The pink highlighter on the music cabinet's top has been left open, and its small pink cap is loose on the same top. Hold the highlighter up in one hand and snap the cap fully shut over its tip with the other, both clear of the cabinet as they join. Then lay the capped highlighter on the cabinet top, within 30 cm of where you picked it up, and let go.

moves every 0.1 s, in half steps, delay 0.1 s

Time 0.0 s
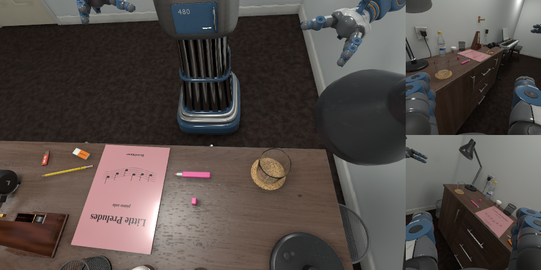C562 R421582400561515423428470437115t500428616i515570617m485570617e375499459 L577598370416512447446488583115t500572616i515429617m485429617e600531442

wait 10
R500502500 L500502500
R500508500e500510500 L500508500e500510500
R500518500e502518501 L500518500e500520500
R499528502e502528501 L499528502e500528500
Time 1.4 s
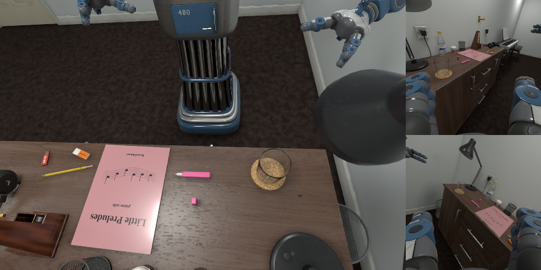C562 R421584400561515423428470437115t500428616i515570617m485570617e375500459 L577599369416512447446488583115t500572616i515429617m485429617e600532442

R499534502e500536500 L499536502e500536500
R500542500e496544499 L500542500e500542500
R500548500e495548496 L500546500e501546498
R500546500e497546497 L500546500e501544498
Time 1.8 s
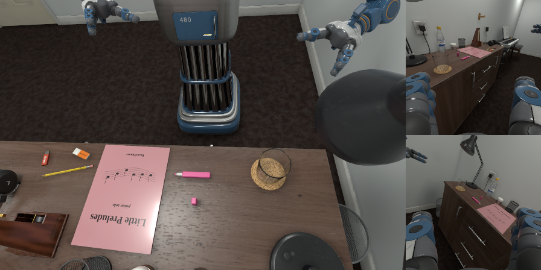C562 R421592400561515423428470437115t500428616i515570617m485570617e375508459 L577608370416512447446488583115t500572616i515429617m485429617e600540442

R500540500e500542500 L500540500e500540500
R500542500e500542500 L502540501e500542500
R501542502e500542500 L502540501e500542500
R501540502e500542500 L500542500e500542500
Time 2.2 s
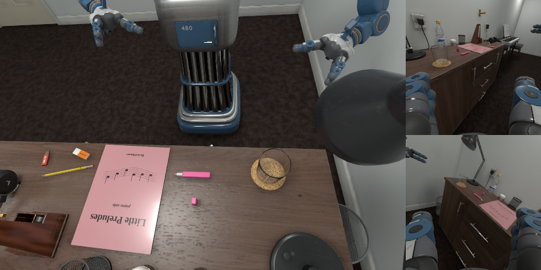C562 R421602400561515423428470437115t500428616i515570617m485570617e374518459 L577618370416512447446488583115t500572616i515429617m485429617e600550442

R500538500e500538500 L500538500e500538500
R500536500e502536501 L499536502e500536500
R500538500e502538501 L499538502e500538500
R500542500e500542500 L500542500e500542500
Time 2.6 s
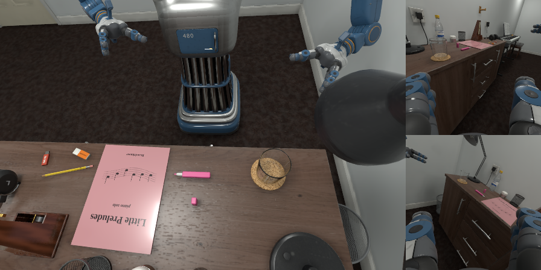C562 R421611400561515423428470437115t500428616i515570617m485570617e374527459 L577627370416512447446488583115t500572616i515429617m485429617e600559442

R500542500e498544499 L500542500e500544500
R499538502e500540500 L500538500e500540500
R499536502e502536501 L500534500e500536500
R500538500e502538501 L500536500e500538500
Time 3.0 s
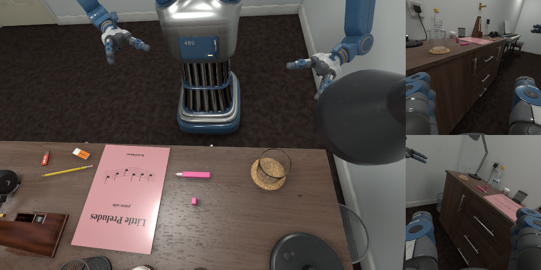C562 R421620400561515423428470437115t500428616i515570617m485570617e374537459 L577636370416512447446488583115t500572616i515429617m485429617e600568442

R500542500e500542500 L500542500e500544500
R500542500e500542500 L500542500e500542500
R500540500e500542500 L500540500e500542500
R500540500e500540500 L499540502e500540500
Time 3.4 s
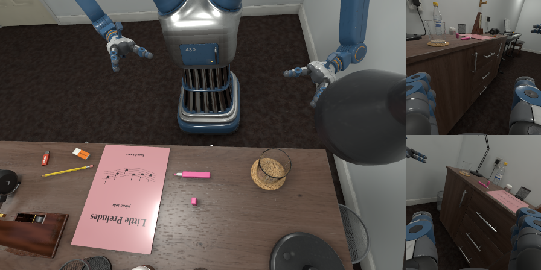C562 R421630400561515423428470437115t500428616i515570617m485570617e374546459 L577645369416512447446488583115t500572616i515429617m485429617e600577442

R500540500e500540500 L499540502e500540500
R499540502e500540500 L500540500e500540500
R499538502e500538500 L500538500e500540500
R500534500e501534502 L500534500e499536502
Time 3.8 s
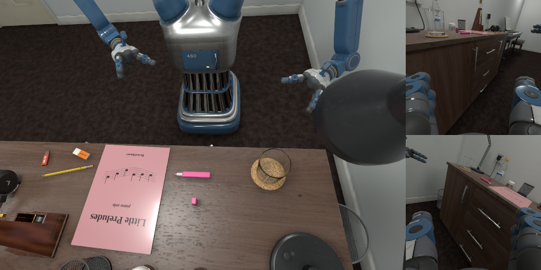C562 R421639400561515423428470437115t500428616i515570617m485570617e374555459 L577654370416512447446488583115t500572616i515429617m485429617e600586442

R500526500e507526506 L500526500e499528502
R500516500e505516504 L500516500
hold
hold
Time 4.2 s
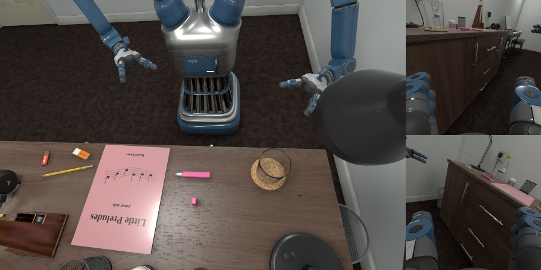C562 R421644400561515423428470437115t500428616i515570617m485570617e375561459 L577659369416512447445488583115t500572616i515429617m485429617e600593442

L499502502
hold
hold
R508486488502498501500t500501500i500498500m500498500 L483484493499500498500t500499500i500502500m500502500
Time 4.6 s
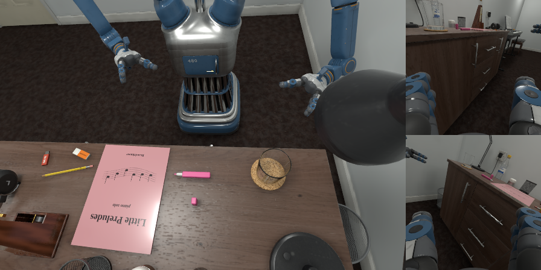C562 R421644400561515423428470437115t500428616i515570617m485570617e375561459 L577659370416512447446488583115t500572616i515429617m485429617e600593442

R518472472505496504500t500507500i500492500m500492500 L466464482500500494500t500492500i500508500m500508500
R525460455509496507500t500512500i500488500m500488500 L448448471498498491500t500488500i500512500m500512500
R529454444510496507500t500511499i500489499m500489499 L435440465497498489500t500489500i500511500m500511500
R531454436510496507500t500510499i500490499m500490499 L429438459497498489500t500490499i500510499m500510499
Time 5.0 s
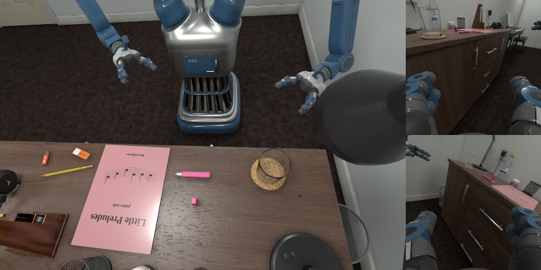C562 R425637392563521425431471434102t500437617i515561618m485561618e381554459 L568651365417515446444491583102t500563616i515439618m485439618e597584441

R528458431510498507500t500511500i500489500m500489500 L428442454497498489500t500489500i500511500m500511500
R527462427509498507500t500512500i500488500m500488500 L427446450498498487500t500489499i500511499m500511499
R528466425508498509500t500512500i500488500m500488500 L425450448498498487500t500489497i500512497m500512497
R526472424508500509500t500511500i500488500m500488500 L426454446497498489500t500488495i500512495m500512495
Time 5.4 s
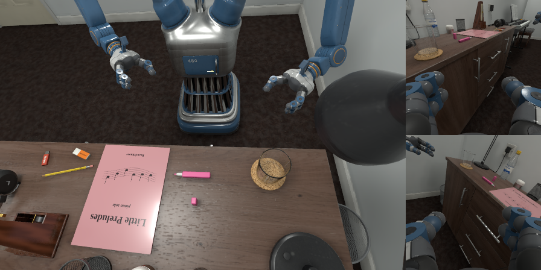C562 R432628376564530429434473430076t500449616i515548618m485548618e389547457 L552638354420522444442499582077t500551616i515451617m485451617e590571439

R526476422508502509500t500512500i500488500m500488500 L427458444497498489500t500492497i500505499m500505499
R524480422506502508500t500512500i500488500m500488500 L426462439498498487500t500492499i500506499m500506499
R522482421506502508500t500512500i500488500m500488500 L424466437498498487500t500497497i500504497m500504497
R523486419506504510500t500503499i500497499m500497499 L425470435498498487500t500497499i500503499m500503499
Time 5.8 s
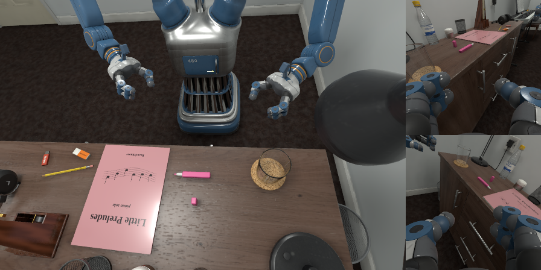C562 R437623359561538430436473429050t500463616i515536618m485536618e394546451 L534629341423528443442506581058t500540612i515460614m485460614e582565433

R523490419504504509500t500509497i500492498m500492498 L427476434498498487500t500491497i500507498m500507498
R521494419504504507500t500504500i500496500m500496500 L428480432496496484500t500500499i500499500m500499500
R520498416504506507500t500506499i500495499m500495499 L427482429496496484500t500496499i500503499m500503499
R521502419502506509500t500499501i500500501m500500501 L427488427496496486500t500503499i500499498m500499498
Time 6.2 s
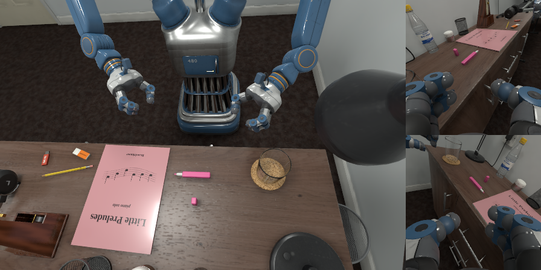C562 R442621340557544430435471429036t500470615i515529617m485529617e399550440 L518624326427535441442514580050t500536610i515464613m485464613e572564424

R523504419500506508500t500502500i500498500m500498500 L430494426496496484500t500499499i500500499m500500499
R521508419498508506500t500508497i500493498m500493498 L432500426497496482500t500503500i500499499m500499499
R521512419498510506500t500501500i500499500m500499500 L430504424496496484500i500499500m500499500
R523518419496510505500t500498501i500501501m500501501 L433512423495496482500t500502500
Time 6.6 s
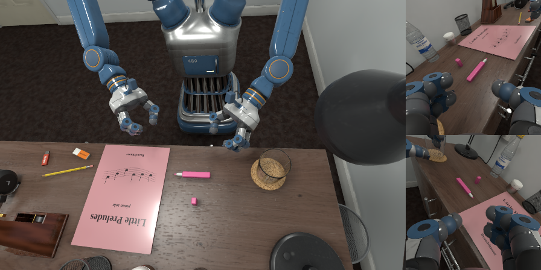C562 R447622321550547428433468433029t500474614i515525616m485525616e407556428 L501623309433542438442523578051t500537610i515464611m485464611e556568413

R524524424495510505500i500503501m500503501 L436520426495496480500
R518526437495508505500 L445524437495496482500
R516524451495508503500 L456526450496496484500
R514522466 L472522467497498489500
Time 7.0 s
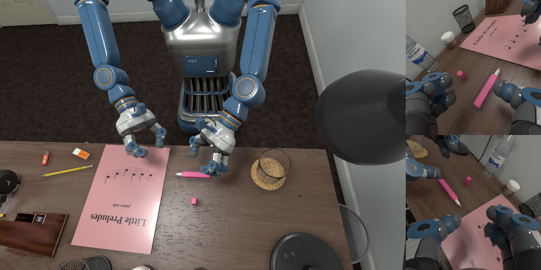C562 R452626307545546424430464438034t500471616i515527617m485527617e416567417 L489627295440548436444532576052t500538610i515463611m485463611e535578403

R508518477 L481518478
L493510490
R502502499 L499504498
hold
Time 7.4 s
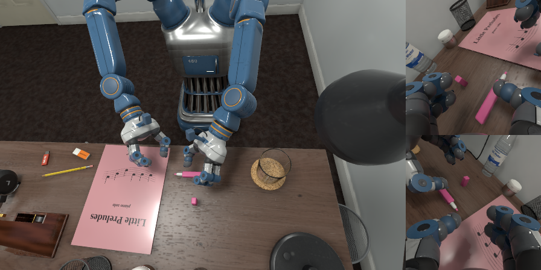C562 R454630301543546422429463439034t500471616i515528617m485528617e420572413 L484631290443550435445536576052t500538610i515463611m485463611e526587400

hold
hold
hold
R499498502 L501498502
R499498502
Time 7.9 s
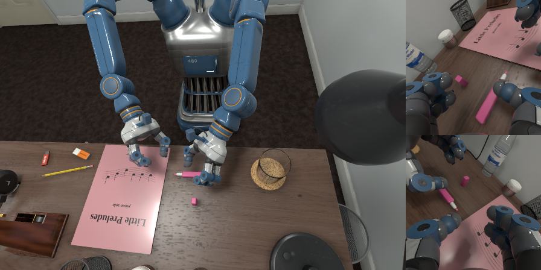C562 R454630301543546422429463440034t500471616i515528617m485528617e420572413 L484631290443550435445536576052t500538610i515463611m485463611e526587400

hold
hold
L503510503500502500500t500498498i500502498m500502498
L507524506500506500500t500498500i500501500m500501500
L507534506500508500500t500498499i500501499m500501499
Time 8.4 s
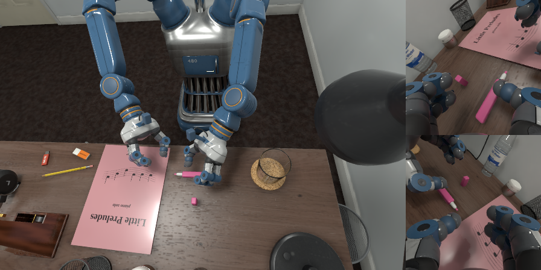C562 R454630302543546422429463440034t500471616i515528617m485528617e420572413 L484632290443550435446536576052t500538609i515464611m485464611e527587400

L505536505500508500500t500497499i500502499m500502499
L503534503t500500499i500501499m500501499
L501526502
L501520502t500501500
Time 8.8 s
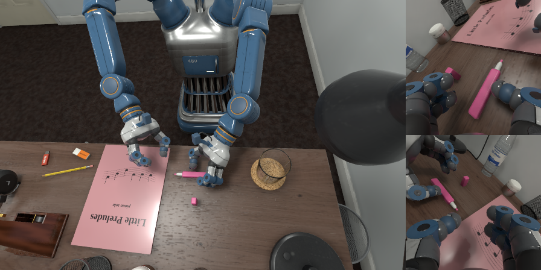C562 R454630302543546422429463440034t500471616i515528617m485528617e420572413 L486639291440550438450536578048t500536608i515465610m485465610e529593399

L502512501t500497500i500502500m500502500
L500506500t500495500i500505500m500505500
L499504502t500495500
Lt500495500i500505500m500505500
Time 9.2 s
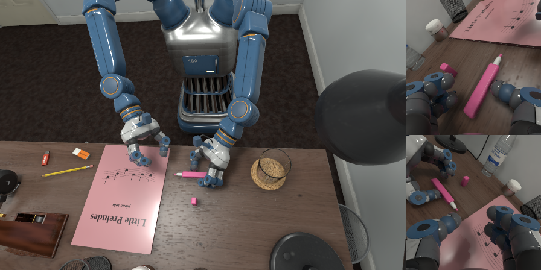C562 R454630302543546422429463440034t500471616i515528617m485528617e420572413 L486643291439550438450536578045t500534608i515467610m485467610e529595399

L500502500t500495500i500505500m500505500
L500504500t500495500i500505500m500505500
Lt500495500i500506500m500506500
L500504500t500495500i500506500m500506500
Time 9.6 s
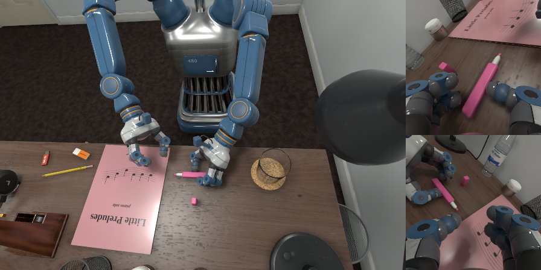C562 R454630302543546422429463440034t500471616i515528617m485528617e420572413 L486644291439550438450536579033t500528608i515472610m485472610e529595399

Lt500495500i500506499m500506499
L500504500t500495500i500506499m500506499
Lt500495500i500505500m500506500
L500504500t500495500i500505500m500505500
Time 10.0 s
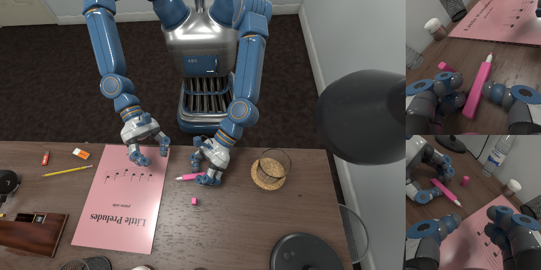C562 R454630302543546422429463440034t500471616i515528617m485528617e420572413 L486644291439550438450536579022t500523608i515479609m485479609e529595399

Lt500495500i500505500m500505500
L500504500t500495500i500505500m500506500
L501506498t500501500i500506501m500500499
Lt500501499i500506502m500500499
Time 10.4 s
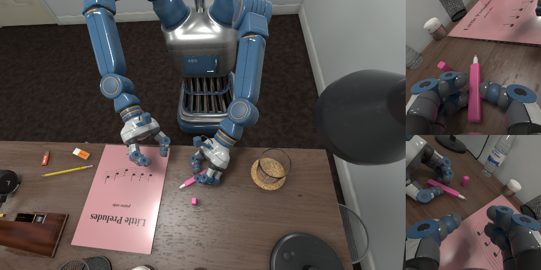C562 R454630302543546422429463440034t500471616i515528617m485528617e420572413 L486644291439550438450536579012t500518608i515484610m485483610e529595399

Li500507502
Li500507500
Lt500499499i500502498m500501499
Lt500496498i500503496m500504498
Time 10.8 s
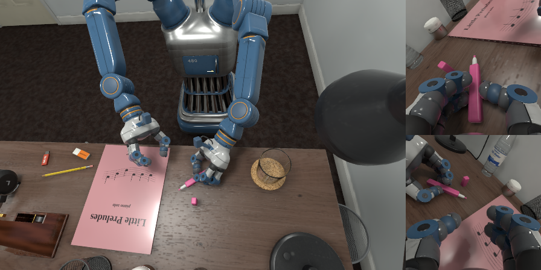C562 R454630302543546422429463440034t500471616i515528617m485528617e420572413 L486644291439550438449535579010t500519607i515490612m485483610e529596399

Lt500493496i500504495m500507496
Lt500493496i500504496m501507496
L501496498i500504498m501507496
L501486498
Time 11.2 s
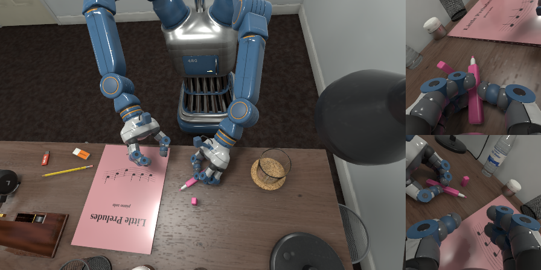C562 R454630302543546422429463440034t500471616i515528617m485528617e420572413 L486644291439550439449535579005t500516606i515494608m484484609e529596399

L501470496
L503456497498496499500t500497498i500499502m502505498
L506452493499484502500t500499500i500497503m503503499
L510454488501472502500
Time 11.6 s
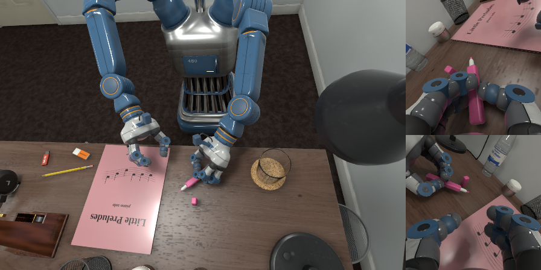C562 R454630302543546422429463440034t500471616i515528617m485528617e420572413 L486640291440550438449536578003t500516606i515497607m483484609e529592399

L511462484502468501500t500497499i500499502m503505498
L514470481502466501500i500500501m502505498
L516482480501466502500t500496498i500501500
L517492478499466502500
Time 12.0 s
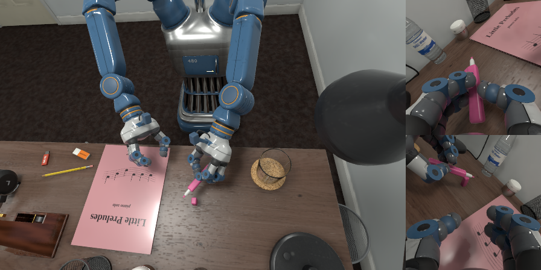C562 R454630302543546422429463440034t500471616i515528617m485528617e420572413 L488631287456551426432534564005t500517608i515494610m484484609e525583401

L515504477499466502500t500496497i500501499m502506497
L512508479501468502500t500495496i500502498
L509514484502472501500t500494496m502507496
L504516487500478500500t500494495i500503498
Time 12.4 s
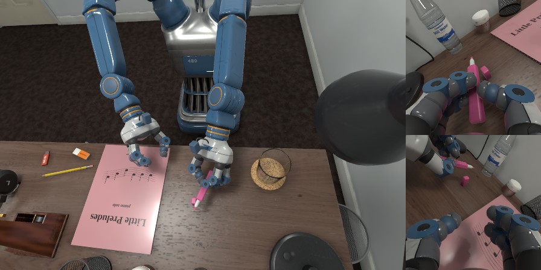C562 R454630302543546422429463440034t500471616i515528617m485528617e420572413 L492631282475551418417532545004t500516607i515495609m484484610e515585402

L502516492498486499500t500493495m503508495
L501514496500492500500t500495496i500501500m503507496
L502508499t500496498i500499501m503506497
Lt500497499i500498502
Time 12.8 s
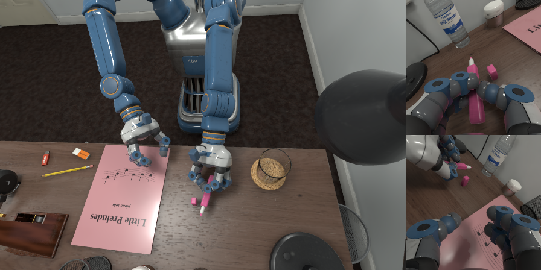C562 R454630302543546422429463440034t500471616i515528617m485528617e420572413 L492635280485551415412532535002t500516607i515498608m483484609e508591401

hold
hold
L500506500500502500500
L502514501500504500500
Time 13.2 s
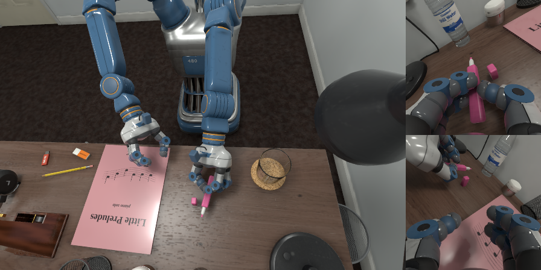C562 R454630302543546422429463440034t500471616i515528617m485528617e420572413 L492635280485551415412532535004t500516608i515496609m483484610e508592401

L501522502500506500500
L499522502500508500500
L498524501500508500500
R499498502 L496522501500510500500
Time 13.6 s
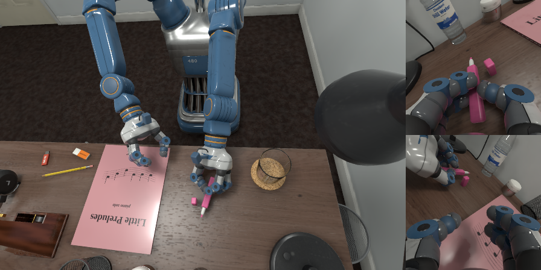C562 R454630302543546422429463440034t500471616i515528617m485528617e420572413 L493640280481551416414532539004t500516608i515496609m484484610e511594400

R495498503500504500500 L491516502500508500500
R491496504500508500500 L489506503500506500500
R484494504500512500500 L488502505500512500500
R484498506501514502500 L491500504500518500500
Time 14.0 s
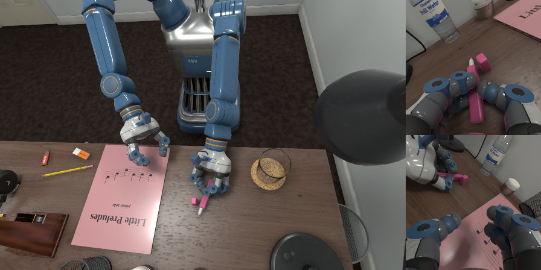C562 R453630302540546421427463442034t500471616i515528617m485528617e418572414 L491643280476551417416532544004t500516608i515496609m484484610e513597400

R485504508503516503500 L492500506500520500500t500495497m504506497
R481498507501516502500 L489500509500522500500t500496497m504505497
R476490506499516502500 L487498511500522500500
R477488506499516502500 L486498513500522500500
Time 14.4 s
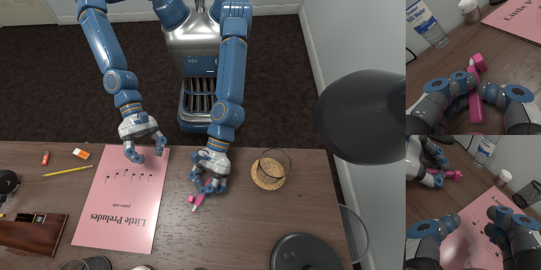C562 R449630303530548417422463450034t500471616i515528617m485528617e408576416 L489643281464551422424532556004t500516608i515496609m484484610e518598399

R484492506500516500500e477514506 L487498515500520500500
R482494505500516500500e482512505 L485498515500518500500
R482496505501514502500e491504504 L485500515500518500500
R486496504501510502500 L489500516499516502500
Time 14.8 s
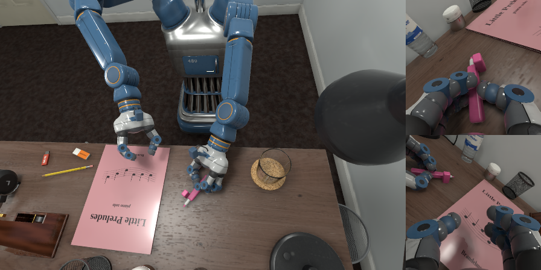C562 R444628304519548414416462460034t500471616i515528617m485528617e402579418 L485643284453551428433532567004t500516608i515496609m484484610e521599398

R493496504500508500500 L489498516501516502500
R493496502500506500500 L489498516502516501500
L489500518504514501500
L491498518503508503500
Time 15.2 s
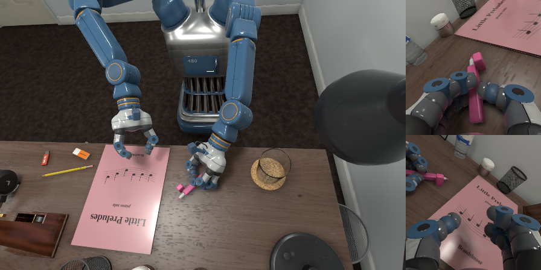C562 R442627305513548414414462465034t500471616i515528617m485528617e401579418 L483643287445551434441532574004t500516608i515496609m484484610e523600398

L491496516501498504500
L491496518501488502500
L488498520502478501500
L486498519502470501500
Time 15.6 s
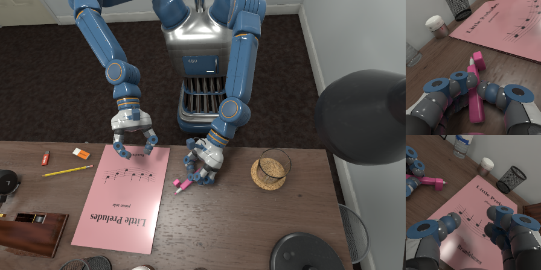C562 R442627305513549414414461466034t500471616i515528617m485528617e401579418 L481643291443551435440529575004t500516608i515496609m484484610e525592399

L488500520502468501500
L489500518502468501500
L485500517502466501500e507488504
L483498516500466500500e506498502
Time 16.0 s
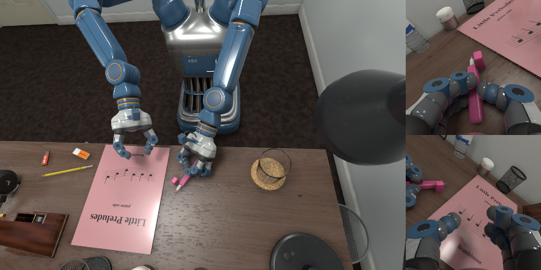C562 R442627305513549414414461466034t500471616i515528617m485528617e401579418 L478643295460551424424528559004t500516608i515496609m484484610e526582401

L485500515500468500500e492500500
L484496512500468500500m503506497e477500500
L485500510500472500500t500496498i500501499m500506497e471502500
L488504507500480500500i500502499m499507497
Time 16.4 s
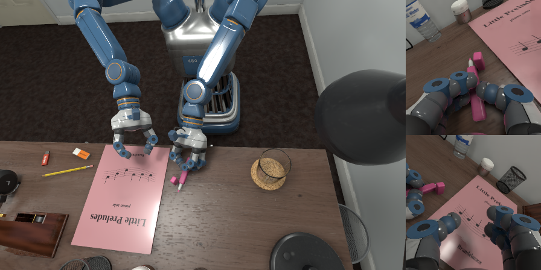C562 R442627305513549414414461466034t500471616i515528617m485528617e401579418 L475643298480552417412527538002t500515607i515496609m487485609e525582402

L490502506500488500500t500495497i500502498m499508496
L495502503500494500500t500494496i500503498m499509494
L504502499i500503498
L513502498i500502498m498510493
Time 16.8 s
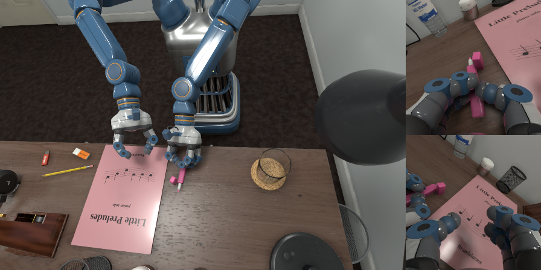C562 R442627305513549414414461466034t500471616i515528617m485528617e401579418 L472643299489551415408527528001t500514607i515498608m487484611e521582402

L518502495t500492495i500502498m498512493
L518504495i500502498
L514504496
L509504498m499513494
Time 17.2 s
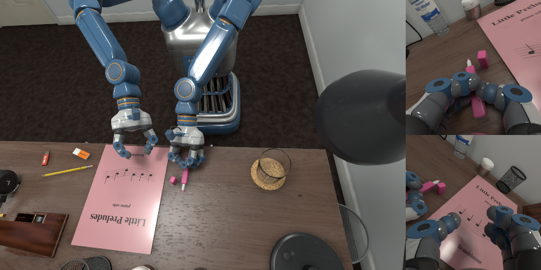C562 R442627305513549414414461466034t500471616i515528617m485528617e401579418 L475642298489551415408527528000t500514608i515499607m486485611e522582402

hold
hold
L500500500t500491494i500502499m500513492
hold
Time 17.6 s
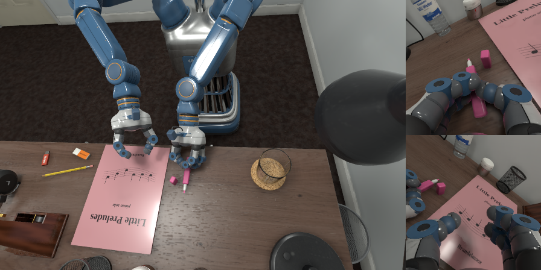C562 R442627305513549414414461466034t500471616i515528617m485528617e401579418 L476642298489551415408527528000t500514608i515500606m486486612e523581402

hold
hold
L500500500
hold
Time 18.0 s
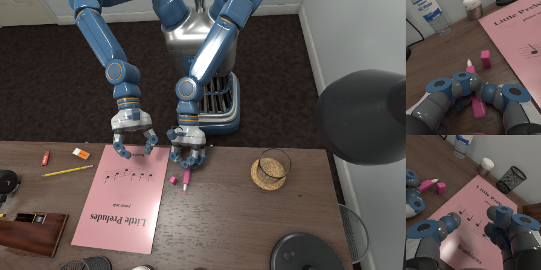C562 R442627305513549414414461466034t500471616i515528617m485528617e401579418 L476642298489551415408527528000t500513608i516500606m485486613e523581402

Li500502498m501515491
hold
Lt500492495m501514492
L498502499500500500500t500496497i500501499m501507496
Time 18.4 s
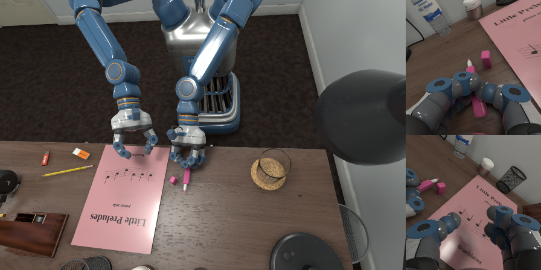C562 R442627305513549414414461466034t500471616i515528617m485528617e401579418 L476642298489551415408527528000t500513608i516500606m484486613e523581402

Lt500500499i500500501m500499499
Lt500501500i500499501m500498498
L500502500t500502500i500498501m500497498
Lt500503500i500498501m500496499
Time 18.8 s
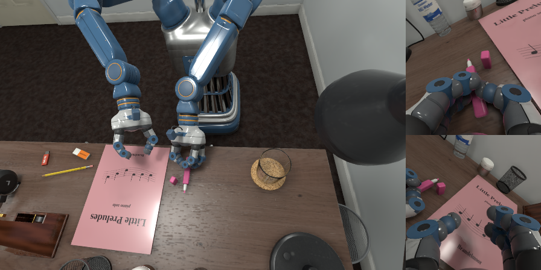C562 R442627305513549414414461466034t500471616i515528617m485528617e401579418 L476642298490551415408528528000t500514609i516500607m484486613e523581402

Lt500504499i500497501m500495499
Lt500508500i500487502m500492499
Lt500513500i499477502m500488499
Lt500512500i499478502m501490499
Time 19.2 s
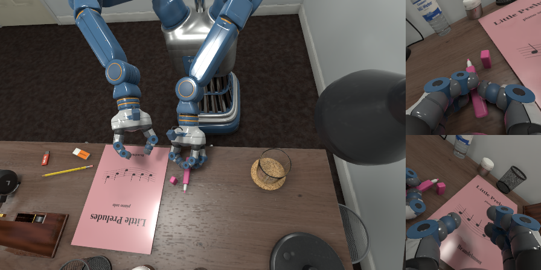C562 R442627305513549414414461466034t500471616i515528617m485528617e401579418 L476642298489551415408527528007t500518608i516496608m484481611e523581402

Lt500507500i500484501m501494499
Li500490500
hold
hold
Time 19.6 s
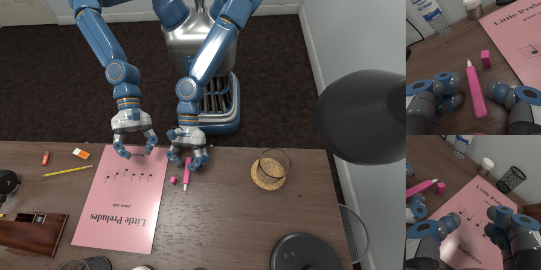C562 R442627305513549414414461466034t500471616i515528617m485528617e401579418 L476642298489551415408527528032t500529608i515476609m485473610e523581402

hold
L500502500507500498500
L501506496514498494500
L500504492522498490500
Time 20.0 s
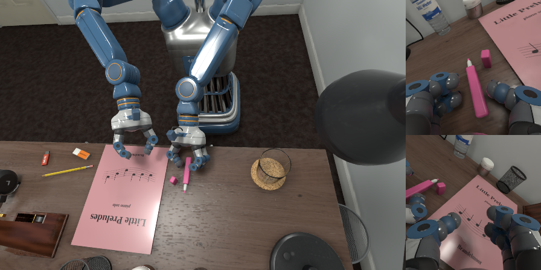C562 R442627305513549414414461466034t500471616i515528617m485528617e401579418 L476642298490553416408527529034t500529608i515473609m485472609e522581402

L498502487527500485500
L496506491526500489500
L497510497519500493500
hold
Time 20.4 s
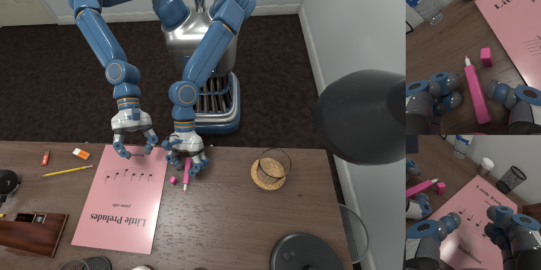C562 R442627305513549414414461466034t500471616i515528617m485528617e401579418 L476643296495566425410530532034t500529608i515473609m485472609e516588401

L500504500503502497500t500501500
hold
L502504501500500500500
hold
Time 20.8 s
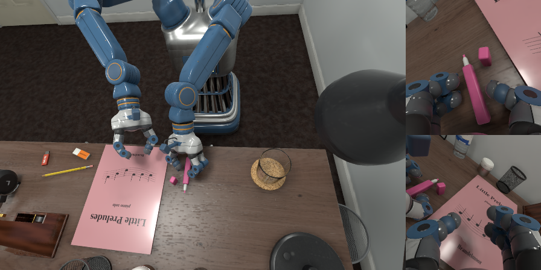C562 R442627305513549414414461466034t500471616i515528617m485528617e401579418 L475644295497571429411530534033t500528608i515473609m485472609e514591400

Lt500501500m500501500
Lt500496500i500505500m500505500
L502504501
L502504501t500496501m500505500
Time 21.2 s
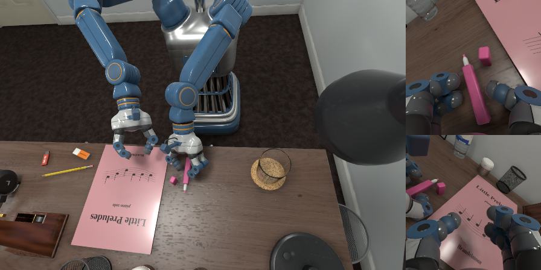C562 R442627305513549414414462466034t500471616i515528617m485528617e401579418 L475644295497571429411530534030t500527607i515474609m485474610e514591400

L502504501501498498500t500496501i500505500m500505500
L502504501t500496501i500505500m500505500
Lt500495500i500505500m500505500
R500500500 L502504499t500495500i500505500m500506500
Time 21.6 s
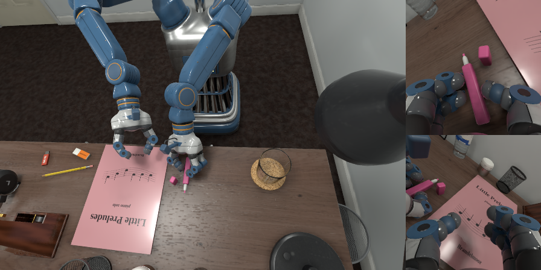C562 R442627305513549414414462466034t500471616i515528617m485528617e401579418 L476644295497571430411530534019t500521608i515480609m485479610e514591400

L502504499498498499500t500495500i500505500m500506500
L502504501t500496501i500505500m500506500
Lt500501501i500506501m499500500
L500506500t500502500i500507503m499500499
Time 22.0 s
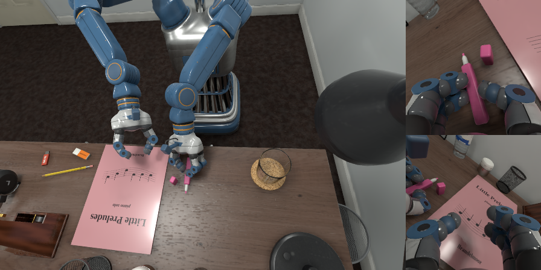C562 R442627305513549414414461466034t500471616i515528617m485528617e401579418 L476644295498570429411531532011t500517609i515485610m486483611e514591400

Li500507502
Li500507500
Lt500498499i500502497m499503499
Lt500495497i500503495m499505497
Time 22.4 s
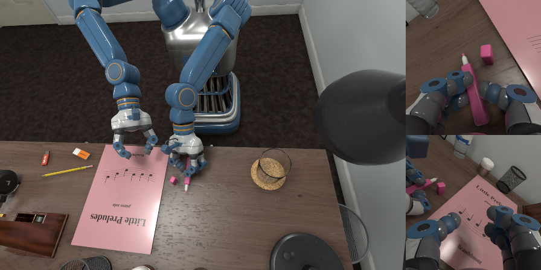C562 R442627305513549414414461466034t500471616i515528617m485528617e401579418 L476645295498570429410531532008t500518607i515492612m486483610e514591400

L500502500t500492495i500504494m499508496
L499498502m499508495
L499496502500502500500
L498494499500506500500t500495497m500509495
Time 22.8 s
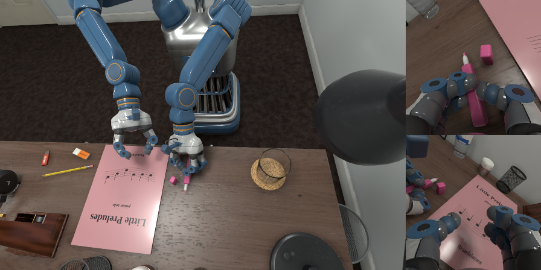C562 R442627305513549414414462466034t500471616i515528617m485528617e401579418 L476644295498571429411531533004t500515606i515495607m485483610e514591400

L490494497500508500500t500497499i500498501m501507496
L487496496499510502500t500500501i500496503m502505497
L484498498498510499500
L485498500498504499500t500499499i500498502
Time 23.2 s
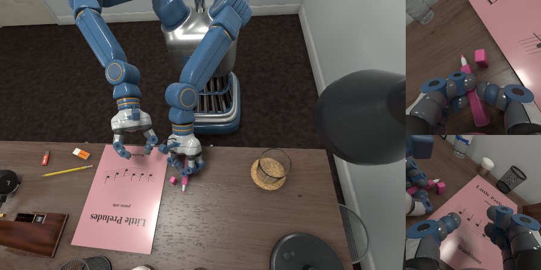C562 R442627305513549414414462466034t500471616i515528617m485528617e401579418 L474644295493570429413530538005t500516607i515494607m483483610e514592400

L482498503
L484498504
L486498504
L488498505
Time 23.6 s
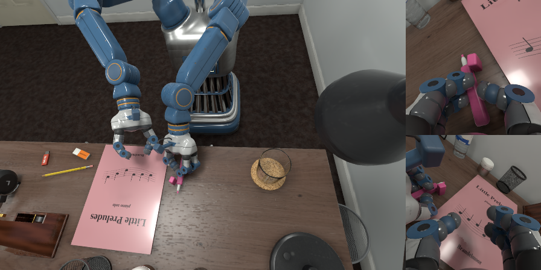C562 R442627305513549414414461466034t500471616i515528617m485528617e401579418 L471644295493570429413531539006t500516607i515492609m484483610e512593400

hold
L504500501
L516494502m503505497
L529482508
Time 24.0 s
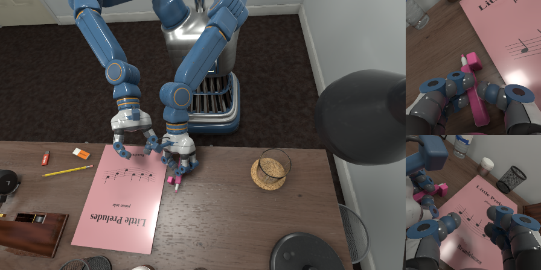C562 R442627305513549414414462466034t500471616i515528617m485528617e401579418 L470644296493570429413531539006t500516607i515492609m484483610e511593401

L524480509
L511490505
hold
hold
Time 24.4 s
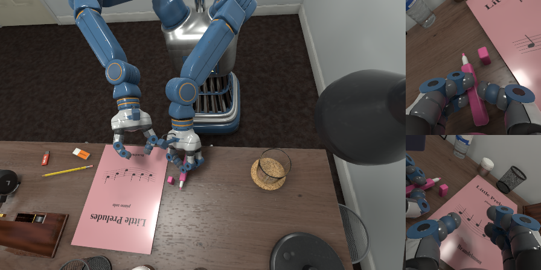C562 R442627305513549414414462466034t500471616i515528617m485528617e401579418 L474641297493570429413531539006t500516607i515492609m485483610e517587401

L501496502
Rt500501500i500499500m500499500 L501482502
Rt500504499i500497499m500497499 L502468501500502500500
Rt500501500i500499500m500499500 L504468501494510500500
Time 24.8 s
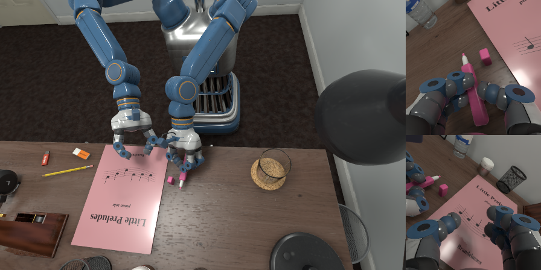C562 R442627305513549414414462466034t500471616i515527617m485527617e401579418 L474639297493570429413531539006t500516607i515492609m485483610e517587401

Rt500504499i500497499m500497499 L508474502487516501500
Rt500501500i500499500m500499500 L510476503483522501500
Rt500499501i500500501m500500501 L510478503481528501500
L512480503479530500500i500501500m502506496
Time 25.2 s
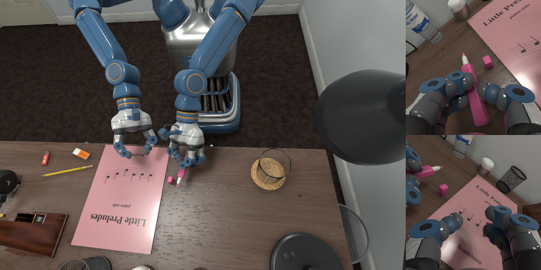C562 R442627305513549414414462466029t500474615i515525617m485525617e401579418 L476633297482562424419535548006t500516607i515492609m485483610e524580402

L515480504479530502500
L517480505479530502500t500498500m502505497
R504498501 L522482504479530500500t500497499m502506496
R516500501500504500500 L523484507481530501500t500498499
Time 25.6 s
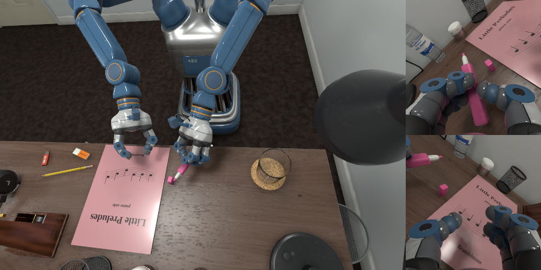C562 R442627305513549414414462466031t500472616i515526618m485526618e401579418 L479629298466551421430542557006t500516607i515493609m485483610e534575404

R535502500500506500500 L525484507480530503500t500497498
R557504497499508502500 L529484506479530502500t500498499
R568506494499512502500 L533486507479530502500t500497499i500501500m502507496
R572510489502514501500 L537486508479530502500t500496498i500502499m502507495
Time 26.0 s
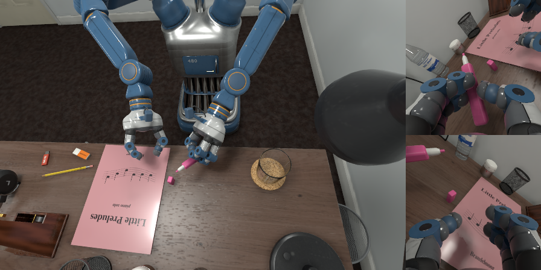C562 R452628304508549413413461470031t500472616i515526618m485526618e406580415 L485625299445537425445552565005t500516607i515493609m485483610e548579405

R569512484502516501500 L539486509479530502500t500495497m502508495
R555512480501518502500 L543488510479530502500t500495496i500502498m502509494
R539514480501518502500 L545490511479528500500t500496497i500501499
R522512481499514502500 L543492510481524501500t500496497i500501499
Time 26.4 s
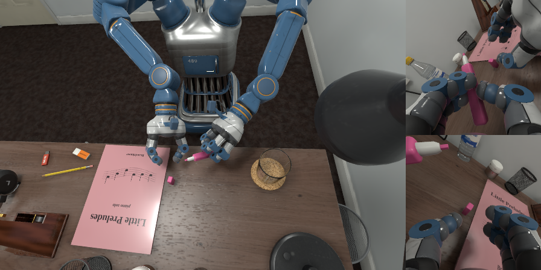C562 R464631301498550413410461480031t500472616i515526618m485526618e421584409 L494623301431526433458561567004t500515607i515495608m485483610e557584407

R508508486499510502500 L537494508485520502500t500495497i500502499m503510493
R500504492 L533494507491514502500
R501500498500502500500 L527494508496508501500t500497499i500499501m503508495
L515498506t500499500i500497503m503506496
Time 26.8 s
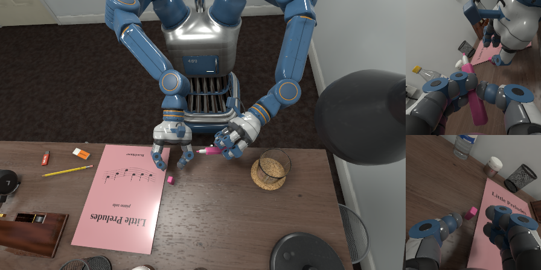C562 R467633297490550414410459487031t500472616i515526618m485526618e429588406 L503621303420518442468569565003t500515607i515496607m485483610e561588407

L506500502
hold
hold
hold
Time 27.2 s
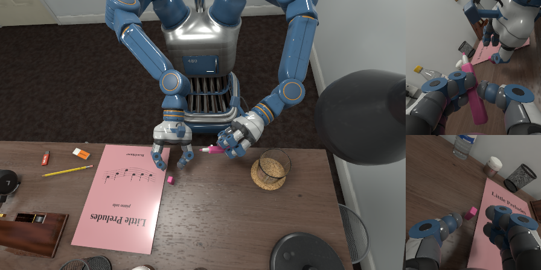C562 R467633297490550414409460487031t500472616i515526618m485526618e429588406 L505622304420518443468569565005t500516608i515494609m486483610e562588408

hold
R500508492498506499500
R501516484496514501500
R498524477496514501500
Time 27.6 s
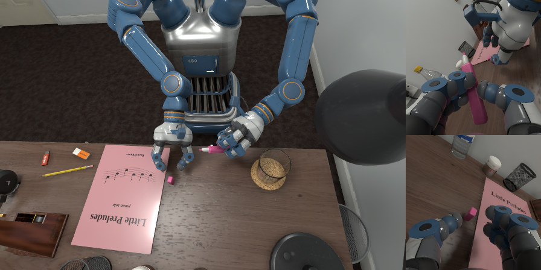C562 R467634296487549414409460490031t500472616i515526618m485526618e431589406 L504621304420518443468569565005t500516608i515494610m486483610e562588408

R497522472496510501500
R496520476496506501500
R497516482
R496510486
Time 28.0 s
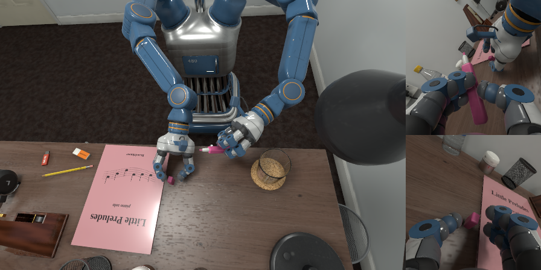C562 R466639290481547414409459498031t500472616i515526618m485526618e440597404 L505622304420518442468569565005t500516608i515494610m486483610e562588408

R498506491500500500500t500504500i500496500m500496500 L499498502
R499504496t500506500i500494500m500494500
R499502498i500494499m500494499
R501500498t500506499i500493499m500493499
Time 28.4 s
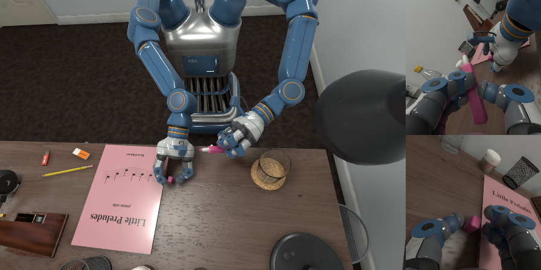C562 R466641288481547414409459498027t500475616i515524618m485524618e443600404 L505621304420518442468569565005t500516608i515494610m486483610e562588408

R501500498t500506500i500494500m500494500
Rt500506500i500495500m500495500
Rt500505500i500495500m500495500
R500498500t500506500i500493502m500493502
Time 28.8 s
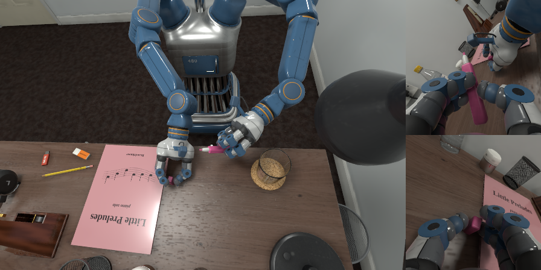C562 R466641288481547414409459498012t500482616i515517618m485517618e444601404 L505621304420518442468569565005t500516608i515494610m486483610e562588408

Rt500506499i500493502m500493502
R500500500t500501499i500491500
Rm500498496
Rt500503499i499496499m500495498
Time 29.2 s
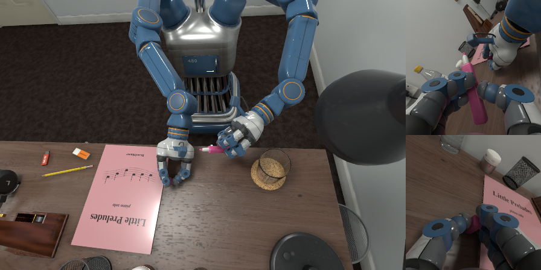C562 R466641288481547414409459498006t500485617i516512621m484514621e444601404 L505621304420518442468569565005t500516608i515494610m486483610e562588408

Rt500507497i499498498m500494497
Rt500509495i498497497m501492497
Rt500508496
R500496500
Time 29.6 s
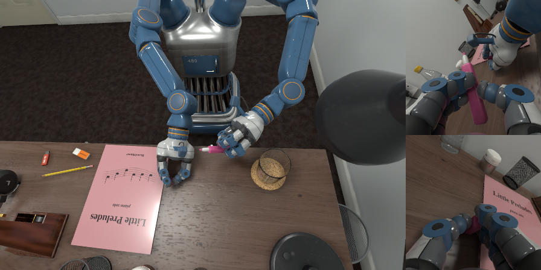C562 R466641288481547414409459498003t500486616i516510620m484514621e444602404 L504621304420518442468569565005t500516608i515494610m486483610e562588408

R500484500t500506497i498496498
R501470502501500498500m502491496
R503466505498496491500m503491496
R505468505497492482500
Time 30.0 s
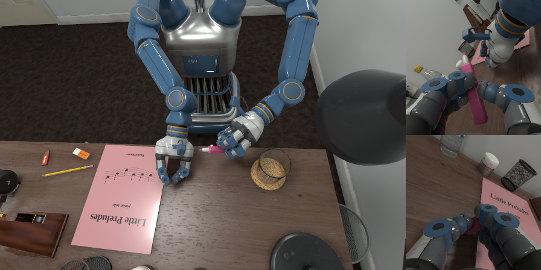C562 R466637288482547414408460497002t500487616i516510619m483514621e443600404 L505621304420518443468569565005t500516608i515494610m486483610e562588408

R503468505496488476500t500506497e448480502
R504468507497486472500i497496498m504491495
R504464507496486472500m504490495
R506462510494486469500t500507496
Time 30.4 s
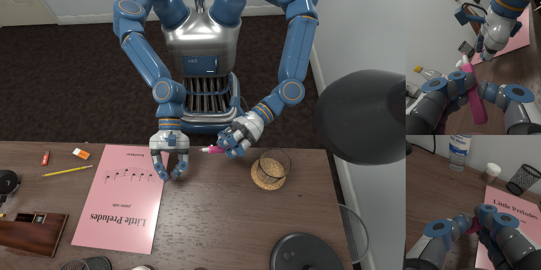C562 R467630289499547411403478490002t500487616i516510619m483513621e433594405 L504621304420518443468569565005t500516608i515494610m486483610e562589408

R507460510496484470500
R507458510496484470500
R511458513496484470500
R513456514496484470500
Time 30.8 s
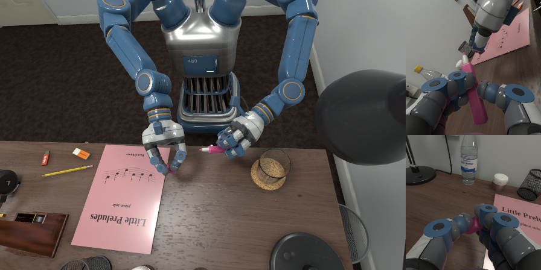C562 R469621291519541411402500479002t500487616i516510619m483514621e422591407 L505621304420518443468569565005t500516608i515494610m486483610e562588408

R513456514494486469500
R513458514494486471500
R517464515496484472500i496496498m505490495
R518466516496484470500
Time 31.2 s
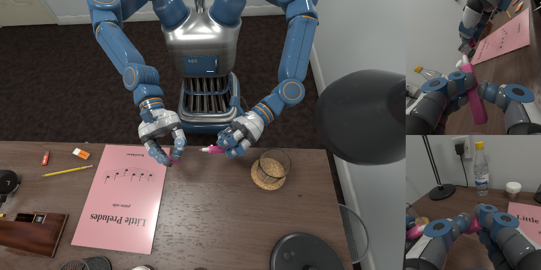C562 R472612294538531413408521468002t500487616i516510619m483514621e414589409 L504621304420518443468569565005t500516608i515494610m486483610e562588408

R521472514496486470500
R521478512496486472500
R520488512495488474500
R518496509496490478500
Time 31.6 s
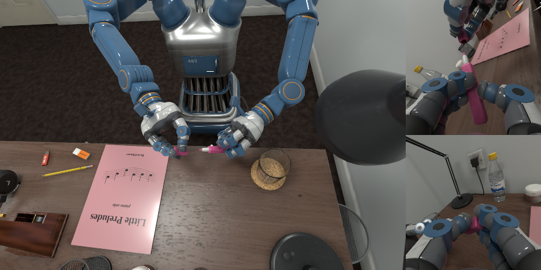C562 R476606297552518417419539457002t500487616i516510619m483514621e411590410 L505621304420518443468569565005t500516608i515494610m486483610e562588408

R517504507498492487500m506490495
R517504505498496493500
R511504505499498496500
hold
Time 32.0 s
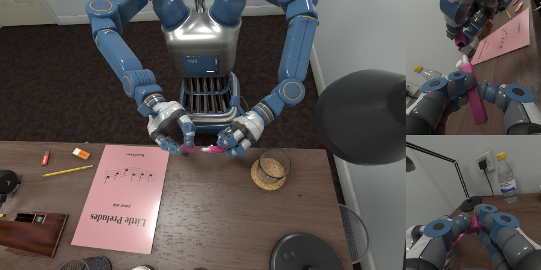C562 R480607299558512419425546453002t500487616i516510619m484514621e410595410 L505621304420518442468569565005t500516608i515494610m486483610e562588408

hold
hold
R512502501500502506500e504528495
R514504502501506513500i495496498m507489494e504554493
R508502500501506513500e505548495
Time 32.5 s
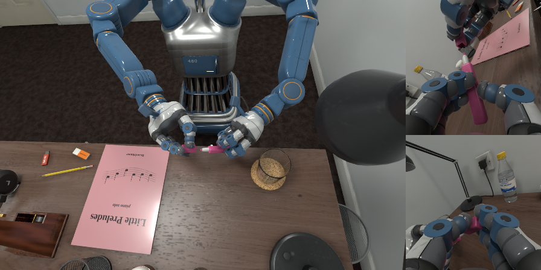C562 R480607299558512419425546453002t500487616i516510619m484514621e410598409 L504621304420518442468569565005t500516608i515494610m486483610e562588408

R502500501501506511500e505522497 Lm501507495
R506502502
R512506503
R513510504
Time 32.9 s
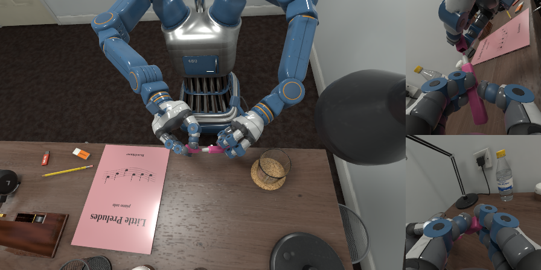C562 R483608299553517417419539457002t500487616i516510619m484513621e412605408 L504621304420518442468569565005t500516608i515494610m485483610e562588408

R513506504
R513506504
R513508504
R515508504 Li500500499
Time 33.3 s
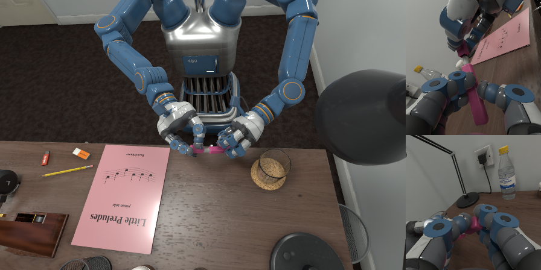C562 R485610299553517417419539457002t500487616i516510619m484514621e413607408 L505622304420518442468569565005t500516608i515494610m485483610e562588408

R515506506i494498498 Lt500496498i500501499m503507496
R515506506 Lt500495497i500502498m504508495
R512506503
R510502503 Lt500494496i500503498m504509494
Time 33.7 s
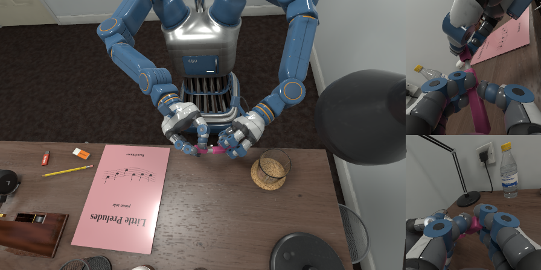C562 R488612300553517417419539457002t500487616i516510619m484514621e414609408 L505622304420518442468569565004t500516608i515494609m484484609e563588408

R508500502
hold
hold
R501500502497496495500
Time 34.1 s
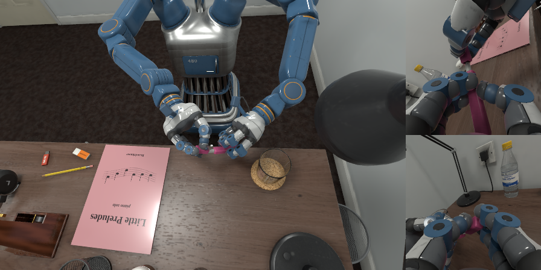C562 R488612300552517417419539457002t500488615i516510619m485515621e414610408 L505622304420518442468569565003t500515607i515497607m484483609e563588408

R499500502496492493500
R498500501493488490500 Lt499494496i500501500m505511493
R498500499489486487500
R496502499488486484500
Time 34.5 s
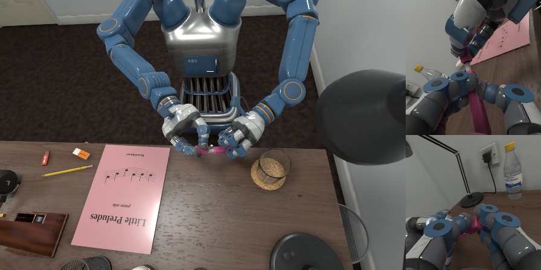C562 R488612300557512419423541451002t500488615i516510619m485515621e413609408 L505622304420518442468569565003t500515607i515497607m484483609e563588408

R496500499490488485500
R498500499494492492500
R500502500
R501502502
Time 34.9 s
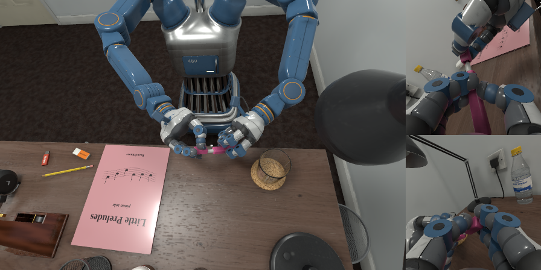C562 R487613299565500424432545442002t500488615i516510619m485514621e414604408 L505622304420518442468569565002t500515607i515498607m484484609e562588408

hold
R503500505
R503498505
R503496503
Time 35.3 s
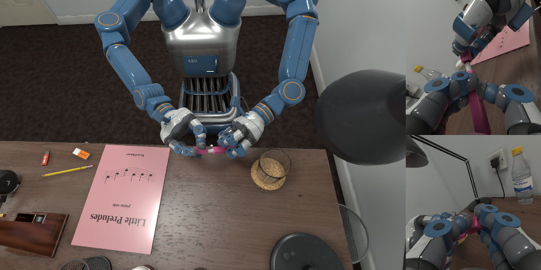C562 R487613300565500424432544442002t500488615i516510619m485514621e413604408 L505622304420518442468569565002t500515607i515498607m484484609e562588408

R506496502
R506498500
R505500497
R503500497 Lt499494497m506511493
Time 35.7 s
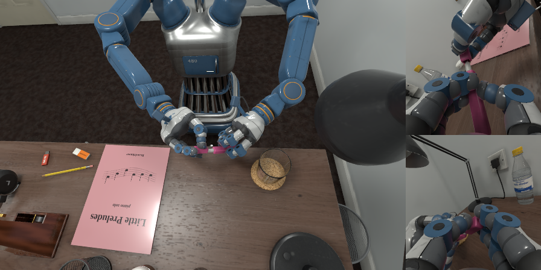C562 R487613300565500424432544442002t500488615i516510619m485514621e413604408 L505622304420518442468569565002t500515607i515498607m484484609e563588408

R502502499
R501504502
Ri495498500m505487494
R505500504
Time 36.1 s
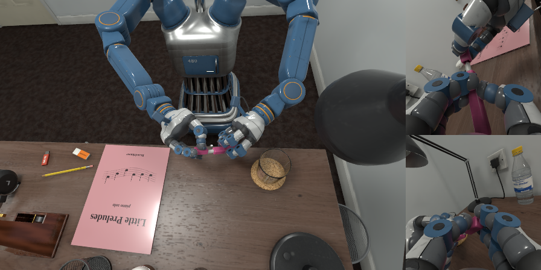C562 R487613299565500424432544442002t500488615i516510619m485514621e414604408 L505622304420518442468569565002t500515607i515498607m484484610e562588408

hold
R507500504
R507502504
R507502504
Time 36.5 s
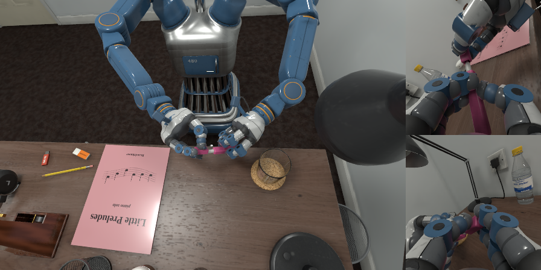C562 R487613300565500424432544442002t500488615i516510620m485514621e414605408 L505622304420518442468569565002t500515608i515498607m484484610e563588408

Lt499494496m507511492
hold
hold
R502498501
R496496499
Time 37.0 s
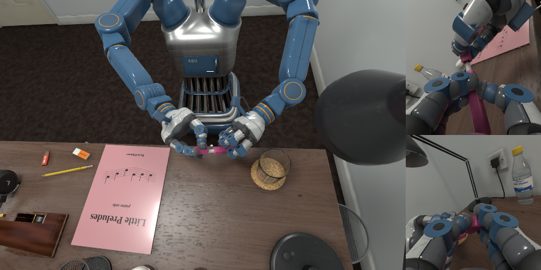C562 R487613300565500424431544442002t500488615i517510620m485514621e413605408 L505622304420518442468569565002t500515607i515498607m484484610e563588408

R494494500
R492494500
R494498498 Lt499495497i500499501m507510493
R497500497 Lt499497498i500497502m504508495
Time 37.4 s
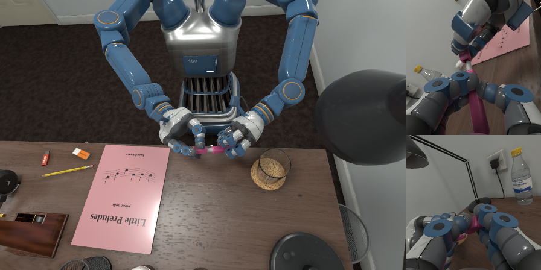C562 R486612299565500424432544442002t500487616i516510620m484514621e413603408 L504621304420518442468569565002t500515607i515498607m485483610e562588408

Lt499498499i500497503m502507496
R500500500
R502502501
R504502501
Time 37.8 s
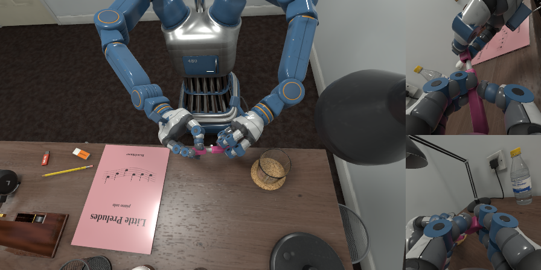C562 R486613299565500424432544442002t500487616i516510620m484514621e414602408 L504621304420518443468569565004t500516608i515495609m486483610e562588408

R503502503
R505502504
R506502502
hold
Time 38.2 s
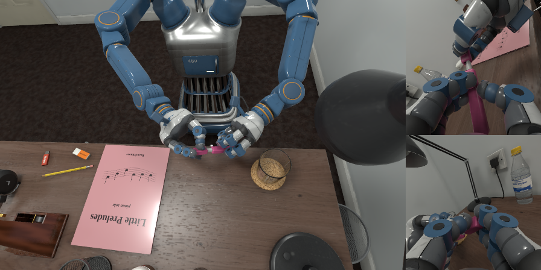C562 R486613299565500424432544442002t500487616i516510620m484514621e414604408 L504621304420518442468569565004t500516608i515495610m486483610e562588408

R501500502
R501498502
hold
hold
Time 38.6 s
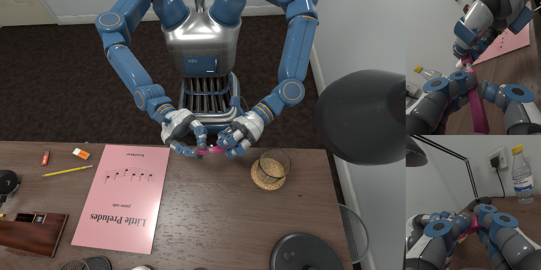C562 R487614299565500424432544442002t500487616i516510620m484514621e414604408 L504621304420518442468569565005t500516608i515495610m485483610e562588408

R504500501
R506502502
R507504504
R507504504
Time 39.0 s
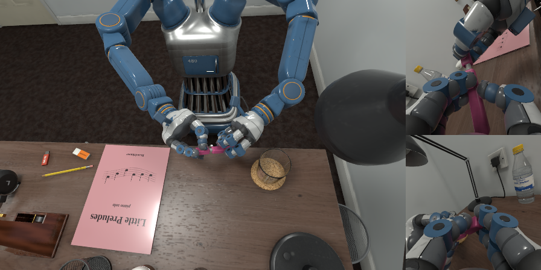C562 R488614299565500424432544442002t500487616i516510620m484514621e414605408 L505621304420518442468569565005t500516608i515495610m485483610e562588408

R508504502
R506502502
R505500504
R505500504
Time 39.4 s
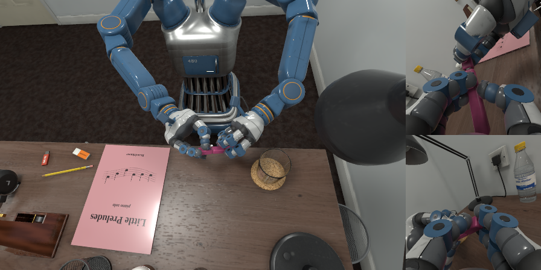C562 R489615300565500424432544442002t500487616i516510620m484514621e415607407 L505621304420518442468569565004t500516608i515495610m485483610e562588408

R506502502
R506502502 Lt499495497m503507496
Li500501499m504508495
Rt500506497i495497498 Lt499494496i500502499
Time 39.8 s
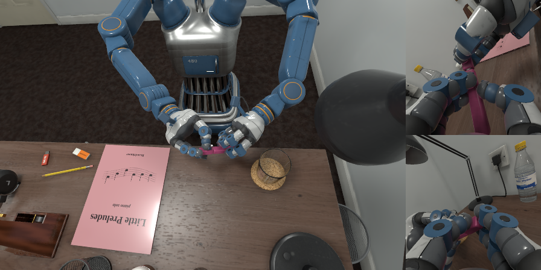C562 R490615300565500424432544442002t500487616i516510620m484514621e415608407 L505622304420518442468569565004t500516608i515495610m485484610e562588408

Lt499493495i500503498m504509494
Lt499493495i500503498
Rt500508495i494496498m506486492 Lt499492494i500503497m504511492
R505500504t500512491i494492495m505481488 Lt499491493i500504497m504512491
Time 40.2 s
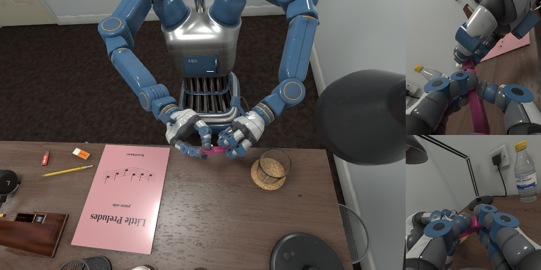C562 R490615300565500424432544442002t500487616i516510619m484514621e415608407 L505622304420518442468569565002t500515607i515497608m485483610e562588408

R507502504t500515490i495489494m505479487 Lt499489493i500504497m504514491
R508504502m506479486 Lt499489493
R510504503 Lt499489493
R511504505i494490494
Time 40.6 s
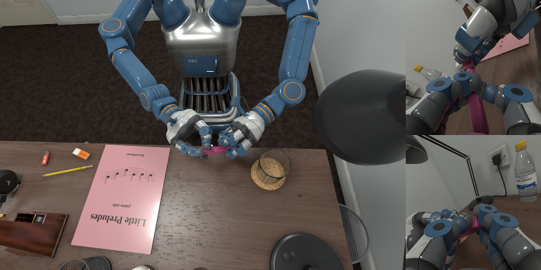C562 R490616300565500424432544442001t500488615i516509619m484513621e415609407 L505622304420518442468569565000t500515607i515500606m484483610e563588408

R513504506
R515506506
R515506506
R515506506
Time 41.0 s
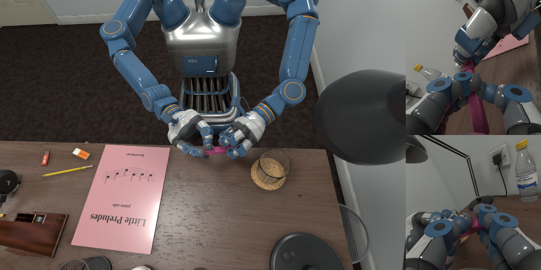C562 R491616300564500423431544442000t500489615i516509619m484514621e415611407 L506622304420518442468569565000t500514608i516501606m484483610e563588408

R515506506 Lt499490493m505515490
R515506506
hold
hold
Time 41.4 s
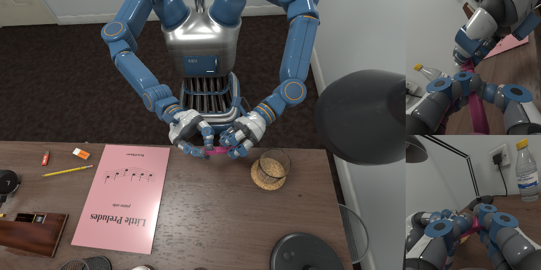C562 R492616300564500423431544442000t500489615i516510619m484514621e416612407 L506622304421518442468569565000t500514608i516501606m484483610e563588408

R507502506
R503498505
R498496501t500513491i492490494m506477485
R496496501
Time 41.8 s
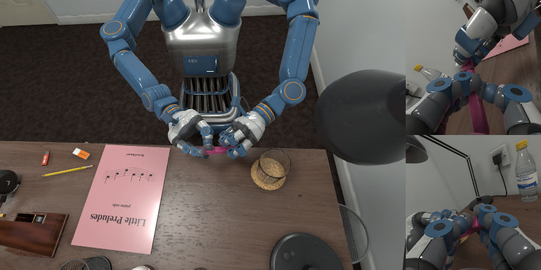C562 R491616300564500424431544442000t500489615i516510619m484514621e415611407 L505622304420518442468569565000t500514608i516501606m484483610e563588408

R494494500 Lt499490493m506515489
R492494500
R494494500 Lt499491494i499500500m506514490
Lt499494496i500498502m506512492
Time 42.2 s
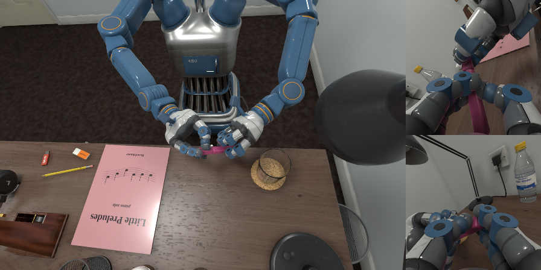C562 R489615300565500424432544442000t500488615i516509619m484514621e415607407 L504621304420517443468569565000t500514608i516501606m484483611e562588408

R498498501 Lt499496498i500496503m505510494
Lt499496497
Rt500510493i498493496m503482489 Lt499496497
R499500502t500504498i498498499m502494497 Lt499495496i500499500m505510493
R501500502t500499500i500501499m500501499 Lt499494496m505511493
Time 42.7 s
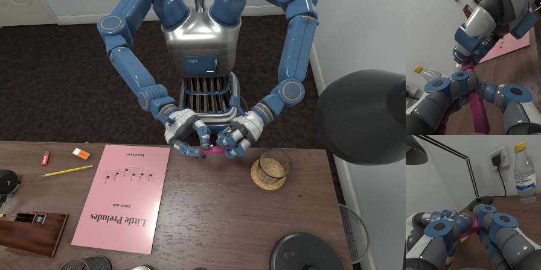C562 R489615300565500424432544442000t500488615i516509619m484514621e415607407 L504621304420518443468569565002t500515609i515498608m485483611e562588408

Rt500499500i500503498m501504499 Lt499495497m505510494
R501500502t500498500i500505499m501503498 Lt499497498i500499501m504508495
Rt500498499i499504498m501505499
Rt500494500i499507500m501505498 Lm503508495
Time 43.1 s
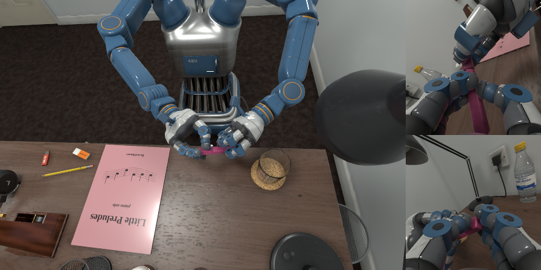C562 R489615300565500424432544442005t500486616i516511618m483517620e414607407 L505622304420518442468569565002t500515609i515497608m485483611e562588408

R493496504t500488500i499512500m501509497 Li500499501
R484494506t500484500i500514500m501512498 L496498501
R470490510t500483500i500517500m501515499 L482500497505494497500
R458486515t500481500i500519500m501517500 L467502493512488495500
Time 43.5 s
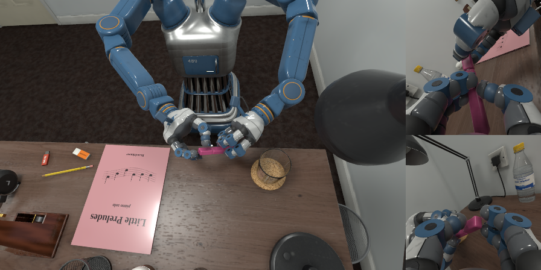C562 R488615301565500424432544442023t500477616i515521617m484524617e413607408 L504621304420518442468569565003t500516609i515496609m485483611e562588408

R443484519502504507500i500515500 L453504489519484493500
R435484525504508514500i500510500 L444508486523480492500
R425482531504512522500e429514536 L447516489526476491500t499495497m503509495
R413482536505516526500e428512542 L455518489526476491500t499494496i500501499m503509494
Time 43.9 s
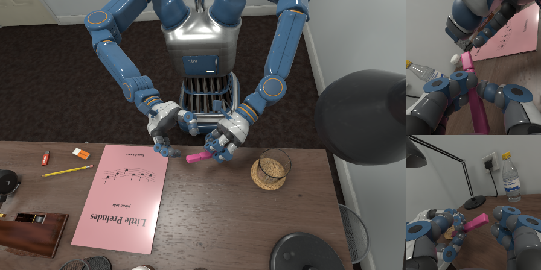C562 R478612304563504422429543444054t500460616i515536617m485538617e401605413 L496623301427527438465563569003t500516609i515496609m485483611e554582406

R410484539505516526500e431490545 L465522492526476491500i500502499m503510494
R412482537503514526500 L471522494526476491500t499493495i500502498m503510493
R424488534504512522500 L477526493526476491500t499492494i500502498m503511493
R438492528504510516500e463470535 L481530495526476491500
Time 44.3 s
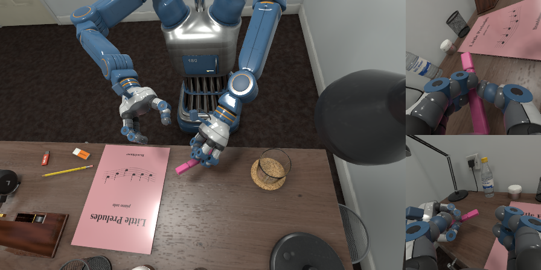C562 R456608313550519415415527456060t500458616i515540617m485541617e386604423 L486628299443548433455550574002t500515608i515497608m485483611e538574405

R457492519503506511500e476480524 L487530496526476491500t499493495m504511493
R471494513502504507500e485486517 L490530497525476493500t499493495
R485496508 L492526498521478493500
L494528500517482492500t499494496i500500501m504510493
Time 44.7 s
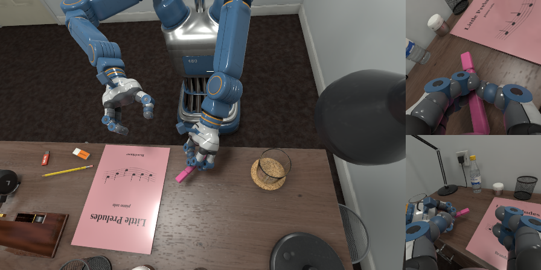C562 R445606318543525413410520461060t500458616i515540617m485541617e380599429 L482635298459564435445539574001t500515608i515498607m484483611e518574405

R500500500 L498530499512490495500t499495497i500499501
L500530500t499497498i500497502m504508495
L502524501500498500500
L499516502
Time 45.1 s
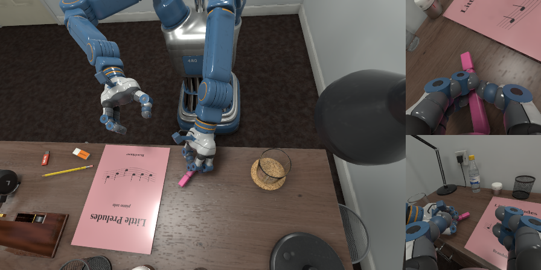C562 R445606318543526413410520462060t500458616i515540617m485541617e380599430 L481642298466571438440534572002t500515608i515497608m484483611e510579404

hold
hold
hold
Lt500498499m502504498
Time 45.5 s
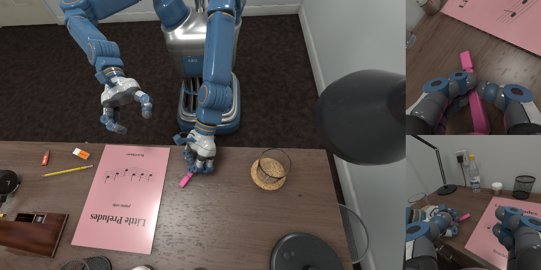C562 R445606318543526413410520462060t500458616i515540617m485541617e380599430 L481644298467571438440535572004t500516609i515495609m485483611e510580404

Lt500499500m500501500
Lt500501500i500499500m500499500
Lt500502500i500498501m500498500
Lt500503499m501498499
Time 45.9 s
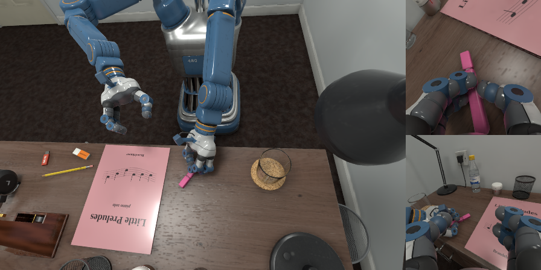C562 R445606318543526413410520462060t500458616i515540617m485541617e380599430 L481644298467571438440535572006t500517609i515495609m484482612e510580404

Lt500503499i500497501m501497499
Lt500508499i500486499m501493499
Lt500506500i500485500m500494499
Lt500504500i500487500m500498499
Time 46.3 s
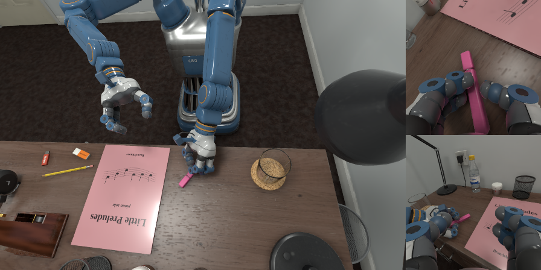C562 R445606318543526413410520462060t500458616i515540617m485541617e380599430 L481644298467571438440535572016t500522608i515489609m485478610e510580404

Li500492500
Li500495500
Lt500501500
L500498500t500506500i500494501m500496500
L500494500t500513499i500489500m500490500
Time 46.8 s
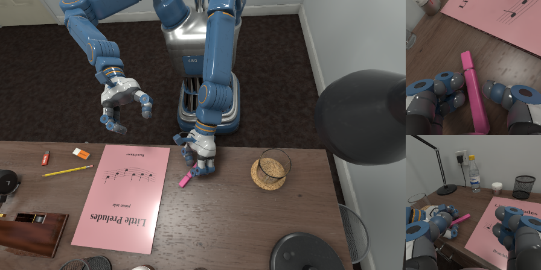C562 R445606318543526413410520462060t500458616i515540617m485541617e380599430 L481644298467571438440535572024t500524608i515478609m485477610e510580404

L499488502t500520502i500484503m500485503
L499480504t500522503i500485504m500486504
L502466507t500511503
L504452514t500502502
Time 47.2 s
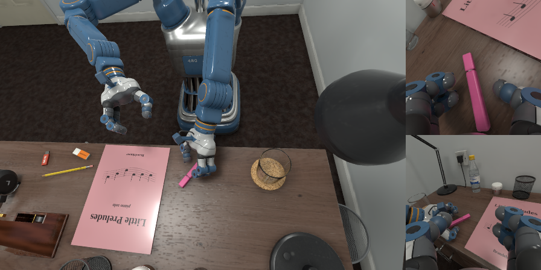C562 R445606318543526413410520462060t500458616i515540617m485541617e380599430 L481642298467571438440535572053t500541610i516465612m485465612e510578405

L510440524t500497501
L513432535
L517428544
L518432553
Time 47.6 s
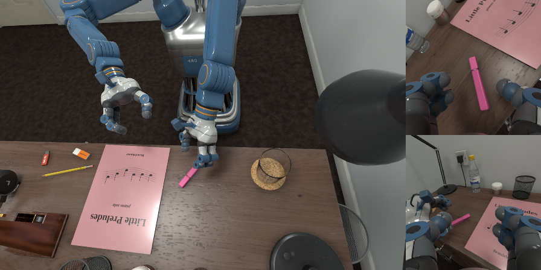C562 R445606318543526413410520461060t500458616i515540617m485541617e380599430 L483629303467571438440535572060t500543611i516460613m485460614e512566410

L518442553
L516454546
L512466537
L509476527
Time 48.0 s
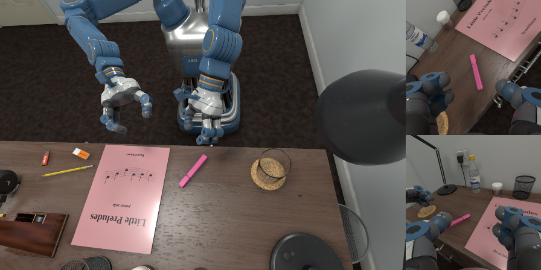C562 R445606318543526413410520461060t500458616i515540617m485541617e380599430 L487616314467571437440535572060t500542612i516460613m485460614e516550420

L506486516
L502496507
hold
hold
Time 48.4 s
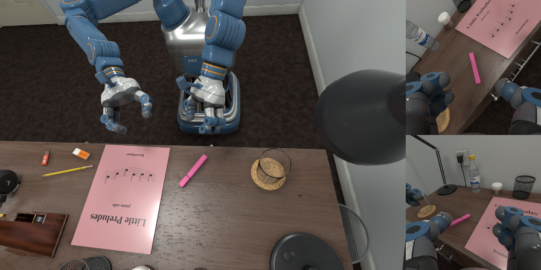C562 R445606318543526413410520462060t500458616i515540617m485541617e380599430 L488613318467571438440535572060t500542612i516460613m485460614e517546423

L500498500
hold
hold
L500498500
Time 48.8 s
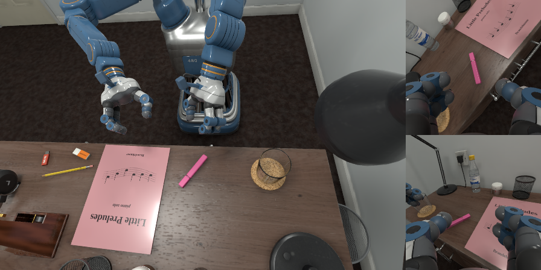C562 R445606318543526413410520462060t500458616i515540617m485541617e380599430 L488613318467571438440535572060t500542612i516460613m485460614e517547423

hold
hold
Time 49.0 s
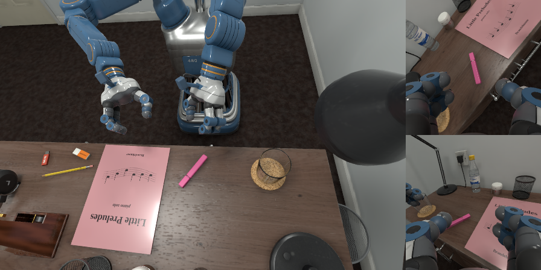C562 R445606318543526413410520462060t500458616i515540617m485541617e380599430 L488613318467571438440535572060t500542612i516460613m485460614e517547423

hold
hold
hold
hold
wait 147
done
